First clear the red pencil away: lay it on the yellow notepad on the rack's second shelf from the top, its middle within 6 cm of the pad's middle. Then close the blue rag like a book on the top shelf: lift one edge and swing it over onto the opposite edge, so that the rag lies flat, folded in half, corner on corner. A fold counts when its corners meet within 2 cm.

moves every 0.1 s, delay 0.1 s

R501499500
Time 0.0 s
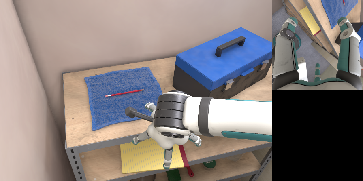C543 R524643357505587550596482522158t500410647i585472647m553573647r447573647l415472647e613565287

R500500503500499500500t500504500i496501500m498497500r502497500l504501500
R499502507499498499500t500507500i493502500m496494500r504494500l507502500
R497504513498496498500t500510500i491503500m494492500r506492500l509503500
R494506521497494498500t500510500i490503500m494492500r506492500l510503500
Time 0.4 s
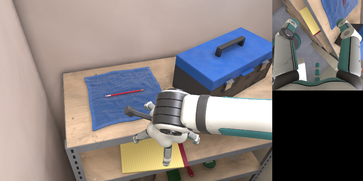C543 R524643359505587549595481524153t500416647i580474647m550568647r450568647l420474647e612565288

R492507525496493498500t500509500i490503500m494492500r506492500l510503500
R491508527495492497500t500506500i490504500m494491500r506491500l510504500
R491507527495492497500t500505500i490504500m494491500r506491500l510504500
R491507527496492498500t500505500i490504500m494491500r506491500l510504500
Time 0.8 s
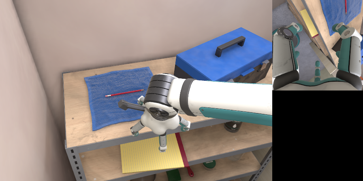C543 R519647370504590543591479536128t500426647i568478647m542558647r458558647l432478647e603565292

R491507526496492498500t500507500i490503500m493491500r507491500l510503500
R491507526496492498500t500507500i489503500m493491500r507491500l511503500
R491508526496491498500t500508500i489503500m493491500r507491500l511503500
R492508527496491498500t500508500i489503500m493491500r507491500l511503500
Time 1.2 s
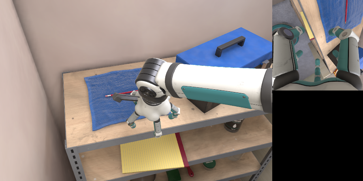C543 R515650381502593538585478548106t500434647i556482647m534547647r466547647l444482647e594566298

R492507527496491499500t500509500i489504500m493491500r507491500l511504500
R491507526497492499500t500509500i489504500m493491500r507491500l511504500
R491507526497492499500t500509500i489504500m493490500r507490500l511504500
R491508526496491499500t500510500i489504500m493490500r507490500l511504500
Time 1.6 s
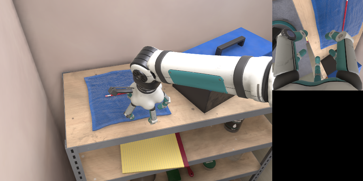C543 R510654393500595532578479559081t500445647i543486647m527537647r473537647l457486647e586568307

R491508526496491499500t500510500i488504500m493490500r507490500l512504500
R491507526496491499500t500511500i488504500m493490500r507490500l512504500
R491507526497491499500t500511499i494502499m496495499r504495499l506502499
R491508526497491500500t500511499i494502499m496495499r504495499l506502499
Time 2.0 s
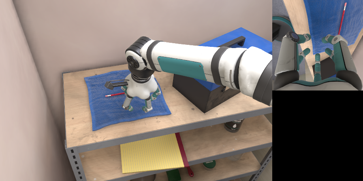C543 R506658404498597526569482571054t500458647i530491647m518525647r482525647l470491647e578573316

R491508526497491500500t500511500
R491507526497491500500t500508500i499500500m500499500r500499500l501500500
R491507526497491500500t500506498i489503496m493490496r507490496l511503496
R491507526497490500500t500501500i499500500m500499500r500499500l501500500
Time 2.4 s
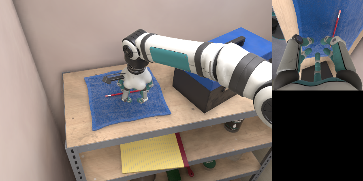C543 R501661416496598521558486580041t500470647i526492646m516522646r484522646l474492646e572579327

R491508526497490500500t500503501
R491508525497491501500t500506498i494502497m496495497r504495497l506502497
R491507525497491501500t500515493i481506490m488484490r512484490l519506490
R491506525498491501500t500501500i501500501m500501501r500501501l499500501
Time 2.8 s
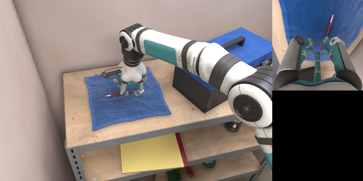C543 R496665427493599515546490588029t500475645i520493644m513517644r487517644l480493644e566589338

R493506520498492500500t500495503i509497504m505507504r495507504l491497504
R495504514499495500500t500492504i513496506m508511506r492511506l487496506
R498502507500497501500
hold
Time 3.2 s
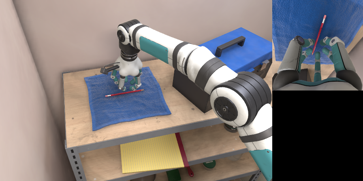C543 R493668435492599511537493592034t500474646i524492646m514520646r486520646l476492646e561600347

R501498498500500500500
hold
hold
hold
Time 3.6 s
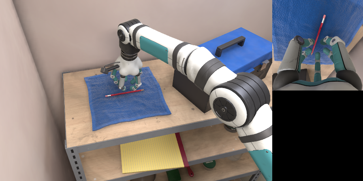C543 R493668436492599511537493593036t500473646i525492646m515521646r485521646l475492646e561601348

hold
hold
R501498496
R501497496
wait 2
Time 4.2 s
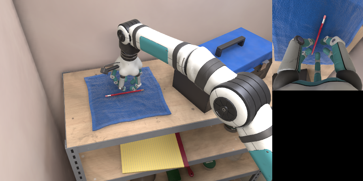C543 R493667435492599511537493593037t500473646i525492646m515521646r485521646l475492646e561600347

hold
R501500498
Re498499502
Re498495502
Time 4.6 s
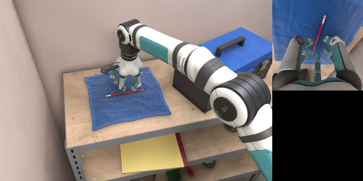C543 R493668435492599511537493593037t500473646i525492646m515521646r485521646l475492646e561600347

Re498492502
Re498490502
Re497487503
Re497486503
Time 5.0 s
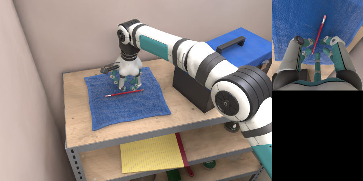C543 R493667435492599511537493593037t500473646i525492646m515521646r485521646l475492646e561596347

Re497487503
Re497488503
Re497489503
Re497492503
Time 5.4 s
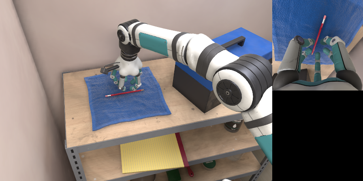C543 R493668435492599511537493593037t500473646i525492646m515521646r485521646l475492646e560589348

R501498499e498495502
hold
hold
hold
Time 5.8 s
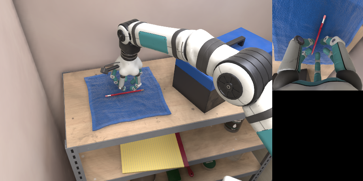C543 R493668435492599511537493593037t500473646i525492646m515521646r485521646l475492646e560585349

hold
R500499498499500499500t500499500i502500500m501501500r499501500l498499500
R499501499498500498500
R497505501495500497500m501501500r499501500
R496508502494501496500
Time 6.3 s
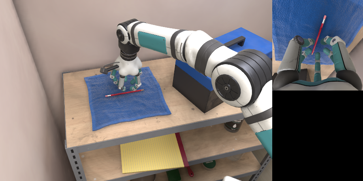C543 R493668435493599509537494593038t500473646i526492646m516522647r484522646l474491646e559587350

R497509502494501495500
R498508500496500496500
R500508498498500498500
R501507497
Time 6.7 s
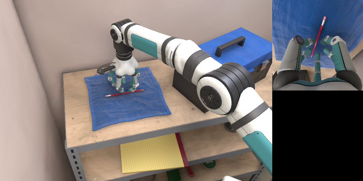C543 R491672437499600501537499593039t500472646i527492646m516522647r484522647l473491646e555600355

R501507497
R501508498
R501507499
R501505499
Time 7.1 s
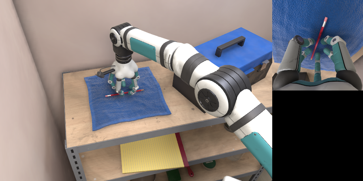C543 R491676436500600501538499593039t500472646i527492646m516522647r484522647l473491646e554602356

R501502498500500500500
hold
hold
Rt500501500i499500500m499499500r501499500l501501500
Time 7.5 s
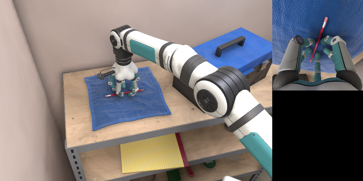C543 R491677437500600500538500593039t500472646i527492646m516522647r484522647l473491646e554603356

R501498498t500504500i495501500m497496500r503496500l504502500
R501497498
Rt500504500i495501500m497496500r503496500l505501500
Rt500504500i495501500m497496500r503496500l505501500
Rt500504500i496501500l505501500
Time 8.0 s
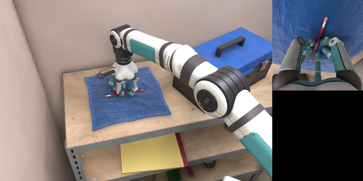C543 R491677437500600500538500593030t500477646i522493647m513518647r487518647l477493647e554603356

Rt500501500i497501499m498497499r502497499l503501499
Rt500505498i493503496m495493496r505493496l507503496
Rt500499500i500501500m500499500r500499500l500501500
Rt500503499i497501499m498497499r502497499l503501499
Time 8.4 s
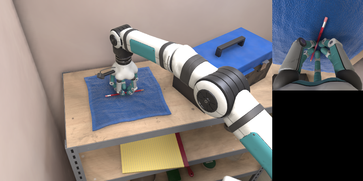C543 R491677437500600500538500593018t500481646i516495645m510513645r490513645l483495645e554603356

Rt500499501i503499502m501502502r498502502l497499502
Rt500503501i498500501m499499501r501499501l501500501
Rt500503501m499499501l502500501
Rt500501500i500499500m500499500r501500500l500499500
Rt500504498i495502497m496495497r504495497l506502497
Rt500501500i499501500m499499500r501499500l501500500
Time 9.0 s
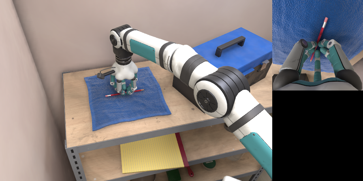C543 R491677437500600500538500593016t500483647i516495646m509513647r491513646l484494646e554603356

Rt500503501i497501501m499499501r501498501l503501501
Rt500502501
Rt500502499i497501499m498497499r502497499l503501499
Rt500505497i493502496m495493496r505493496l507503496
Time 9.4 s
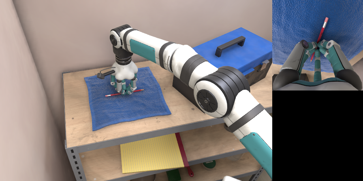C543 R491677437500600500538500593012t500486647i514495647m508511647r492511647l486495647e554603356

Ri494502496r504494496l506502496
hold
Rt500504498i495501497m496495497r503494496l506503497
hold
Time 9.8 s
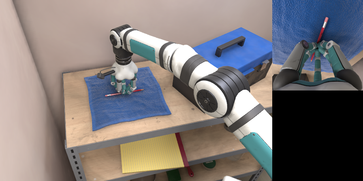C543 R491677437500600500538500593007t500488646i512496645m506508645r494510646l488495646e554603356

hold
R501496497
R501493497
R502491497
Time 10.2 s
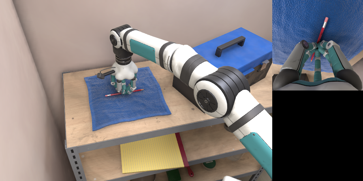C543 R491677437500600500538500593007t500488646i512496645m506508645r494510646l488495646e554603356

R502489496501500501500
R504486494502500502500
R506483491503500502500
R509481489504500503500
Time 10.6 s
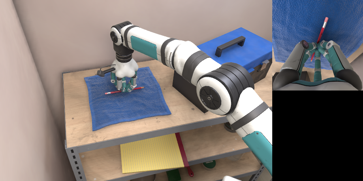C543 R491673436499600502537499593007t500488646i512496645m506508645r494510646l488495646e555598354

R509481488505500504500
R508484490504500503500
R505490492502500502500
R502495496
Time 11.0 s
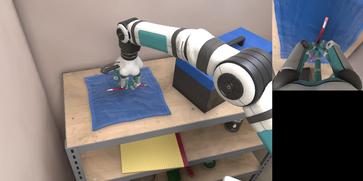C543 R495666432494600508538495593007t500488646i512496645m506508645r494510646l488495646e560584348

R501498498r502493497
hold
hold
R503498494501499500500l506504496
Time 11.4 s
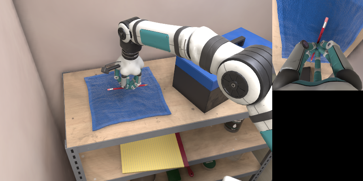C543 R495665432493599508538495592007t500488646i512496645m506508645r494510646l488495646e561582347

R505499489501498500500
R509499480502495501500
R514500471504493501500
R519500461505491502500
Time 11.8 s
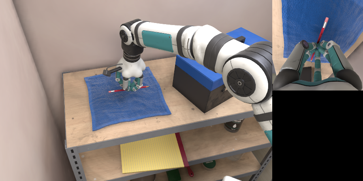C543 R497665428493599509534494594006t500488645i512496645m506508645r494510646l488495646e563577343

R521500454505489502500
R523500451506488502500
R524501450506487501500
R525502450505487501500
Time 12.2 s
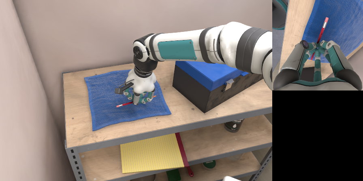C543 R505665410487598516520486597006t500488645i512496645m506508645r494510646l488495646e573562328

R524502450505487502500
R524502451505488502500
R523501453505488501500
R520501460504490501500
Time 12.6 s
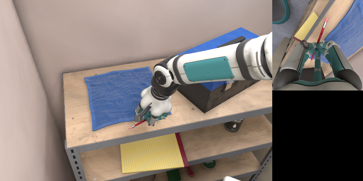C543 R515666390481596522502478598006t500488645i512496645m506508645r494510646l488495646e586552312

R516501468503492501500i496500498r502492496l506505496
R511501479502495501500
R507500487501497500500
R504500494500498500500
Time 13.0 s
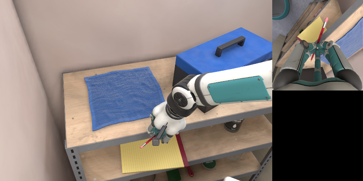C543 R522667376476594525490472596006t500488645i512496645m506508645r494510646l488495646e595548301

hold
hold
R501499499
hold
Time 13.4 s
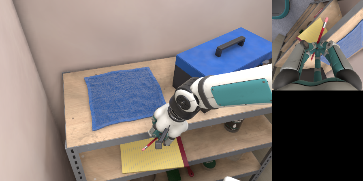C543 R523667375476594524489472595006t500488645i512496645m506508645r494510646l488495646e596548300

R501501499
R501505499e499506501
R501510499e500512500
R502515500t500503499l506506496e500517500
R502518500e499520501
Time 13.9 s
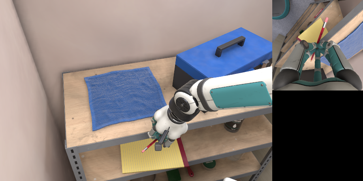C543 R523670374476594524489472595006t500488645i512496645m506508645r494510646l488495646e595551300

R501522499e498521502
R501526499e496522503
R501525499i497499499m497496497r501492496e497522503
R501521500m497497497r501493496l505505496e499522501
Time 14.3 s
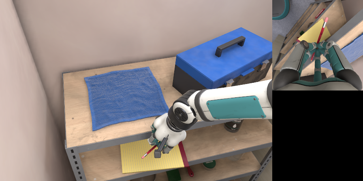C543 R523679374476594524489472595006t500488646i512496645m506508645r494510646l488495646e595559301

R501520500e499522501
R501521499t500502499i498499499m497497498r501494497e499522501
R501522499l505505497e499522501
R501522499t500503498i497500498e499522501
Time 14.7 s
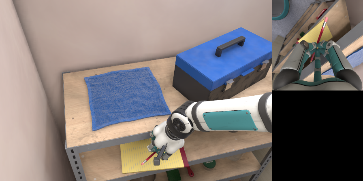C543 R523689374476594524489472595006t500487646i512496646m506508645r494509646l488495646e595569301

R501520499i496500498r501493497l505505496e500521500
R501520499e499521500
R501519500l506505496e500521500
R502521500i495500498m497496497e499522501
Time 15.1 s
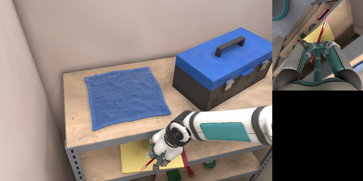C543 R523698374476594524489472595006t500488646i513496646m506508645r494509646l488496646e595578301

R501520500r501493496e500521500
R501520499l507505496e499521501
R501519499e500521500
R501520499e500521500
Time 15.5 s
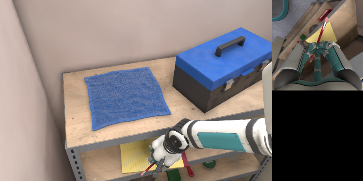C543 R523708374476594524489472595006t500487646i512496646m506507645r494509646l488496646e595587301

R501521499e499522501
R501520500e499521501
R501519500e499521500
R501520500e499521500
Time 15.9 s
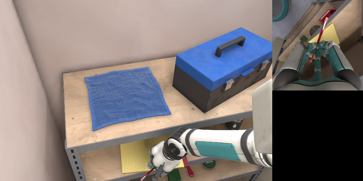C543 R523717374476594524489472595006t500487646i512496646m506507645r493509645l488496646e595596301

R501521499e499521500
R501521499e499521501
R501520499e499521501
R501520499e499521501
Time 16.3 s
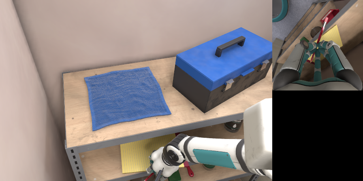C543 R523726374476594524489472595006t500487646i512496646m506507645r493509645l488496646e595605301

R501518500e500521499
R501514500e502521497
R501509500e502515498
R501504499e500507499
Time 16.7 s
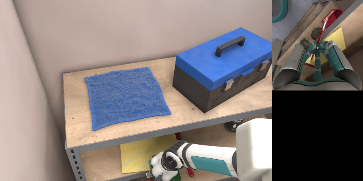C543 R523734375476594524489472595006t500487646i512496646m506507645r493509645l488496646e595614300

hold
hold
hold
hold
R501501503501501501500i494501497r500493497l507505495
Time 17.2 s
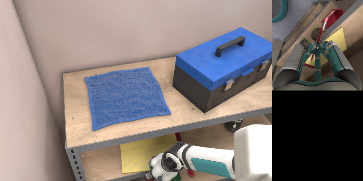C543 R523735374476594524489472595006t500487646i512496646m506507645r494509645l488496646e596616300

R502502508502502502500
R502504516504503503500
R502506524505504505500
R503508534507505506500
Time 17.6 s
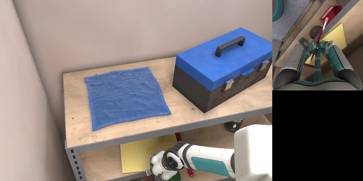C543 R523736380474592529493468595006t500487646i512496646m506507645r493509645l488495646e595616301

R504510540509506507500
R504512542510507508500
R504512541510506507500
R505511535508505506500
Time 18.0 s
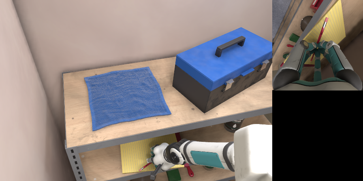C543 R523741397468585542505457590006t500487646i512496646m506507645r493509645l488495646e590618309

R504510528507504505500
R503508519
R501507511502501501500
R501506507501501501500
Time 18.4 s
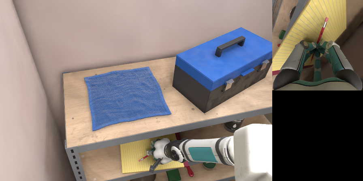C543 R524745408466579550512451586006t500487646i512496646m506507645r493509645l488495646e585622319

R501505504
R501502502t500504499r500494498
hold
hold
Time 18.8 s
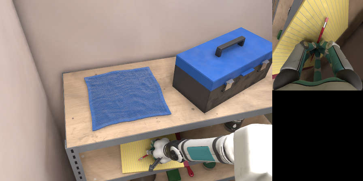C543 R523747410465579551513450586006t500488646i512496646m506507645r493509646l488495646e585622320

hold
Rt500502499i495499498m498498499r500495498l505504497
Rt500501499i496499498r500496498l504503497
R501500500i497499498m499499499r500497499l503503498
Rt500500499m499500499r500498499l502503498
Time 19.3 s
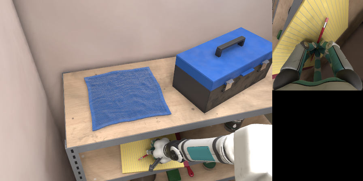C543 R524747410465579551513450586006t500488646i512496646m506508645r493509646l488495646e585622320

Rt500501499m499499499l503503498
Rt500503499i495500498m498497498r501496498l505503497
Rt500504498i494500497m497496497r502494497l507504496
R501499500
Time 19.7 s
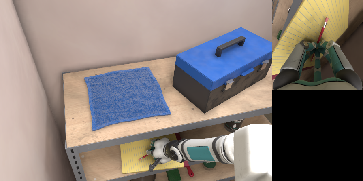C543 R523747410466579551513450586007t500488646i512496646m506508645r493510646l488495646e584623320

hold
R502501500
Rt500502499i497500498m498498499r501497498l503502498
Rt500500501i500500501m500500501r499500500l499500500
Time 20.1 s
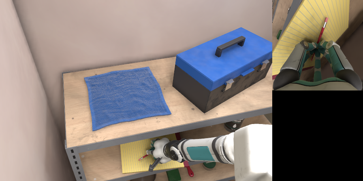C543 R524747410466579551512450586006t500488645i512496646m506507645r494510646l488496645e584623321

R501499499t500499500i501500500m500501500
Rm500501499r499501500
Rt500498500i501499499m501501499l499499500
Rt500498500i501499500r499501500l498499500
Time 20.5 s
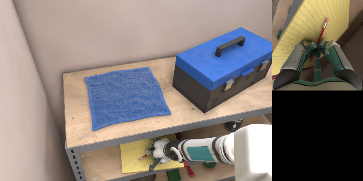C543 R524747410466579551512450586008t500487645i514496646m507509645r493511646l487496646e584623321

Rt500494500i504498500m502503500r497504500l495498500
Rt500493500m502503500l494498500
Rt500493501l493497501
Ri501500500r499501500
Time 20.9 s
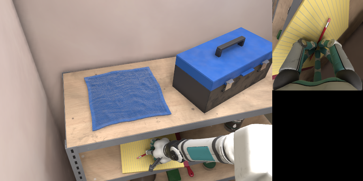C543 R523747410465579551513450586015t500484644i517494646m509511645r490514646l484495644e584623321

R501499499t500492502i503499500m503504501r498503500l492497502
R501497499t500491503m503505502r498503501l491497503
R502495498t500491503i503499501r498503501l491497503
R504494497t500493503m502503501l492497503
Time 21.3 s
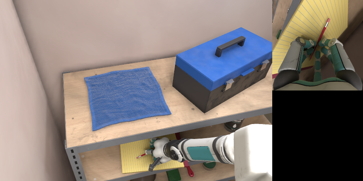C543 R523746410465579551513450586025t500478645i519494646m511515646r488516646l478493646e585622320

R503492492500499500500t500499501r499501500l500500501
R499488487499498499500t500503498i496501498m498498498r502497498l505502498
R492487480497496498500t500507497i494502497m497496497r503495497l509503496
R482488474495494496500i494502496m496495497r504495497l508503496
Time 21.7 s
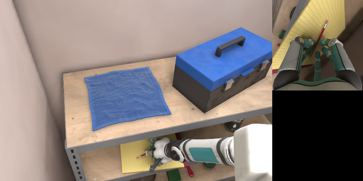C543 R523742406465580549510451587026t500476646i519494646m512516646r489516646l477492646e587621317

R473490469493492495500t500499501i503499501m502502501r498502501l498500501
R469490466493490494500t500499500i500500501m500500501r500500501l501500500
R469490463493489494500t500502499i498501499m499498499r501498499l503501499
R470491461493490494500i495502498m497496498
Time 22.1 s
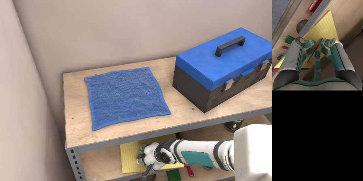C543 R512739392467587537495459591023t500478645i517494645m511515645r489515645l480494645e587619311

R472492462494490495500m498497498r502497498
R473494463494490495500t500498502i506498503m504505503r496505503l496499503
R477495467495491495500
R481496473496493496500
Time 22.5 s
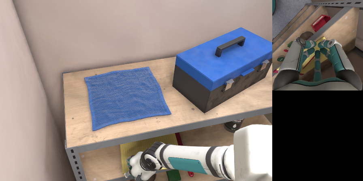C543 R500736376470592525479468592020t500480645i516495645m510514645r490514645l482494645e584619308

R487496480497495498500t500499501
R492498487498496498500
R496498493m500501500
hold
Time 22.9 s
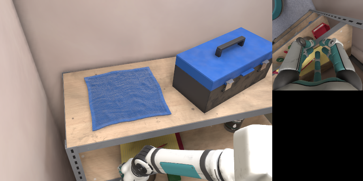C543 R495735368472594520471472592027t500478647i520493647m513517647r487517647l479493647e582619307

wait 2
R501499500
R501496500e499497501
R501491500e499492501
R501486500e498487501
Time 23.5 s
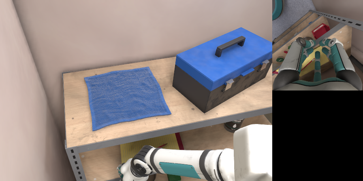C543 R495734368472594520471472592028t500478647i520493647m513518647r487517647l479493647e582619307

R501483499e498483501
R501479499e499480501
R501475499e500479500
R501473500e501479499
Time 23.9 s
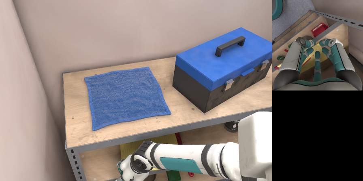C543 R495727368472594520471472592028t500478647i520493647m513518647r487517647l479493647e582612306

R501476500e500480500
R501479500e499480501
R501479500e498480501
R501478500e499480501
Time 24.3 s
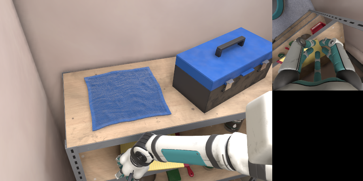C543 R495717368472594520471472592028t500478647i520493647m513518647r487517647l479493647e583603306

R501479499e499480501
R501479499e499480501
R501480499e498480501
R501480500e498480501
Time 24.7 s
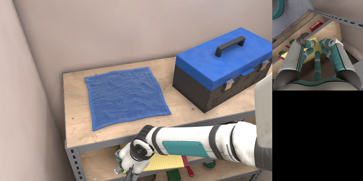C543 R494708368472594520471472592028t500478647i520493647m513518647r487517647l479493647e583594306

R501479500e499480501
R501478500e499480501
R502479499e499480501
R502480499e498480501
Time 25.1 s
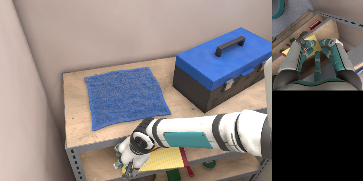C543 R494699368472594520471472592028t500478647i520493647m513518647r487517647l479493647e583585306

R501479499e499480501
R501479500e498480501
R501478500e499480501
R501479500e498480501
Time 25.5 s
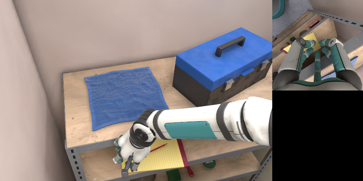C543 R495691368472594520471472592028t500478647i520493647m513518647r487517647l479493647e583577306

R501479499e498480501
R501479499e498480501
R501478499e499480501
R501479500e498480501
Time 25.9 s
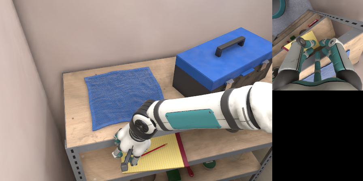C543 R494682368472594520471472592028t500478647i520493647m513518647r487517647l479493647e583568306

R501479500e499480501
R502480500e498480501
R502478499e499479501
R501478499e498479501
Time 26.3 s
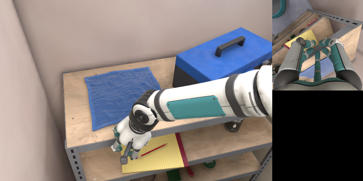C543 R495673368472594520471472592028t500478647i520493647m513518647r487517647l479493647e583559306

R501481499e497480502
R501486500e496483503
R501491500e496489503
Re498495502
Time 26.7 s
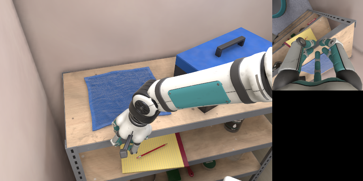C543 R494665368472594520471472592028t500478647i520493647m513518647r487517647l479493647e582550306

R502498499
hold
hold
hold
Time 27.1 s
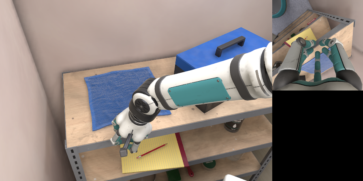C543 R495665368472594520471472592028t500478647i520493647m513518647r487517647l479493647e582549307

R498498502t500498500i502499500m501502500r499502500l498499500
R494498505499501500500t500494500i506498500m503505500r497505500l494498500
R488499510498503499500t500491500i509497500m505507500r495507500l492497500
R482499516498504499500t500493500
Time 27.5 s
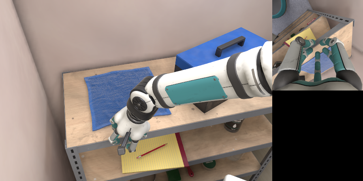C543 R493664369473594519472473592034t500474647i523492646m514520646r486520647l476492647e581549308

R474499522497505498500r497504500
R469498526497506498500
R467499527496507498500l499500500
R468501527496507498500
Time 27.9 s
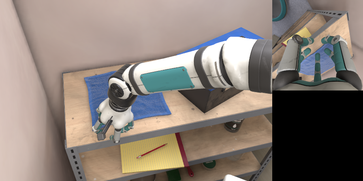C543 R480664379477596517479478595045t500469647i530490647m518525647r482525647l471491647e570555315

R473503523496507498500
R479503518496507498500
R487502511497505499500
R493501506499503500500
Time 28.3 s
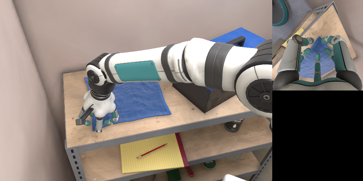C543 R469666388483598512488485598046t500469647i530490647m518525647r482525647l471491647e558565324

R498500502
R500499500500500500500
hold
hold
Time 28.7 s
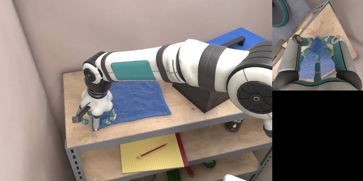C543 R468666389483598512490486598046t500469647i530490647m518525647r482525647l471491647e556567326

R500501500499500499500
R500504500498500497500
R498509500497500495500
R497513500495500493500
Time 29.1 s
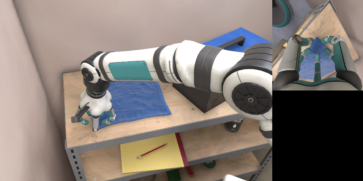C543 R467668389486599510489488599046t500469647i530490647m518525647r482525647l471491647e555569327

R496514501494500492500
R496514501494500492500
R498513501496500494500
R500511500497500496500
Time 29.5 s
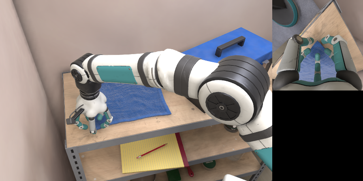C543 R466674390498600502488498599046t500469647i530490647m518525647r482525647l471491647e548578331

R501509499
R501507499
R501503499
hold
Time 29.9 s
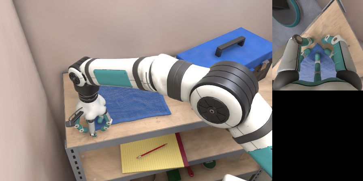C543 R465678390500600500488500599045t500469647i530490647m518525647r482525646l471491647e545583333

Rt500502500i498501500m499499500r501499500l502501500
Rt500501500i499500500m500499500l501500500
Rt500505498i494502498m497495498r504495498l506502498
Rt500502500i499500500m500499500r500499500l502500500
Rt500501500i499500500l501500500
Rt500504499i494502498m496495498r503495498l506502498
Rt500501500i500500501m500500501r500501501l501500500
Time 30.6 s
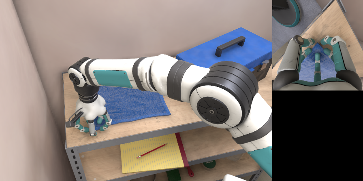C543 R465678390500600500488500599040t500472646i527491646m517523646r484522646l474491646e545583333

Rt500504501i497501501m498498501r502498501l503501501
Ri498501501m499498501
Rt500503500r502498501
Rt500504498i494502497m496495497r503496498l506502497
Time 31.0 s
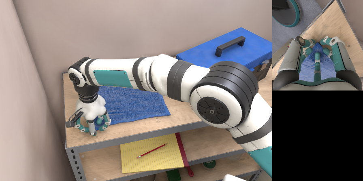C543 R465678390500600500488500599034t500476647i524492647m515521647r485521646l477492647e545583333

Rt500500499i499500500m499499500r501498500l501500499
Rt500499500
hold
Rr500500502l499500501
Rr500500501
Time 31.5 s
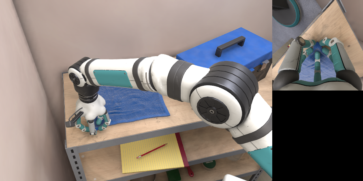C543 R465678390500600500488500599030t500477646i521493646m514519647r487518647l478493646e545583333

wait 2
Rt500501500i499501500m499499500r501499500l501501500
Rt500504500i497501500m498497500r502498500l504501500
Rt500503499i496501498m497496498r503496498l504502498
Rt500500501i499500500m499499500r501499500l501500500
Rt500500501
Rt500504498i494502497m496495497r504495497l506502497
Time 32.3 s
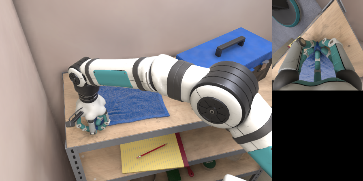C543 R465678390500600500488500599024t500479646i519494646m512516646r489515646l481494646e545583333

Rt500510495i487504493m492489493r508489493l514505493
Rt500512494i484505491m490486491r510486491l517506491
hold
hold
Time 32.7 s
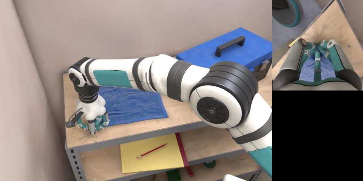C543 R465679390500600500488500599010t500487643i511497642m509510643r493510643l488494643e545583333

Rt500506497i491502495
Rl511506493
Ri490502495m491491493
Rr507490493
hold
R502499499
R505497501
R509494504501500501500
R515488509502500503500
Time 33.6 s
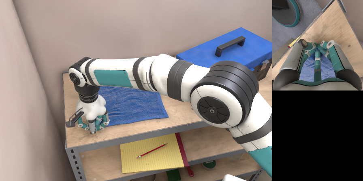C543 R466678390500600500488500599009t500487643i510497642m509510643r493510643l489494643e545583333

R522483515504500504500
R529479523505500505500
R532478530505500505500
R529481539506500505500t500506497
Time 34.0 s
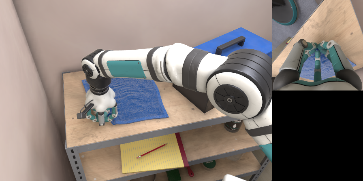C543 R474672397494600505488494599009t500487643i510497642m509510643r493510643l489494643e553575333

R523486545507499505500
R515490548508495504500
R508493548509490503500l511506493
R501496542509486502500
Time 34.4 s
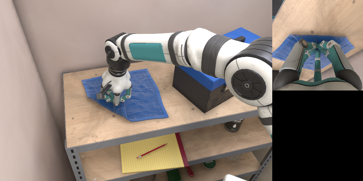C543 R483666416487598514486484598009t500488643i510497642m509510643r493510643l489494643e560572337

R497497535509484501500
R494498528509484500500i491502495m490490493
R492498523509483499500
R490498519508483498500
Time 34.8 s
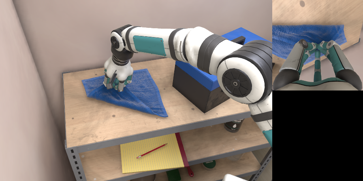C543 R482665433481596522465472590008t500488643i509497642m509510643r493509643l489494643e559578344

R490498516507483498500t500506497l511507493
R489498513507483498500r508490493
R488498511508483498500
R488499509508483497500i491503495
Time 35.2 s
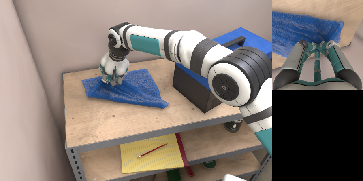C543 R477664441478594527443465574007t500489643i508497642m508509644r492509643l490494643e556584347

R488498509507483497500m491490492l512507493
R487498508507483497500
R487499507507483497500
R486499505508483497500t500506497r509489492
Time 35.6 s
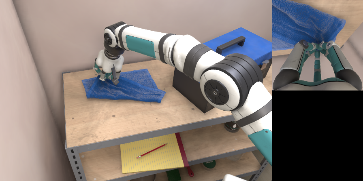C543 R471664446474592531425461554007t500489643i508497642m508509644r492509644l490493644e554590350

R486499504508483497500m491489492
R485499502508483497500
R485500501509484497500i491503495l512508492
R485500500509484497500
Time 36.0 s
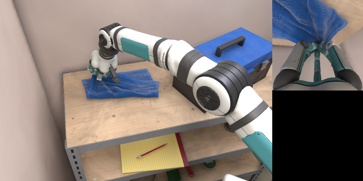C543 R464664448471589534413460528007t500489643i508498642m507509644r492509644l490493644e551596351

R485500499509484497500
R485503500509484497500r510489491l513508492
R486508500508484497500
R488513501506487497500t500507496i491502494
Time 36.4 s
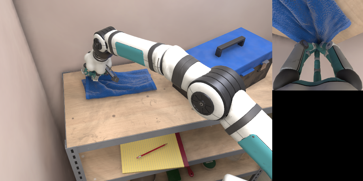C543 R457665449466586538407463502007t500489643i508498642m507509644r491509645l490493644e548600351

R492516501505490497500
R496515501504493498500m492488492
R499510500502495499500
R501505499
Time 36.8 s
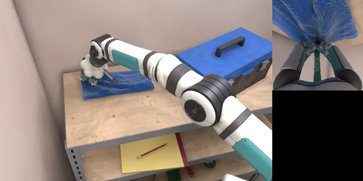C543 R453672451464585539407467484007t500490643i507498642m507510644r491509645l490493645e546607352

hold
hold
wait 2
R501499497
R501498496
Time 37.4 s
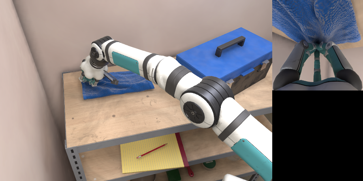C543 R452673451463585538407468482007t500489643i507498642m506509644r491509645l490493645e546608353

R502498496
hold
hold
hold
hold
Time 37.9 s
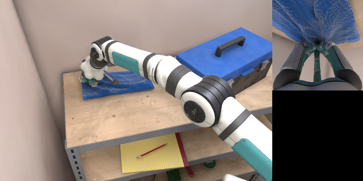C543 R453673450463585538407468482007t500489643i507498642m506509644r491509645l490493645e546607352

Rt500502498i496501497m495493494r508493494l508506494
R501498498t500495501i506498502m502502499r501502499l498503499
Rt500489503i513496505m506508502r497508502l490500502
Ri514495505m506509503r496509502l489500502
Rm505507503r496508502l490500502
R502498497i504498501r498504501l495500501
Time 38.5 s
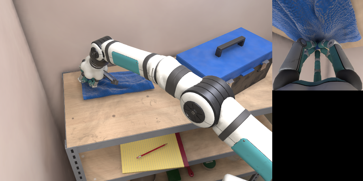C543 R452673450463585538407468482022t500480646i517495646m511515646r489515646l483494646e546608353

Rm501501500r500501500l499500500
hold
R501499498
R500499499
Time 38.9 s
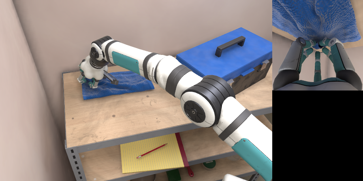C543 R453673450463585538407468482028t500478647i521493647m513518647r487518647l478493646e546607352

R498499501501500501500l501500500
R496499502503500502500
R492499505505500504500
R488498509506500506500
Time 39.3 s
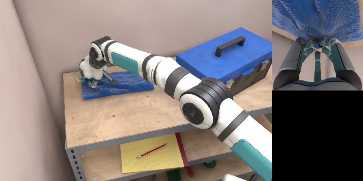C543 R451673452462584540407467481028t500478647i521493647m513518646r487518647l479493646e546609353

R485498511507500508500
R485498511508500508500
R486494510508500507500
R490489508506500506500t500498500i502500500m501501500r499501500l498499500
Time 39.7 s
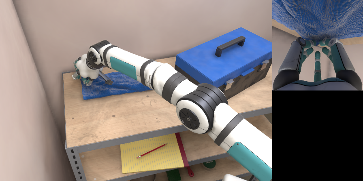C543 R443672458453574548412459477028t500478647i521493647m513518646r487518647l479493646e544618354

R501482504502503504500t500494500i505499500m503504500r497504500l495498500
R515478501498506502500t500491500i508498500m505507500r495507500l492497500
R528483498494510501500
R537493498491514500500
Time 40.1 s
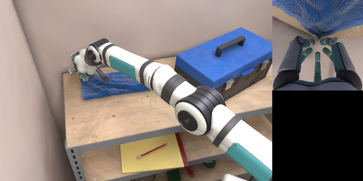C543 R443666461452571552413455480037t500473647i525492647m515521646r485521647l475492646e545615354

R539498499489515500500i502499500
R538499500489515500500
R537499500490515500500
R537499500490515500500
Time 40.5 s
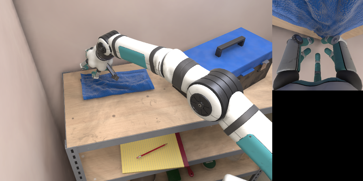C543 R459665461462578550412454506046t500469647i529491647m518525646r482525647l471491646e550602353

R537499500489515500500
R537499500489515500500
R537498500490515500500
R537498500490515500500
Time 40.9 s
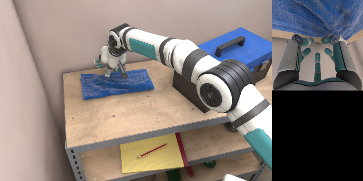C543 R475665462473585544416456532046t500469647i529490647m518525646r482525647l471491646e555596354

R536499500489515500500
R536498500489515500500
R537498500490515500500
R537499501490515500500
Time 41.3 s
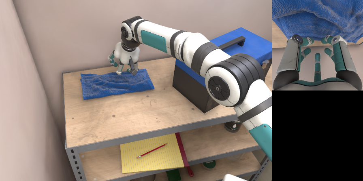C543 R490665463481592535426463556046t500469647i529490647m518525646r482525647l471490646e560594357

R537499500490515500500
R536499500490514500500
R531498500492512500500
R525499500493509500500
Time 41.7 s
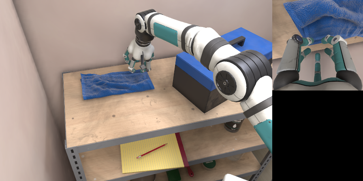C543 R508665464488596524443474578046t500469647i529490647m518525646r482525647l471490646e566594360

R517499499495506500500
R511499498497504500500
hold
R503499498
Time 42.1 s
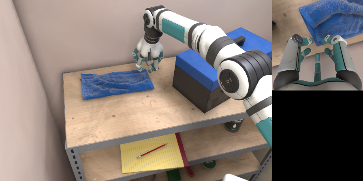C543 R514666464490598518449479583046t500469647i529490647m518525646r482525647l471490646e567595362

hold
R501499498
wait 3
R500498498
hold
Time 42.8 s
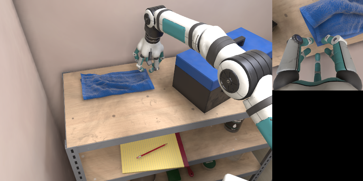C543 R514666464490598518449479584046t500469647i529490647m518525646r482525647l471490646e568595362

hold
R501499497
hold
R500501498
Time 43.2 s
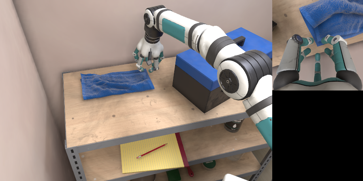C543 R514666464490598518449479584046t500469647i529490647m518525646r482525647l471490646e568595362

R499504499499499499500
R496510500498497499500
R493516502498496498500
R494517502498496498500
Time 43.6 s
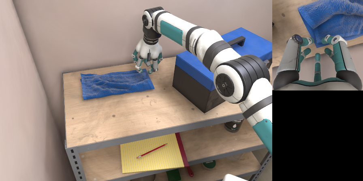C543 R512669465491598516447482583046t500469647i529490647m518525646r482525647l471490646e566600364

R496514501499497499500
R498510499499498499500
R500507498
R501506497500500500500
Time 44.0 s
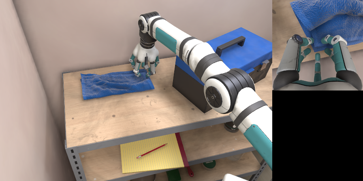C543 R510675466493599513443485581046t500469647i529490647m518525646r482525647l471490646e564613367

hold
hold
hold
Rt500501500i498501500m499499500r501498500l501500500
Ri499500500
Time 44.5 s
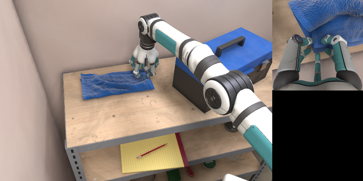C543 R510676467493599514443485581046t500469646i529490647m518525646r482525647l471490646e564614367

Rt500505498i492503497m495494497r505493497l507502497
Rt500510496i486505494m491488494r509488494l514505494
R501499497t500513495i482506492m489485492r511485492l517506492
R501500497
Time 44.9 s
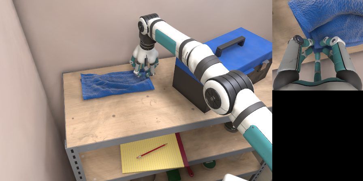C543 R510676467493599514443485581027t500476644i520494643m512517643r488517643l480493643e564614367

Rt500506498r505493496l508503497
R502499497t500492505i511496507m507509507r493509507l489496507
Rt500494505i511497507m506509507r493509507l490497507
R502499496t500496503i505499504m503504504r497504504l494498504
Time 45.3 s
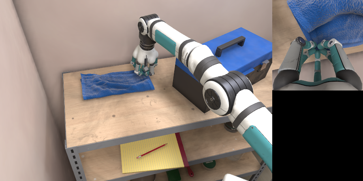C543 R510677467493599514443485581020t500479644i515495643m510514643r491513643l484495643e564615368

Rt500498501i504499502m502503502r498503502l497499502
R501500496t500501500i499500500m499499500r501498500l501500500
Rt500505498i494502497m496495497r504494497l506502497
Rt500509496i488504494m492489494r508489493l513504494
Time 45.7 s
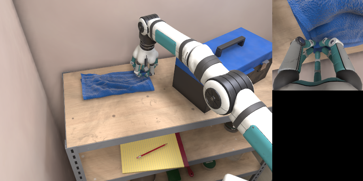C543 R510677467493599514443485581026t500478645i519494645m512517646r488516646l480493645e564614367

R502499497t500510495i485505492m491487492r509488491l515505492
Rr507491494
Ri493502497l506503497
Rt500503499m496495497
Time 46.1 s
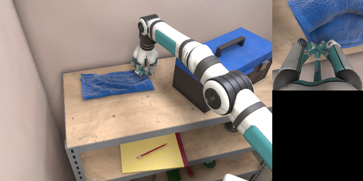C543 R510677467493599514443485581005t500487641i508496641m506508641r495507640l491496641e564615367

Rl505503497
Rt500504499r504495497
Ri494503496m495494496l506503496
Rt500505498r504494496
Rm495493496r505494496l507503496
hold
R502499496i493503496
Rt500505498r505493496l507504496
hold
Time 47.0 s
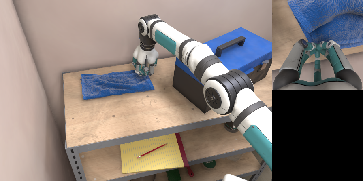C543 R511677466493599514443485581005t500488643i508497641m506508642r495507641l491496641e564614367

R502499496m494493495r505493495
Rt500506497i492503496m494492495l508504496
Rl508504495
Ri492503495m494492494r506492495
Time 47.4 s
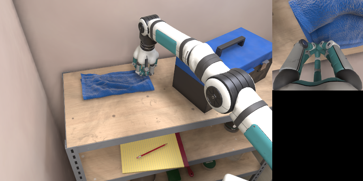C543 R511677466493599514443485581004t500488643i508497642m506508643r495507642l491496642e564613367

R501495498501500501500t500507497i491504495l509504495
R500490498502500501500
R500482498503500501500m493491494r506492494
R499478500504500502500t500507496i491504494r506491494l510504494
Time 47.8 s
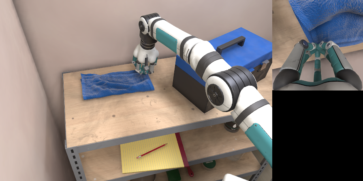C543 R510675467492598515443483581004t500489644i507497642m506508643r495507643l491496643e564610367

R499480507506500503500
R500490513507500504500t500508496i490504494m493490493r507491493
R501505514506500503500
R502514510504500502500
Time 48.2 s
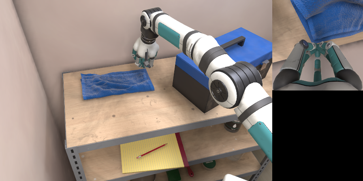C543 R509669471487596524444473579004t500488644i507497643m506508643r495507643l491496643e565606366

R502514505t500496502i506498503m503504503r496505503l494499503
R502509500t500501500i500501500m499499500r500499500l500501500
Rt500498501i505499503m502503502r497504503l495499503
Rt500501499i500500501m499499499r500499500l500501500
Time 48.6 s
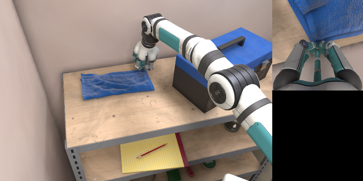C543 R510675474486596525445471578009t500486646i510497644m508510645r493509645l489496644e565609367

Rt500502499i499500500m499498499r501499499l501501500
Rt500506497i494502496m495494496r504494496l507503496
Rt500508496i490503494m493491494r507491494l510504494
R500496495t500504498i494502497m496494497r504495497l506502497
R499494492t500500501i500500501m500499500r500500501l499500500
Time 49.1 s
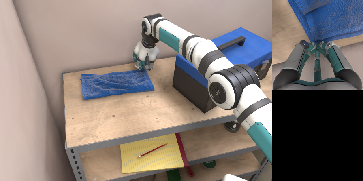C543 R510675474486596526445471578005t500489645i509497644m506509644r494508644l490496644e565609367

R497494487t500497502i505499503m502502502r497504503l496499503
R496496485i504499502r498503502
R497501488
R499504493
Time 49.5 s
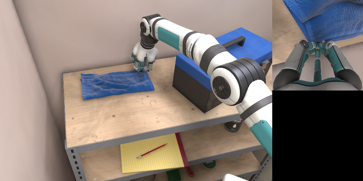C543 R508673470486596526445471578011t500486647i512496646m508511646r492511646l487495647e565602364

hold
hold
hold
R501501497
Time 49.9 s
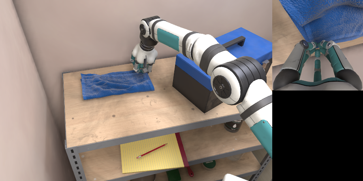C543 R508674469486596526445471578011t500486647i513496647m508511646r492511647l486495647e565601364

R501503497
R501502500
R502499503
R502498505
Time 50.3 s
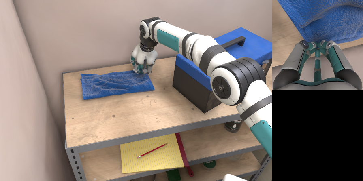C543 R508676470486596526445471578011t500486647i513496647m508511646r492511647l486495647e565602364

R502499505
R502499505
R502498505
R502499504
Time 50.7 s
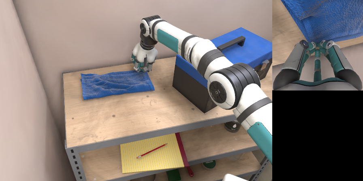C543 R508675473486596525445471578011t500486647i513496647m508511646r492511647l486495647e565608366

R502499503
hold
hold
hold
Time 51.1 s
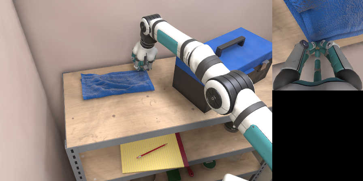C543 R508676475486596525445471578011t500486647i513496647m508511646r492511647l486495647e565615368

R502495497
R501492496
R501491490
R500491483
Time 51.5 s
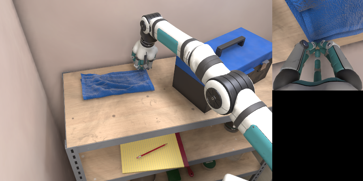C543 R508674475486596526445471578011t500486647i513496647m508511646r492511647l486495647e565615368

R500495481
R500501484
R501506491
R501507495
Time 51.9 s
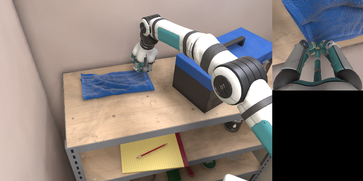C543 R508673469486596526445471578011t500486647i513496647m508511646r492511647l486495647e565601364

R501506497
R501504498
R501502500
R501500502
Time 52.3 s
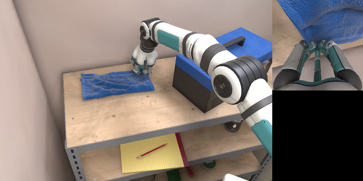C543 R508676469486596526445471578011t500486647i513496647m508511646r492511647l486495647e565600363

R502499503
R502499504
R502499504
R502499504
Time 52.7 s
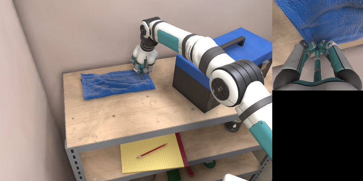C543 R508676471486596526445471578011t500486646i513496647m508511646r492511647l486495647e565604365

R502498504
R502500503
Rt500501500
hold
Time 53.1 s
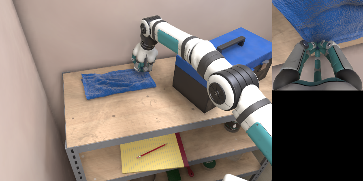C543 R509676474486596525445471578011t500486646i513496647m508511646r492511647l486495647e565609367

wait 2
Rt500499501
R501498498
R500498499
Rt500499500
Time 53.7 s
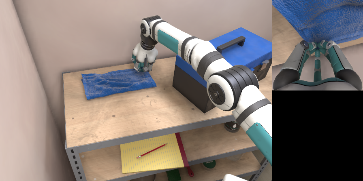C543 R509676474486596526445471578011t500486647i513496647m508511646r492511647l486495647e565610367

R501500498
hold
hold
R501494497
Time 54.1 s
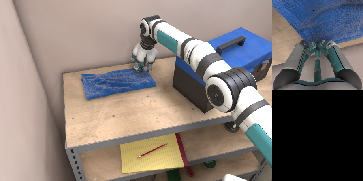C543 R508676474486596526445471578011t500486647i513496647m508511646r492511647l486495647e565612367

R500489497t500498500i502499500m501502500r499502500l499500500
R496484495501497499500t500494500i505498500m503505500r497505500l496499500
R492484492502493499500t500492500i508497500m505507500r495507500l492498500
R484487489503489498500t500490500i510497500m506509500r493509500l490497500
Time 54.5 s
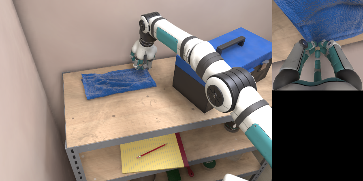C543 R507672474486596526442471576017t500482647i516495646m510513646r491513646l485495647e564612367

R479493487503486497500t500491500i510497500m506508500r494508500l490497500
R475497486503483497500
R474498486504482497500
R473498485504482497500
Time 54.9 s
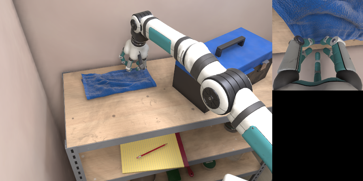C543 R497669470484595527426471560038t500472647i526492646m516522646r484522646l474492647e561611365

R474497486504482497500
R476498487504483497500
R479499487503486498500e489529499
R484502488502489499500e491526499
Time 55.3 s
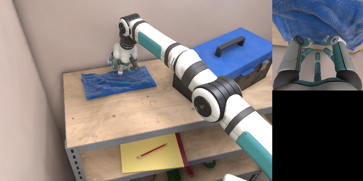C543 R486669465482594528412472538039t500472647i527491646m516522646r484522646l473491647e556616363

R490507490502492499500e494507499
R495509493501495499500e498498497
R498510494501497500500e497502500
R501510496e498504501
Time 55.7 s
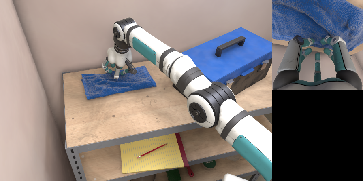C543 R481672463480594528408473528039t500472647i527491646m516522646r484522646l473491647e553621362

R502510496e499499500
R503502495500499500500e501485497
R505501491500498500500e503472495
R508499485500496500500
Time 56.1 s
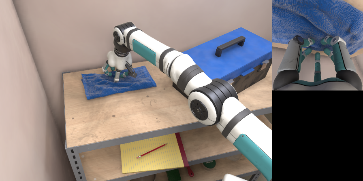C543 R481675462480594527407472526039t500472646i526492646m516522646r484522646l473491647e553618362

R510499480500495500500
R511499478500494500500i501499501
R511500477500493500500
R511500477500492500500
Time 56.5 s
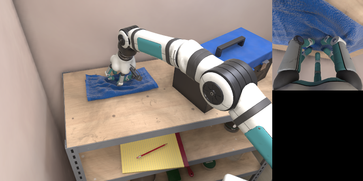C543 R484676455477594526406472518039t500473646i526492646m516522646r484522646l473491647e557599357

R511500477500492500500t500498501
R511499477500493500500
R511499477500493500500
R511499477499492500500
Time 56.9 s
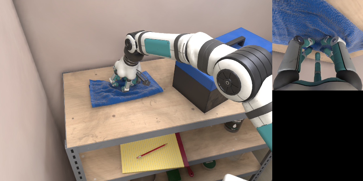C543 R489675446474594524404472508039t500472647i526492646m516522646r484522646l473491647e561586352

R511500478499492500500i502498501
R510500479500493500500
R509499481500494499500
R507499485500496499500t500498500
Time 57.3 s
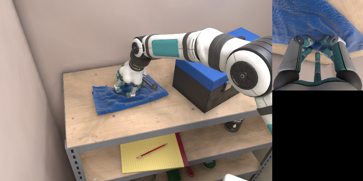C543 R493676437472594521404472497039t500472647i526491646m516522646r484522646l473491647e565578348

R504499490500497500500i502499501
R502496495
R501491498
R499482498
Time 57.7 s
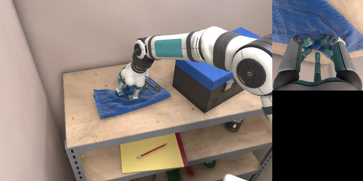C543 R494675434472594519404472494040t500471646i527491647m516522646r484522646l473491647e566574345

R495476497499501500500t500498500i503500500m501502500r498502500l498499500
R484477494499503499500i502500499m502503500r498503500l497499500
R472484491498504497500
R461491487497506497500
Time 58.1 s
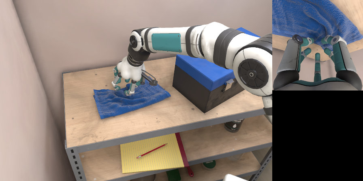C543 R490666433473594519404473497044t500469647i529490647m518524646r482524646l472491647e566573344

R455495486496507497500
R454497485496507496500
R457497486497507496500
R463497488498506497500
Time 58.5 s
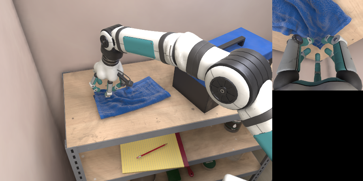C543 R471665427481597516402480508046t500469647i529490646m518525646r482525646l471490647e555583345

R472498490498504498500
R482498493499503499500
R490499495499502500500
R497499497
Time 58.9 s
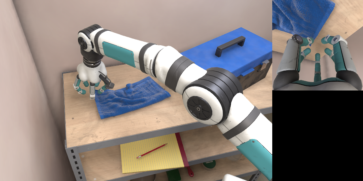C543 R459664424485598515403483514046t500469647i529490646m518525646r482525646l471490647e545596346

R500499498
hold
hold
R504501500501500501500
R508504502502499501500
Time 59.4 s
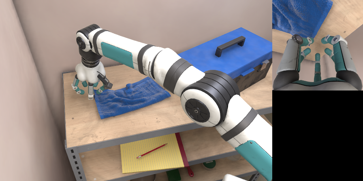C543 R459664424485598514403483515046t500469647i529490646m518525646r482525646l471490647e544598346

R513508504503499502500
R516512506504500503500
R514513505503500503500
R509512502
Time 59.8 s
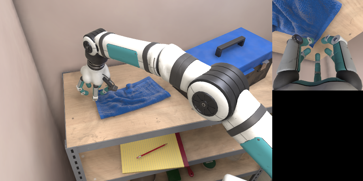C543 R463668426482597518403479513046t500469647i529490646m518525646r482525646l471490647e548592345

R505511500
R503511500501500500500
R502510499
R501508498
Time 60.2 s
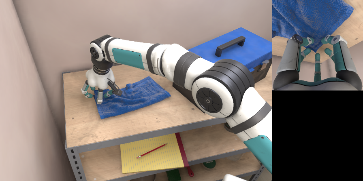C543 R465674428481596519403478513046t500469647i529490646m518525646r482525646l471490647e549590345

R501504497500499500500
R501501495500498500500
R500500492500496500500
R499500489500495500500
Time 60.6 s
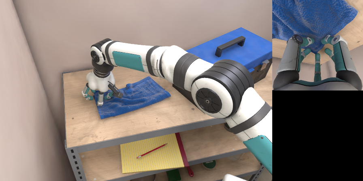C543 R465676427480596519403478511046t500469646i529491646m518525646r482525646l471490647e549591345

R498499486500493500500
R498499484500491500500i502499501
R498500482500490501500
R498500482500490501500t500499501
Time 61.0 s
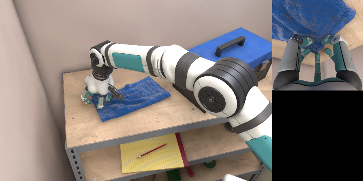C543 R464676422479596517402478501046t500470646i529491646m518525646r482525646l471490647e549588343

R498499483500490500500
R498500483500491500500i502499501
R498500485500493500500
R499500488500494500500
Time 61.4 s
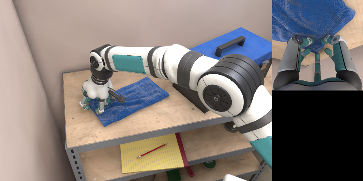C543 R463676415476596514403478487046t500470647i529490646m518525646r482525646l471490647e550584341

R500500492500495500500i503500501
R500499494
R501496496t500498500
R501491498
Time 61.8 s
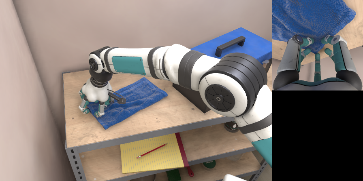C543 R462676412475596512404478481046t500469647i529490646m518525646r482525646l471490647e550582339

R500482500500501500500i502500501
R499476501500503500500t500501500i500500501
R496478503499507499500i499500500
R492483506498512499500i498500499
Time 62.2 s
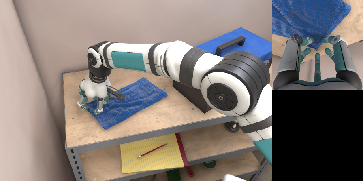C543 R462670412476596512404478483047t500468647i531490648m518525646r482525646l471490647e551581338

R490490508497515498500
R490494509497515498500
R492497508498513498500
R494497505499510499500
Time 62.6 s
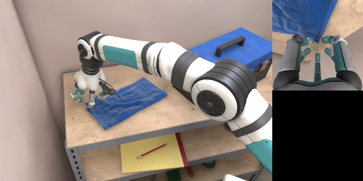C543 R458665415481597513402481502046t500469647i529490647m518525646r482525646l471490647e547588341

R497498502500507499500
R499498500500504500500
R500499499
hold
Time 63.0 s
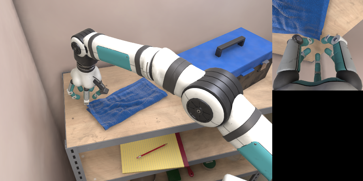C543 R456665417484598514403482514046t500469647i529490647m518525646r482525646l471490647e544594343

R501499499500500500500
hold
hold
R502503498499500499500
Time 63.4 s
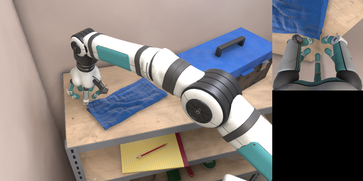C543 R455664418484598514403482514046t500469647i529490647m518525646r482525646l471490647e544595343

R502508497498500498500
R502517497497499496500
R502521497496499494500
R502520497496499495500
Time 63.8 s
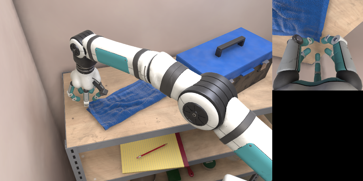C543 R456668417487599511402486514046t500469647i529490647m518525646r482525646l471490647e542600344

R502515497
R502510498499500499500
R502507498
hold
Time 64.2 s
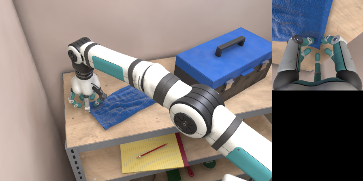C543 R455675417492599507401491514046t500469647i529490647m518525646r482525646l471490647e539610346

hold
hold
R502500497t500504500i497501500m499498500r502497500l504501500
Ri496501500m498497500
Rt500503499i497501499m498498499r502497499l504501499
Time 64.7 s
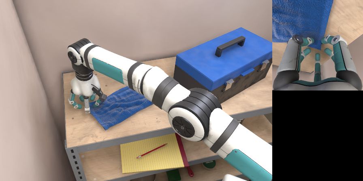C543 R455677417493600507401492514045t500470647i529490647m518525646r482525646l471491647e539612347

Rt500507497i490503496m494491496r506491496l510503495
Rt500511495i484505493m490487493r509487493l516505492
Ri487504494m492489495l513504494
R503499498t500508497i490503495m494492496r506492496l510503496
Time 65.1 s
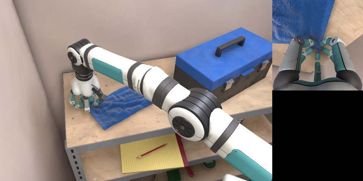C543 R455677417493600507401492514026t500478644i520494643m513517643r488517643l481494643e539612347

R503499498t500505498i493502497m496495498r504495498l506502498
Rt500505499
Ri494501498m498496499r502497499l504502499
R502500497t500504499m498497499
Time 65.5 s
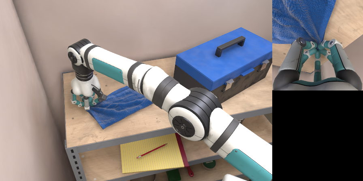C543 R455677417492599507401492514010t500484642i513497641m507510640r494509640l490496640e539612347

Rt500503499i496500499m499499500r500499500l501501500
Rt500501501i499499501m501501502r499501502l498500502
Rt500499501i501498502m502503502r497503503l496499503
R503499498t500503499i496500499m499498499r501498500l501501500
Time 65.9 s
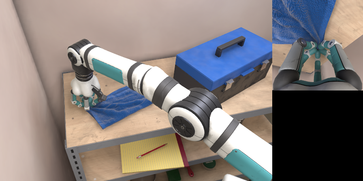C543 R455677417492599507401492514013t500484644i513497643m508511642r493511642l489496642e539612347

Rt500508496i490502495m495493496r505493496l508503496
Rm495492495r506492495l509503495
Rt500507497i490501495m495493496
Rt500507497i490501495
hold
Rm496493496r504494496l506503496
Rt500507496
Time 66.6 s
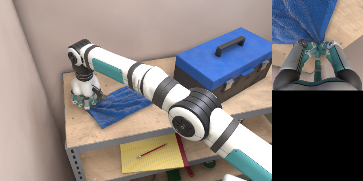C543 R455677417492599507401492514006t500487644i512499643m506509642r495508641l493496641e539612347

Ri489501494l507503496
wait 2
R503500497r504493496
Rt500508496
R503499497
Rl507504496
Rm495493496
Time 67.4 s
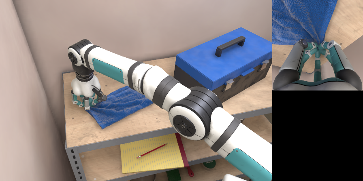C543 R456677417492599507401492514006t500487644i512499643m506509642r495508642l493496641e539611346

R503499498
R504495497501500502500m495492495r505493495
R505491496502500503500i488501494
R507484493503500504500t500508496
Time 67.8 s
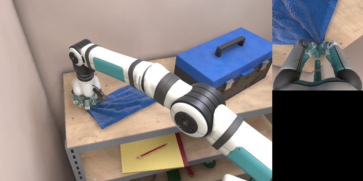C543 R456676417491599507401490514006t500487644i512499643m505509642r494508642l493496642e540608346

R509481492504500504500l507504495
R510477490504500504500r505492495l508504495
R511479489503500504500t500509495i488501493
R510483491502500503500r506492495
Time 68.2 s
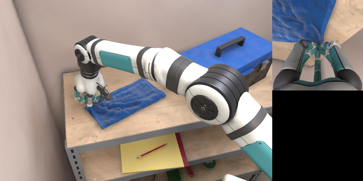C543 R459668414485598513402483513006t500487644i511499643m506509642r494508642l493496642e545591341

R508489494502500501500
R504495497r506492494
R501498498m495491494
hold
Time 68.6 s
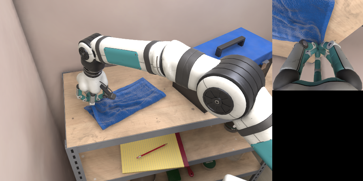C543 R461665412483597515403481513006t500487644i511499643m506509642r494508643l493496642e549583338

hold
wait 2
R501498499
R500498500
hold
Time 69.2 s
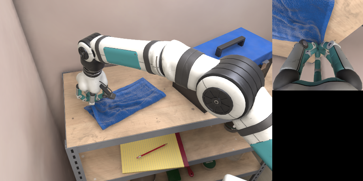C543 R461664412483598515403481513006t500487644i511499643m506509642r494508642l493496642e549583338

hold
hold
R503496497500500501500
R506492494
R510486490501500501500
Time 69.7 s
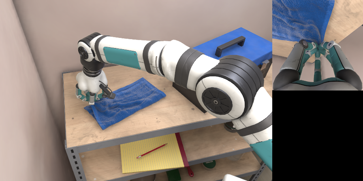C543 R461664412483597515403481513006t500487644i511499643m506509642r494508642l493496642e549582338

R514481486502500502500
R518477482502500502500
R521476479501500502500
R522479476501500502500
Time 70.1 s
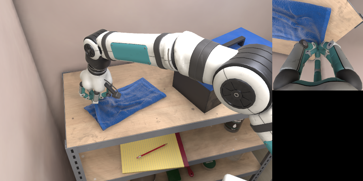C543 R466657407481597517403478512006t500487644i511499643m506509642r494508642l493496642e555572332

R524484474501500502500
R525490472501500502500
R525495472501500501500
R521503476501500501500
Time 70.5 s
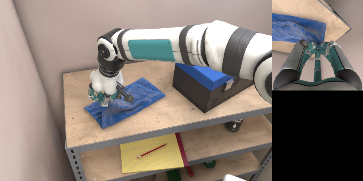C543 R476650397477596518404475512006t500487644i511499643m506509642r494508642l493496642e566560323

R515511483
R506518492
R499520499
R497517502
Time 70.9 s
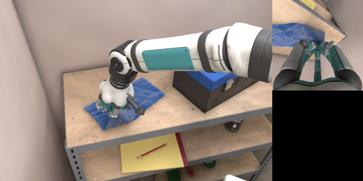C543 R482655390476595520404473512006t500487644i511499643m506509642r494508642l493496642e571556318

R499510501
R501504500
hold
hold
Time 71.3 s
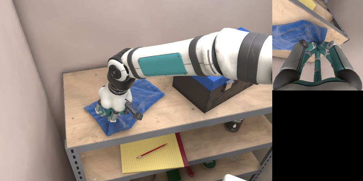C543 R481660390476595519404474512006t500487644i511499643m506509642r494508642l493496642e569557320

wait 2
R501499499
R500499500
R497499503
R492500509
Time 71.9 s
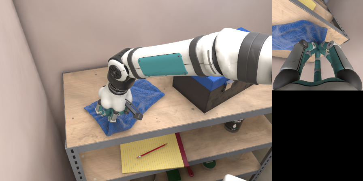C543 R481660391476595519404474512006t500487644i511499643m506509642r494508642l493496642e568558320

R485501516499500499500
R480502522499500498500
R477504525499500498500
R476506525499500498500
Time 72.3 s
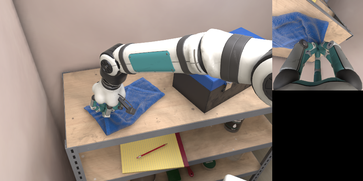C543 R475661397478596518404476512006t500487644i511499643m506509642r494508642l493496642e562563325

R477508523499500499500
R480510519499500499500
R484513515498500498500
R488515511
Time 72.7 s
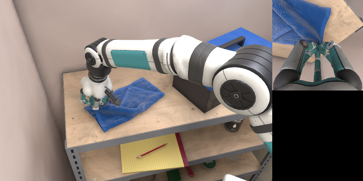C543 R464665407481597516403479512006t500487644i511499643m506509642r494508642l493496642e553575334

R492518507499500499500
R496516504499500499500
R498512502499500499500
R500507501
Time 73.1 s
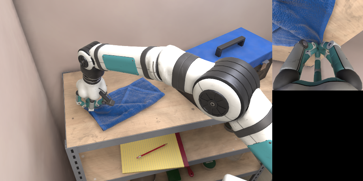C543 R460672411483598514403482513006t500487644i511499643m506509642r494508642l493496642e547585339

hold
hold
R501498498
hold
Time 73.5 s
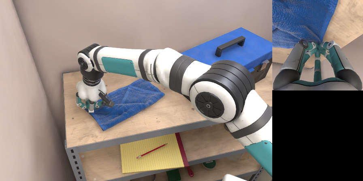C543 R460674412484598513402482513006t500487644i511499643m506509642r494508642l493496642e546587339

R501500499t500507496i489501494m495493496r505494495l506504496
R501502499t500501499i497498499m500499500r500500499l498501500
R501502499t500494501i506495502m505506503r495507503l489498503
R500501499t500491502i509494503m507509504r493510504l487497505
R497499500t500492502i510495503l489497504
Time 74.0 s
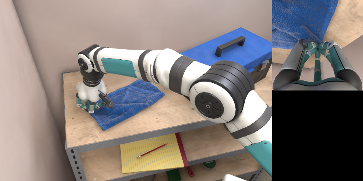C543 R460675412484598513402482513014t500483645i514497645m508512644r492511644l488496644e546587340

R494499500t500495501i507497502
R489499502t500499501i503499501
R484499504t500501500i500500499l499500500
R482497505i499500500
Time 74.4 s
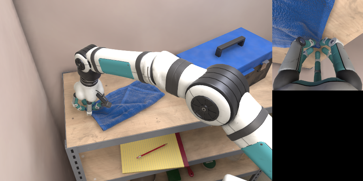C543 R456675412484598513402482513028t500477647i522493647m513518647r487518646l479493647e544591340

R483494504
R491487504500501500500t500497500i503499500m502502500r498502500l497499500
R503479504500504501500t500493500i506498500m504505500r496505500l494498500
R516478507499509501500t500491500i508498500m505507500r495507500l492497500
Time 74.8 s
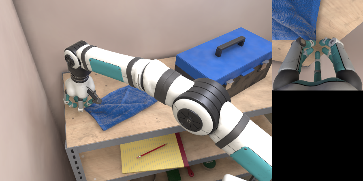C543 R449673415484598513402483514029t500478647i522493647m513518647r487518647l479493647e540602343

R527486511499514502500i506498500
R532495515498518502500
R533497516498519502500
R532498515498519502500l499500500
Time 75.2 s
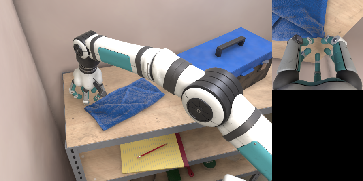C543 R458667420484598514407481532045t500469647i529491647m518525647r482525647l472490647e545594343

R531497514498518502500
R532496515498518502500
R532496515498519502500
R532497514498519502500
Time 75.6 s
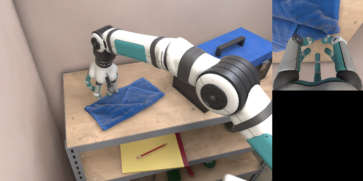C543 R471666427485598515420479557046t500469647i529490647m518525647r482525647l471490647e552587345

R531497515498518502500
R530497515498518502500
R531497515498518502500
R529497513499517502500
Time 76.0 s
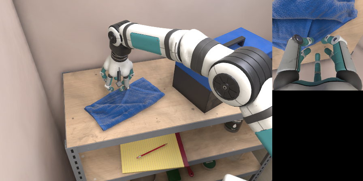C543 R484665434487598516440479577046t500469647i529490647m518525647r482525647l471490647e558583347

R524497510499514502500
R518497507499510501500
R512499504499506500500
R507499502500504500500
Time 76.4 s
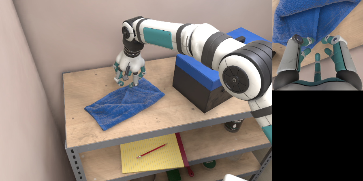C543 R495664440487598516458480588046t500469647i529490647m518525647r482525647l471490647e562581349

hold
R501498498
hold
hold
hold
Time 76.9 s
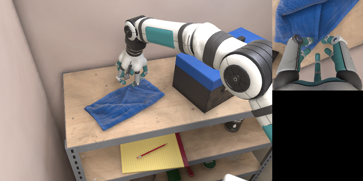C543 R496664441488598517461480590046t500469647i529490647m518525647r482525647l471490647e563581349

hold
R500499497
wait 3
R501501499499500499500
R501504499497500498500
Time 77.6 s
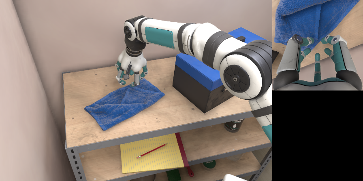C543 R496664441488598517461480590046t500469647i529490647m518525647r482525647l471490647e563581349

R501510500495500497500
R501514502493500495500
R501516502492500494500
R501516501492500494500
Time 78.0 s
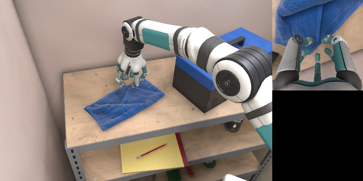C543 R496669441493599510460488591046t500469647i529490647m518525647r482525647l471490647e560588353

R502514500494500496500
R502512498496500498500
R502508497
R501506498
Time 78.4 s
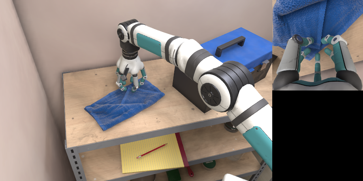C543 R496675442499600500459500591046t500469647i529490647m518525647r482525647l471490647e556602359

R501503498
hold
hold
Rt500502500i499501500m499498500r501499500l501501500
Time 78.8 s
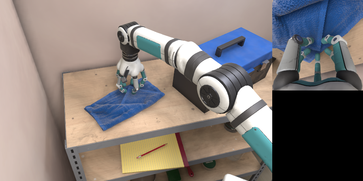C543 R497677442499600500459500591045t500469647i529490647m518525647r482525647l471490646e556603359

hold
Rt500506498i492503497m495492497r505493497l508503497
Rt500511495i485505493m491487493r509487493l515505493
Rt500513494i482505492m489485491r511485492l518505492
Rt500510496i487504494l513504494
Rm496494497
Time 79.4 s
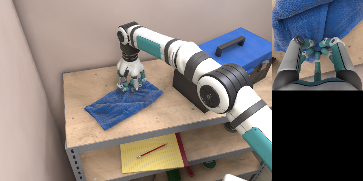C543 R497677442499600500459500591020t500480643i516495641m510513641r490514641l484495641e556603359

Rt500503499m498497499r502497499l503501499
Rt500503500i497501500m498497500r502497500l503501500
hold
Rt500490506i512497508m507510508r493510508l488497508
Rt500492505i509498506m506508506r495507506l491497506
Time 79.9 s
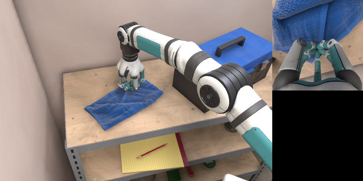C543 R497677442499600500459500591008t500486642i510496640m506508640r494509640l490496640e556603359

Rt500499501i502500502m501501502r500501501l498500502
Rt500509496i489504494m493491494r507490493l510504494
Rt500511495i486505492m491487492r509487491l514505492
hold
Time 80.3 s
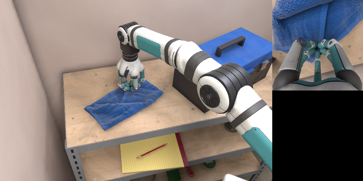C543 R497677442499600500459500591010t500485643i512496642m507510642r493510642l488496642e556603359

Rr504494496
Rt500504498i494503497m495494496l506503497
Rr505494497
Rl507503497
Ri493503496m495493495l507503496
R501498498t500505498r505493495
R502495498501500500500
R503491499503500501500l507504495
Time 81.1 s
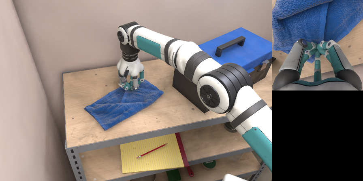C543 R497677442499600500459500591005t500487642i509496641m506508642r494507642l491496641e556603359

R504486499505500503500i492503495m494493495l508504495
R505483499505500504500t500505497r505493495
R505485499504500503500t500494504i508498505m505507505r495507505l492498505
R504489499503500502500t500498504i505499505l495499505
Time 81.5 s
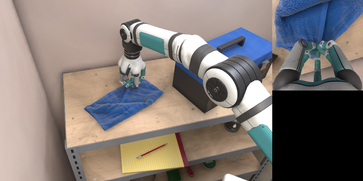C543 R498673443496600506460493591005t500488643i509496641m506508642r494507642l491496642e559594356

R502494499502500501500m505507504
Rt500502499i497501499m498497499r502497499l503501499
Rt500501500i500500501m500500501r500500501l500500501
Rt500501500i500501500m500499500r500499500l500501500
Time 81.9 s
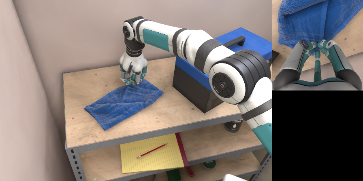C543 R498670443494599508460490591016t500486646i513495646m510514646r491513646l487495646e560590355

Rt500505498i495502497m497496497r503496497l506502497
Rt500500501i500500501m499499500r501499500l500500501
Rt500496501i504499501m501502501r498502501l496499501
R499498499t500492501i508497502m504506502r495506502l491497502
R498496500501500501500t500490500i510497500m506508501r494508501l490497500
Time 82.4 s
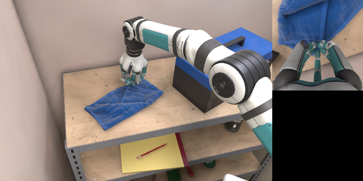C543 R498670443494599508460490591014t500485647i514496646m509512646r491512646l486496646e560590355

R497496500502500501500t500489500i511496500m507509500r493509500l489496500
R497495500502500501500t500489500i512496500m507510500r493510500l489496500
R497496500502500501500t500492500m505507500
R498496500
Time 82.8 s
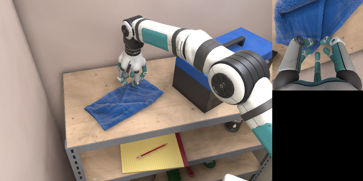C543 R497668444493599511460487591039t500472647i526491646m516522646r484522646l474491646e560591355

R499497499501500501500
Rl499500500
hold
hold
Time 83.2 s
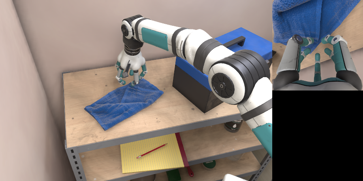C543 R496668445492599512460486591046t500469647i530490647m518525646r482525647l471490647e560590354

R501502498499500499500t500498500i502500500m501502500r499502500l498499500
R501506498497501498500t500496500i504499500m502503500r498503500l496499500
R501511499495503497500m502503500
R502514500495503497500
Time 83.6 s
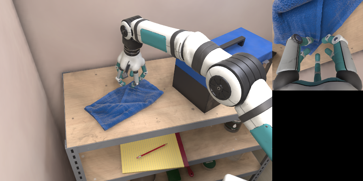C543 R496670445494599509461490591050t500466647i532490647m519527646r481527647l469490647e559593356

R502515499496503497500m501501500
R502512498497502498500
R501509498
R501506498
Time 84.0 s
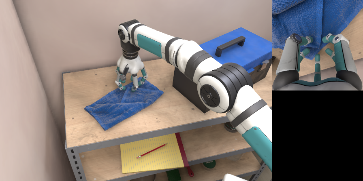C543 R496677445498600503464496593053t500465647i533489647m520528646r480528647l467489647e556604359

R501503498500500500500
hold
hold
hold
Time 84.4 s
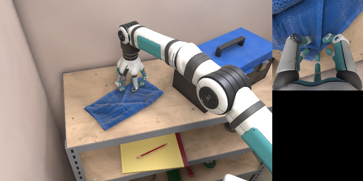C543 R496677445498600503464497593053t500465647i533489647m520528646r480528647l467489647e556605360

hold
Rt500503500i497501500m498497500r502497500l504501500
Rt500505500i495501500m497496500r503496500l505501500
hold
Rt500502499i497501499m498497499r502497499l504501499
Rt500507497i490503496m494491496r506491496l511504496
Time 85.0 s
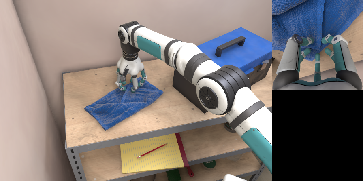C543 R496678445498600503464497593045t500469646i530490647m518525647r482525647l471490647e556605360

Rt500511496i484505493m490486493r510486493l517506493
Rt500512496i484505493m490487493r510486493l516505493
Ri489504495m493491495
Rt500506498i493502497m496495497r504495497l506502497
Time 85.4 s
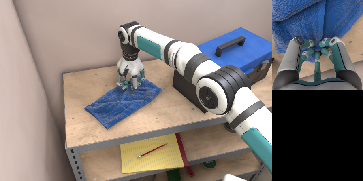C543 R496678445498600503464497593020t500479643i516494641m510513641r490513641l485495641e556605360

Ri495502499m498497499r503497499l505501498
R501499497t500504499m498497500l505501498
Rt500504499i495501499r502497499l506501498
Rt500505499i495501498m498496499r503496499
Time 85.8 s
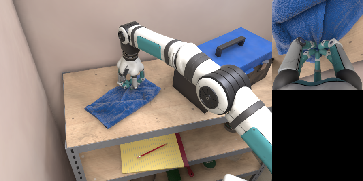C543 R496678445498600503464497593010t500483643i512496641m506509640r493509640l488497641e556604360

Rl507501497
Rt500506498i494502497m497496498r503496498l508501497
Rt500506497i493502497m497495497r504495497
Rt500507497l509501496
Ri492502496m496495497
hold
Rt500507497m496494497r504495497l509501495
Ri492502496r504494496l510501495
hold
Rt500508496i491502496m496494496
R501497498i491502495r504493496
R501494497502500501500m496493496l511502494
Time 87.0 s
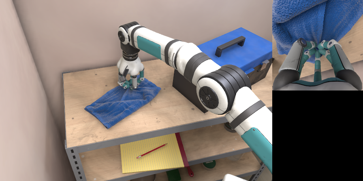C543 R496678445498600503464497593008t500484644i512497642m506509641r494509641l488498643e556605360

R502490497503501502500
R504485497505502504500m495493496
R506483498505504505500t500509496r505493495
R509482499505507505500i491502495
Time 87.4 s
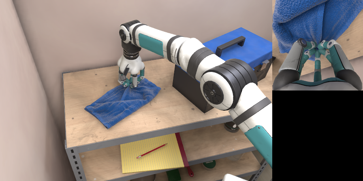C543 R497675445495600507465492593008t500484644i512497642m506508642r494508642l488498643e558597357

R510485500505509504500i490502495m495493495
R510487500505509504500i490502495r505492495l512501494
R508490499503507503500
R505492498502504502500t500509495
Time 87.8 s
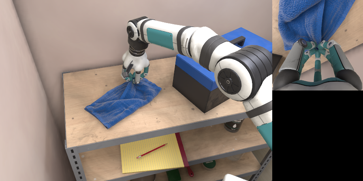C543 R500668446490598515477483596008t500484645i511497643m506508642r495509642l489498643e563586353

R503496498501502501500t500510495i489503494m494492494l512502493
R502498498
hold
Rr505491494
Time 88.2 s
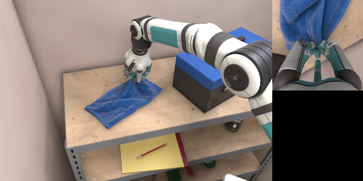C543 R501667446489598517482481596008t500485645i511497643m506508642r495509642l489499643e564583352

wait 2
R502496499501502501500
R505494499501503501500
R510489500502506502500
R514486501502508503500
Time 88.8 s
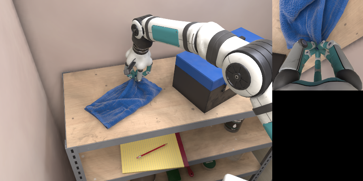C543 R502665446488598518485480597008t500485645i511497643m506508642r495509642l489499643e565582351

R518482503503511505500
R520481505503513505500
R516489508502511504500
R510501511501508502500l512501493
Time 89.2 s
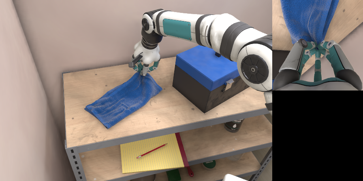C543 R510658449485596524502476597008t500485645i511497643m506508642r495509642l489499643e570575348

R503512513500505501500
R498517512499502500500
R495520510499500499500
R495519509499500499500
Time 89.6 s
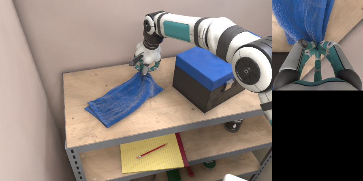C543 R510664455486596524508477597008t500485645i511497643m506508642r495509642l489499643e569580352

R494518507499499499500
R494517505499499499500
R495513503499499499500
R497509502499499499500
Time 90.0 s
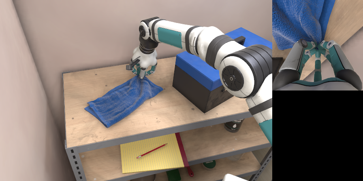C543 R507673459487597522507479597008t500485645i511497643m506508642r495509642l489499643e566589357

R499504500
hold
hold
R498499496
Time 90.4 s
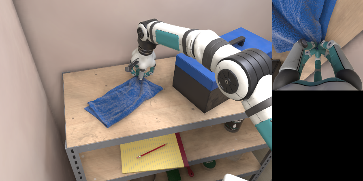C543 R507675459488597521506480598008t500485645i511497643m506508642r495509642l489499643e565592359

R495499495
R494500494
R495500495m494492494
R498499496t500506497i494501497m497496497r502495497l507499496
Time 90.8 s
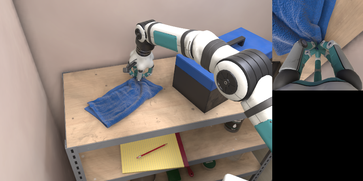C543 R504675458488597521506480598008t500485645i511497643m506508642r495509642l489499643e564592359

Rt500499500i503498501m502503502r496503502l497497501
Rt500494501i509496503m506509504r492508504l491494503
Rt500494501i510496503m507510504r492509504l490494503
Rt500495501i509497503m505507503l491495503
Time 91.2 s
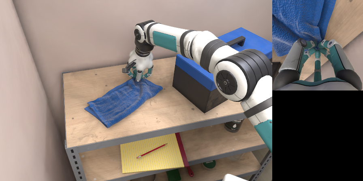C543 R504675458488597521506480598018t500481646i516495645m510513645r490513645l484496645e564592358

Rt500498501i504499502m502503501r498503501l496498501
R501499499i501500500l499500500
R501499501i499500500
R501499504
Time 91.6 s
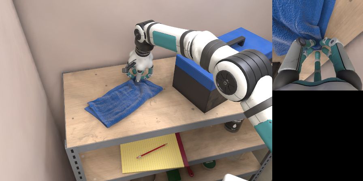C543 R504675458488597521506479598028t500477647i522493647m513518647r487518647l479493647e564592358

R501499507
R501498512
R501498516
R501495516
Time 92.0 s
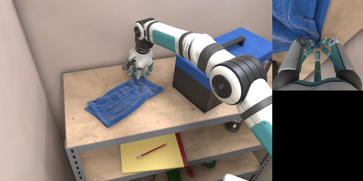C543 R504675463488597521506480598028t500477647i521493647m513518647r487518647l479493647e563598361

R501489513501500500500t500499500i502499500m501502500r499501500l499500500
R499479503503498501500t500495500i505498500m503504500r497504500l496499500
R496472493504494501500t500492500i508497500m505507500r495507500l492497500
R492472484504489499500
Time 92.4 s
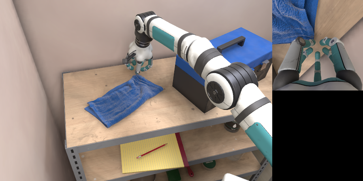C543 R503669468487596523504478597033t500475647i523492647m514520646r486520646l477493646e563606364

R489481479504485498500
R487486478504483497500
R489488479503484497500i501500500
R490490481503486498500
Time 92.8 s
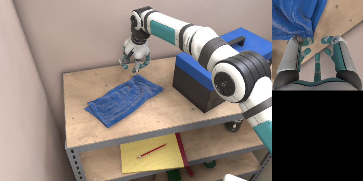C543 R498661460484596525482472594045t500470647i529490647m518525647r482525647l471490647e563593358

R492491485502489499500
R495493489501492499500
R497496493501495499500
hold
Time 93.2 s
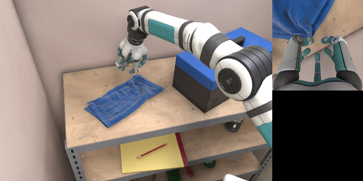C543 R495659455483595525468470590045t500469647i529491647m518525647r482525647l471490647e563587354

R500498497
hold
hold
R499499496500498500500
R497499494500496499500
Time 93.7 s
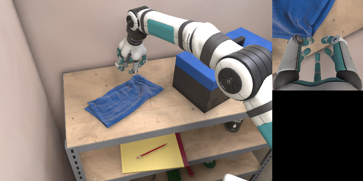C543 R495658454483595525466470589045t500469647i529491647m518525647r482525647l471490647e562587354

R493500490501494498500
R489500486501490498500
R485501482501487497500
R483502480501484497500
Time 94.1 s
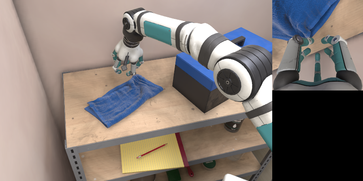C543 R491659450482595524455470584045t500469647i529491647m518525647r482525647l471490647e561586352

R481502479501482497500
R481502479502482496500
R480502478502482496500
R480502478501482496500
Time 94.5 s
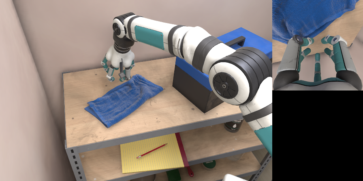C543 R482660442482596522434472569045t500469647i529491647m518525647r482525647l471490647e558586350

R481502478501482496500
R481502478501482496500
R481501478501482496500
R481502479502482497500
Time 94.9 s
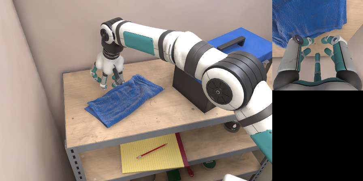C543 R472662432482597518414476545045t500469647i529491647m518525647r482525647l471490647e553587346

R480502479502482497500
R481502478501482496500
R481502478501482496500
R482502479501483497500
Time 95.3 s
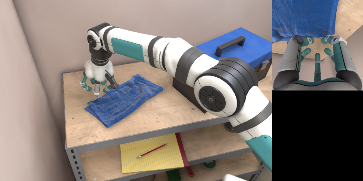C543 R464663423483597515404480520045t500469647i529491647m518525647r482525647l471490647e549589344

R484501482501486497500
R487501485501489498500
R491501489501492499500
R496500493500495499500
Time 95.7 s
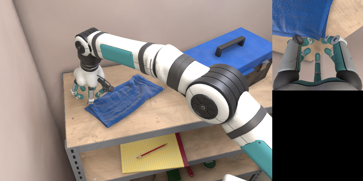C543 R458664418484598514401483504045t500469647i529491647m518525647r482525647l471490647e546591342

hold
R501499498500499500500
hold
hold
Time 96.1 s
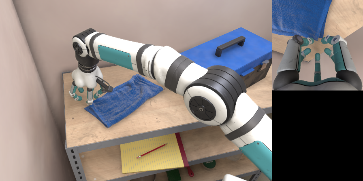C543 R457664417484598513401484500045t500469647i529491647m518525647r482525647l471490647e545592342

hold
hold
R502499499
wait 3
R502500498500501500500
R502502498499503499500
R502506499498505499500
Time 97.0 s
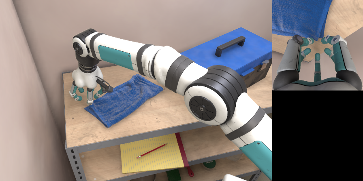C543 R457665417485598513401484502045t500469647i529491647m518525647r482525647l471490647e545592342

R502510499497506498500
R503512500496508497500
R503513500496510497500
R502513500496510498500
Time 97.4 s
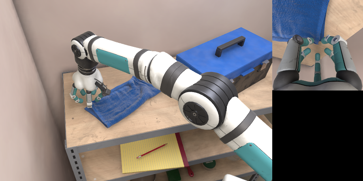C543 R458669417489599510402488513045t500469647i529491647m518525647r482525647l471490647e543598344

R502512499496508498500
R503510499497505498500
R503509498499503499500
R502507498
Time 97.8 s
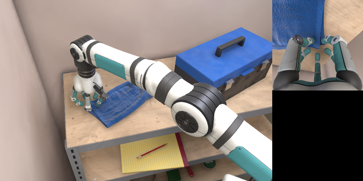C543 R458675418493600506403492523045t500469647i529491647m518525647r482525647l471490647e540608347

R502506498
hold
R502501498
Rt500502500i498501500m499499500r501499500l501501500
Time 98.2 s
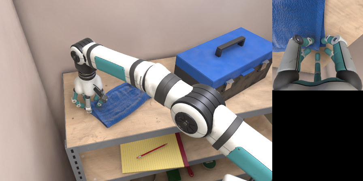C543 R458677418493600506403492524044t500470647i529491647m518525647r482525647l471490647e540609347

hold
Rt500506498i492503497m495493497r505493497l508503497
Rt500511495i485505493m491487493r509487493l515505493
Rt500513494i482505491m489485491r511485491l518506491
Ri487504494m492489494r508489494l513504494
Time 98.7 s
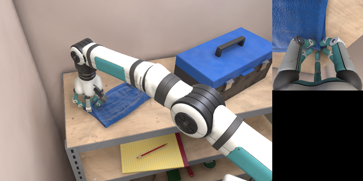C543 R458677418494600506403492524025t500478644i519494643m512516643r488516642l481494642e540609347

R502499498t500505498
Rt500503500i496501499m498497500r502497500l503501500
Ri496501499l503501500
R502499498t500504499i495501498m498497499r502497499l504501499
hold
Rt500503499i497500499m499499500r501498500l502501500
Rt500504499i496500498m498498499r502498499l503501499
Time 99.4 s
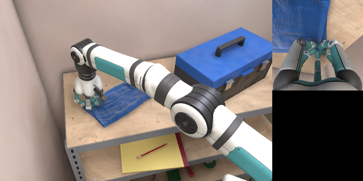C543 R458677418493600506403492524009t500485643i513497641m506509640r494510641l489496641e540609347

Rt500505498i494501497m497496498r503496498l505502498
Rt500506497i492501497m496495497r503495497l506502497
Rt500506497r503494497
Ri492501497
Rt500506497i492501496m497495498r503495497l506502497
Rr504495497
Ri492501496
Rt500507497m497495497l506502496
Rr504495496
Ri491501495l507502496
Rm496494496
R503500497t500507496r505494496
hold
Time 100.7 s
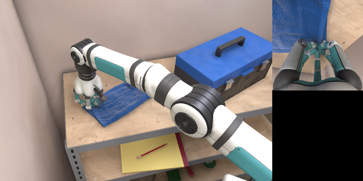C543 R458677418493600506403492524006t500486644i512498642m505508641r494508641l490497641e540609347

hold
hold
hold
R501495497
R501490496501499502500
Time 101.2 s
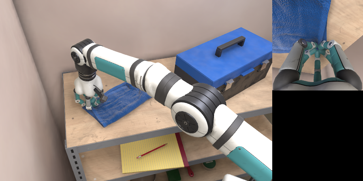C543 R458677418493600506403492524006t500486644i512498642m505508641r494507641l490497641e540608347

R501485494503497503500i490501495
R501481492504496504500
R499486488503495503500
R497494487502493501500t500508496l507503496
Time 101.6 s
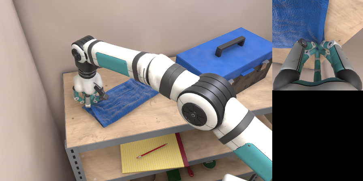C543 R458671416489599509403487519006t500486644i511498642m505508641r494507641l490497641e542599344

R496503489501493500500
R498509493501494499500
R501511497m496494496
R502509499l508503495
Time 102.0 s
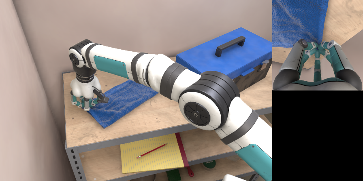C543 R456674412488599510401487510006t500486644i511499642m505508641r494507642l491497642e542595342

R502504500m496493496
hold
R502499499t500508496
hold
Ri490501494r506494495
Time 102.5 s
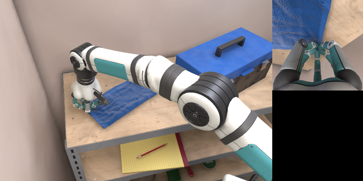C543 R456676412488599510401487510006t500486644i511499642m505508641r494507642l490497642e542596342

hold
Rl508503495
Rt500504498i494500497m499497498r503497498l504501498
R501498498t500497500i503497501m504504502r498505502l495499502
R500498499t500492502i509495504m508509505r494510504l489497504
R499498499t500492502i510495504m508509505r493510504l488497504
R496499499t500494502i508496503r495506503l492497503
R493499500t500498501i503498501l497499502
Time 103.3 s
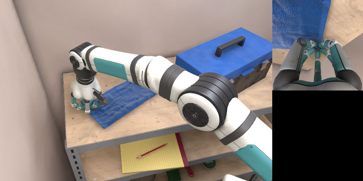C543 R456675413488599510401487510022t500480646i518495645m511515645r489515645l482494645e542597342

R488499501
R486500501
R490502499
R495502498
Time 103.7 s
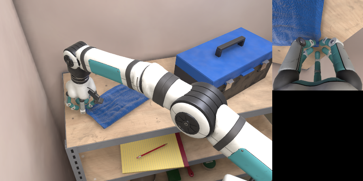C543 R450675413488599510401487510028t500478647i521493647m513518647r487517647l479493647e538607344

R499497498501500501500
R502491498501500502500
R504482499501500503500
R507477501502500503500
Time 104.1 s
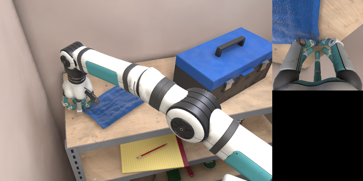C543 R448675414487599511401486510028t500478647i521493647m513518647r487518647l479493647e537608343

R514475507503501503500
R522476513503502503500
R530479520503502503500
R536482525504503503500
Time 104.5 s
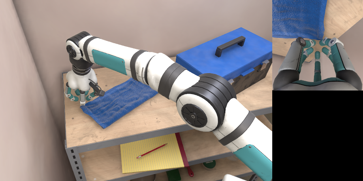C543 R453665417483598514402482511028t500478647i521493647m513518647r487518647l479493647e543596343

R537483526504503502500
R535484524503503502500
R529486520503503502500
R523489515
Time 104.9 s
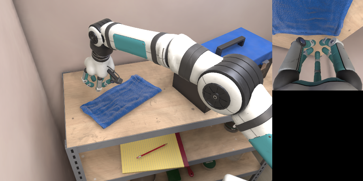C543 R468658429480596520404477514028t500478647i521493647m513518647r487518647l479493647e552585344

R515492509502501500500
R510495505501501500500
R505497501
hold
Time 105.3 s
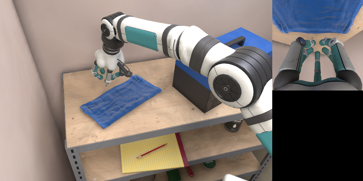C543 R474655434479595523404476515028t500478647i521493647m513518647r487517647l479493647e556582344

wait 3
R500498498
hold
R500499499
hold
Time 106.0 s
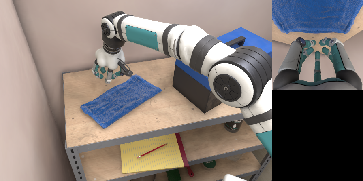C543 R475654434480595523404476515028t500478647i521493647m513518647r487517647l479493647e556582345

hold
hold
R503499500501499500500t500497500i503499500m502503500r498503500l497499500
R506500502501497499500t500494500i505499500m504505500r497505500l494498500
R510502506501494498500i505499500
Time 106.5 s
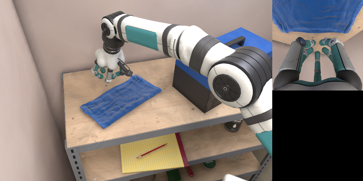C543 R475655435479595523404476515029t500477647i521493646m513518647r487518647l479493647e556582345

R514503511501491497500m502503500
R519505516502487496500
R523506519502484495500
R525507520502483494500
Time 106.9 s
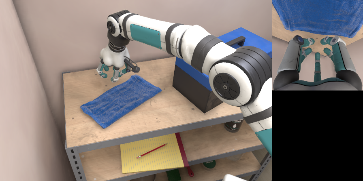C543 R480656440481596522402480501039t500472647i526492647m516523647r484522647l474491647e557584348

R524507520503483494500
R524507520503483494500
R524507520503483494500
R525507519503484494500
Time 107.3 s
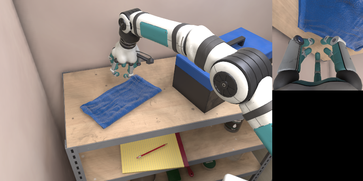C543 R490660449483596521404489476040t500472647i526492647m516523647r484522647l473491647e560588353

R523506518503484495500
R520505516502486496500
R516504512502489496500
R512503508502493497500
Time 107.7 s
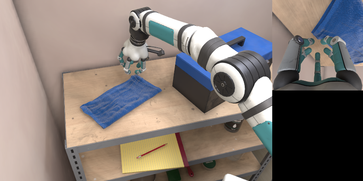C543 R499663458486597521411497454040t500472647i526492647m516523647r484522647l473491647e562594358

R507500503501496498500
R504500500
R502499499500499500500
hold
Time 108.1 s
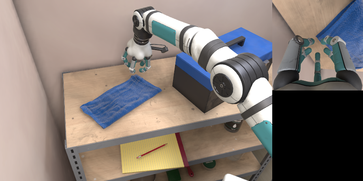C543 R502664461488597521415500447040t500472647i526492647m516523647r484522647l473491647e563596360

hold
R498501497
R494503498
R489507499
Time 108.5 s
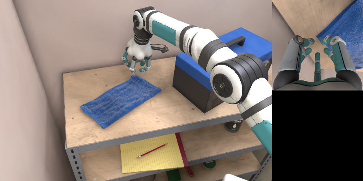C543 R502665461487597521415500447040t500472647i526492647m516523647r484522647l473491647e563597360

R486511500
R486513500
R489512499
R494510498
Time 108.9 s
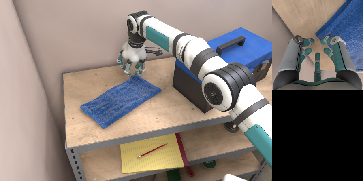C543 R497669462487597520415500447040t500472647i526492647m516523647r484522647l473491647e559606362

R499510497
R501508497
R501506498
R501503498
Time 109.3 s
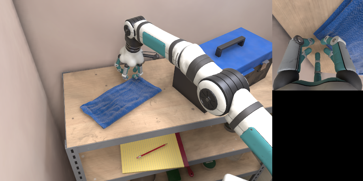C543 R495674462487597521415500447040t500472647i526492647m516523647r484522647l473491647e558610363

hold
hold
hold
hold
hold
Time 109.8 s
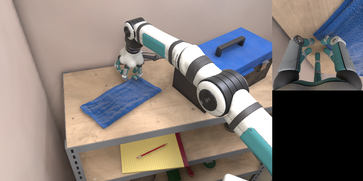C543 R494675463487597521415500447040t500472647i526492647m516523647r484522647l473491647e558611363

R502499496
hold
hold
hold
R502494497
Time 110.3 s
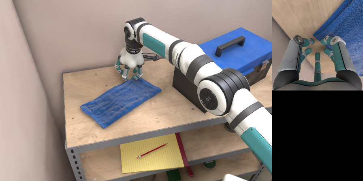C543 R495675462487597521415500447040t500472647i526492646m516523647r484522647l473491647e558610363

R502489497
R502480496500501500500
R502474494500502501500t500499500i502499500m501501500r499501500l499500500
R503469488500504502500t500495500i505498500m503504500r497504500l495498500
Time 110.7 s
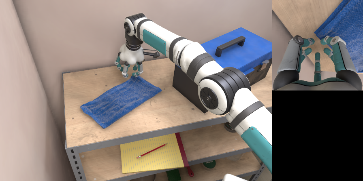C543 R495670462487597521415500448040t500472647i526492646m516523647r484522647l473491647e558609363

R504469481500507503500t500492500i508497500m505507500r495507500l492497500
R505470473499511504500t500490500i510497500m506509500r494509500l490497500
R506473467498515505500t500489500i511497500m507509500r493510500l489497500
R507475464498516506500t500489500i511496500m507510500r493510500l489496500
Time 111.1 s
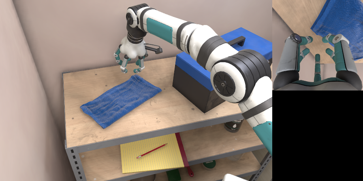C543 R496657454485596522409495459058t500463647i535489646m522530647r479530647l465489647e562591356

R507476463498516506500t500491500i509497500m506508500r494508500l491497500
R507476464498517506500i506498500
R506477465498517506500
R506477465498517506500
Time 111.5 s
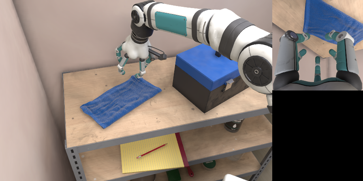C543 R499648439482595523402485483079t500452647i545485647m528539647r472538647l455485647e568572343

R506476464498516505500
R507476465498516505500
R507478467498515506500
R505481471498513505500
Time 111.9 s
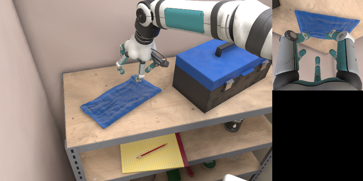C543 R501638425480594526403477508080t500452647i545485647m528539647r472539647l455485647e575560330

R504485477498510503500
R503489484499507502500
R502493490499504502500
R502496495
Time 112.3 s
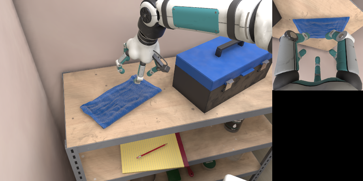C543 R503632417478594527406472521080t500452647i545485647m528539647r472539647l455485647e579554322

hold
hold
hold
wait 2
R500499500
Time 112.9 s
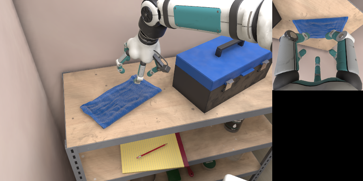C543 R503632416478594527407472522080t500452647i545485647m528539647r472539647l455485647e580553321

hold
hold
hold
hold
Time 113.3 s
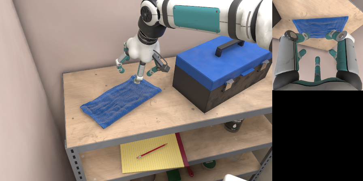C543 R503632416478594527407472522080t500452647i545485647m528539647r472539647l455485647e580554322

hold
hold
hold
hold
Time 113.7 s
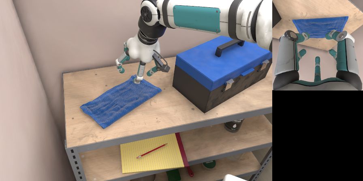C543 R503632416478594527407472522080t500452647i545485647m528539647r472539647l455485647e580554321

hold
hold
hold
hold
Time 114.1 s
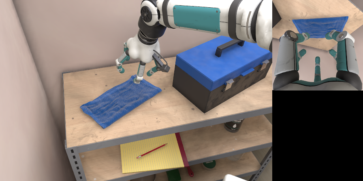C543 R503632416478594527407472522080t500452647i545485647m528539647r472539647l455485647e580554321

done
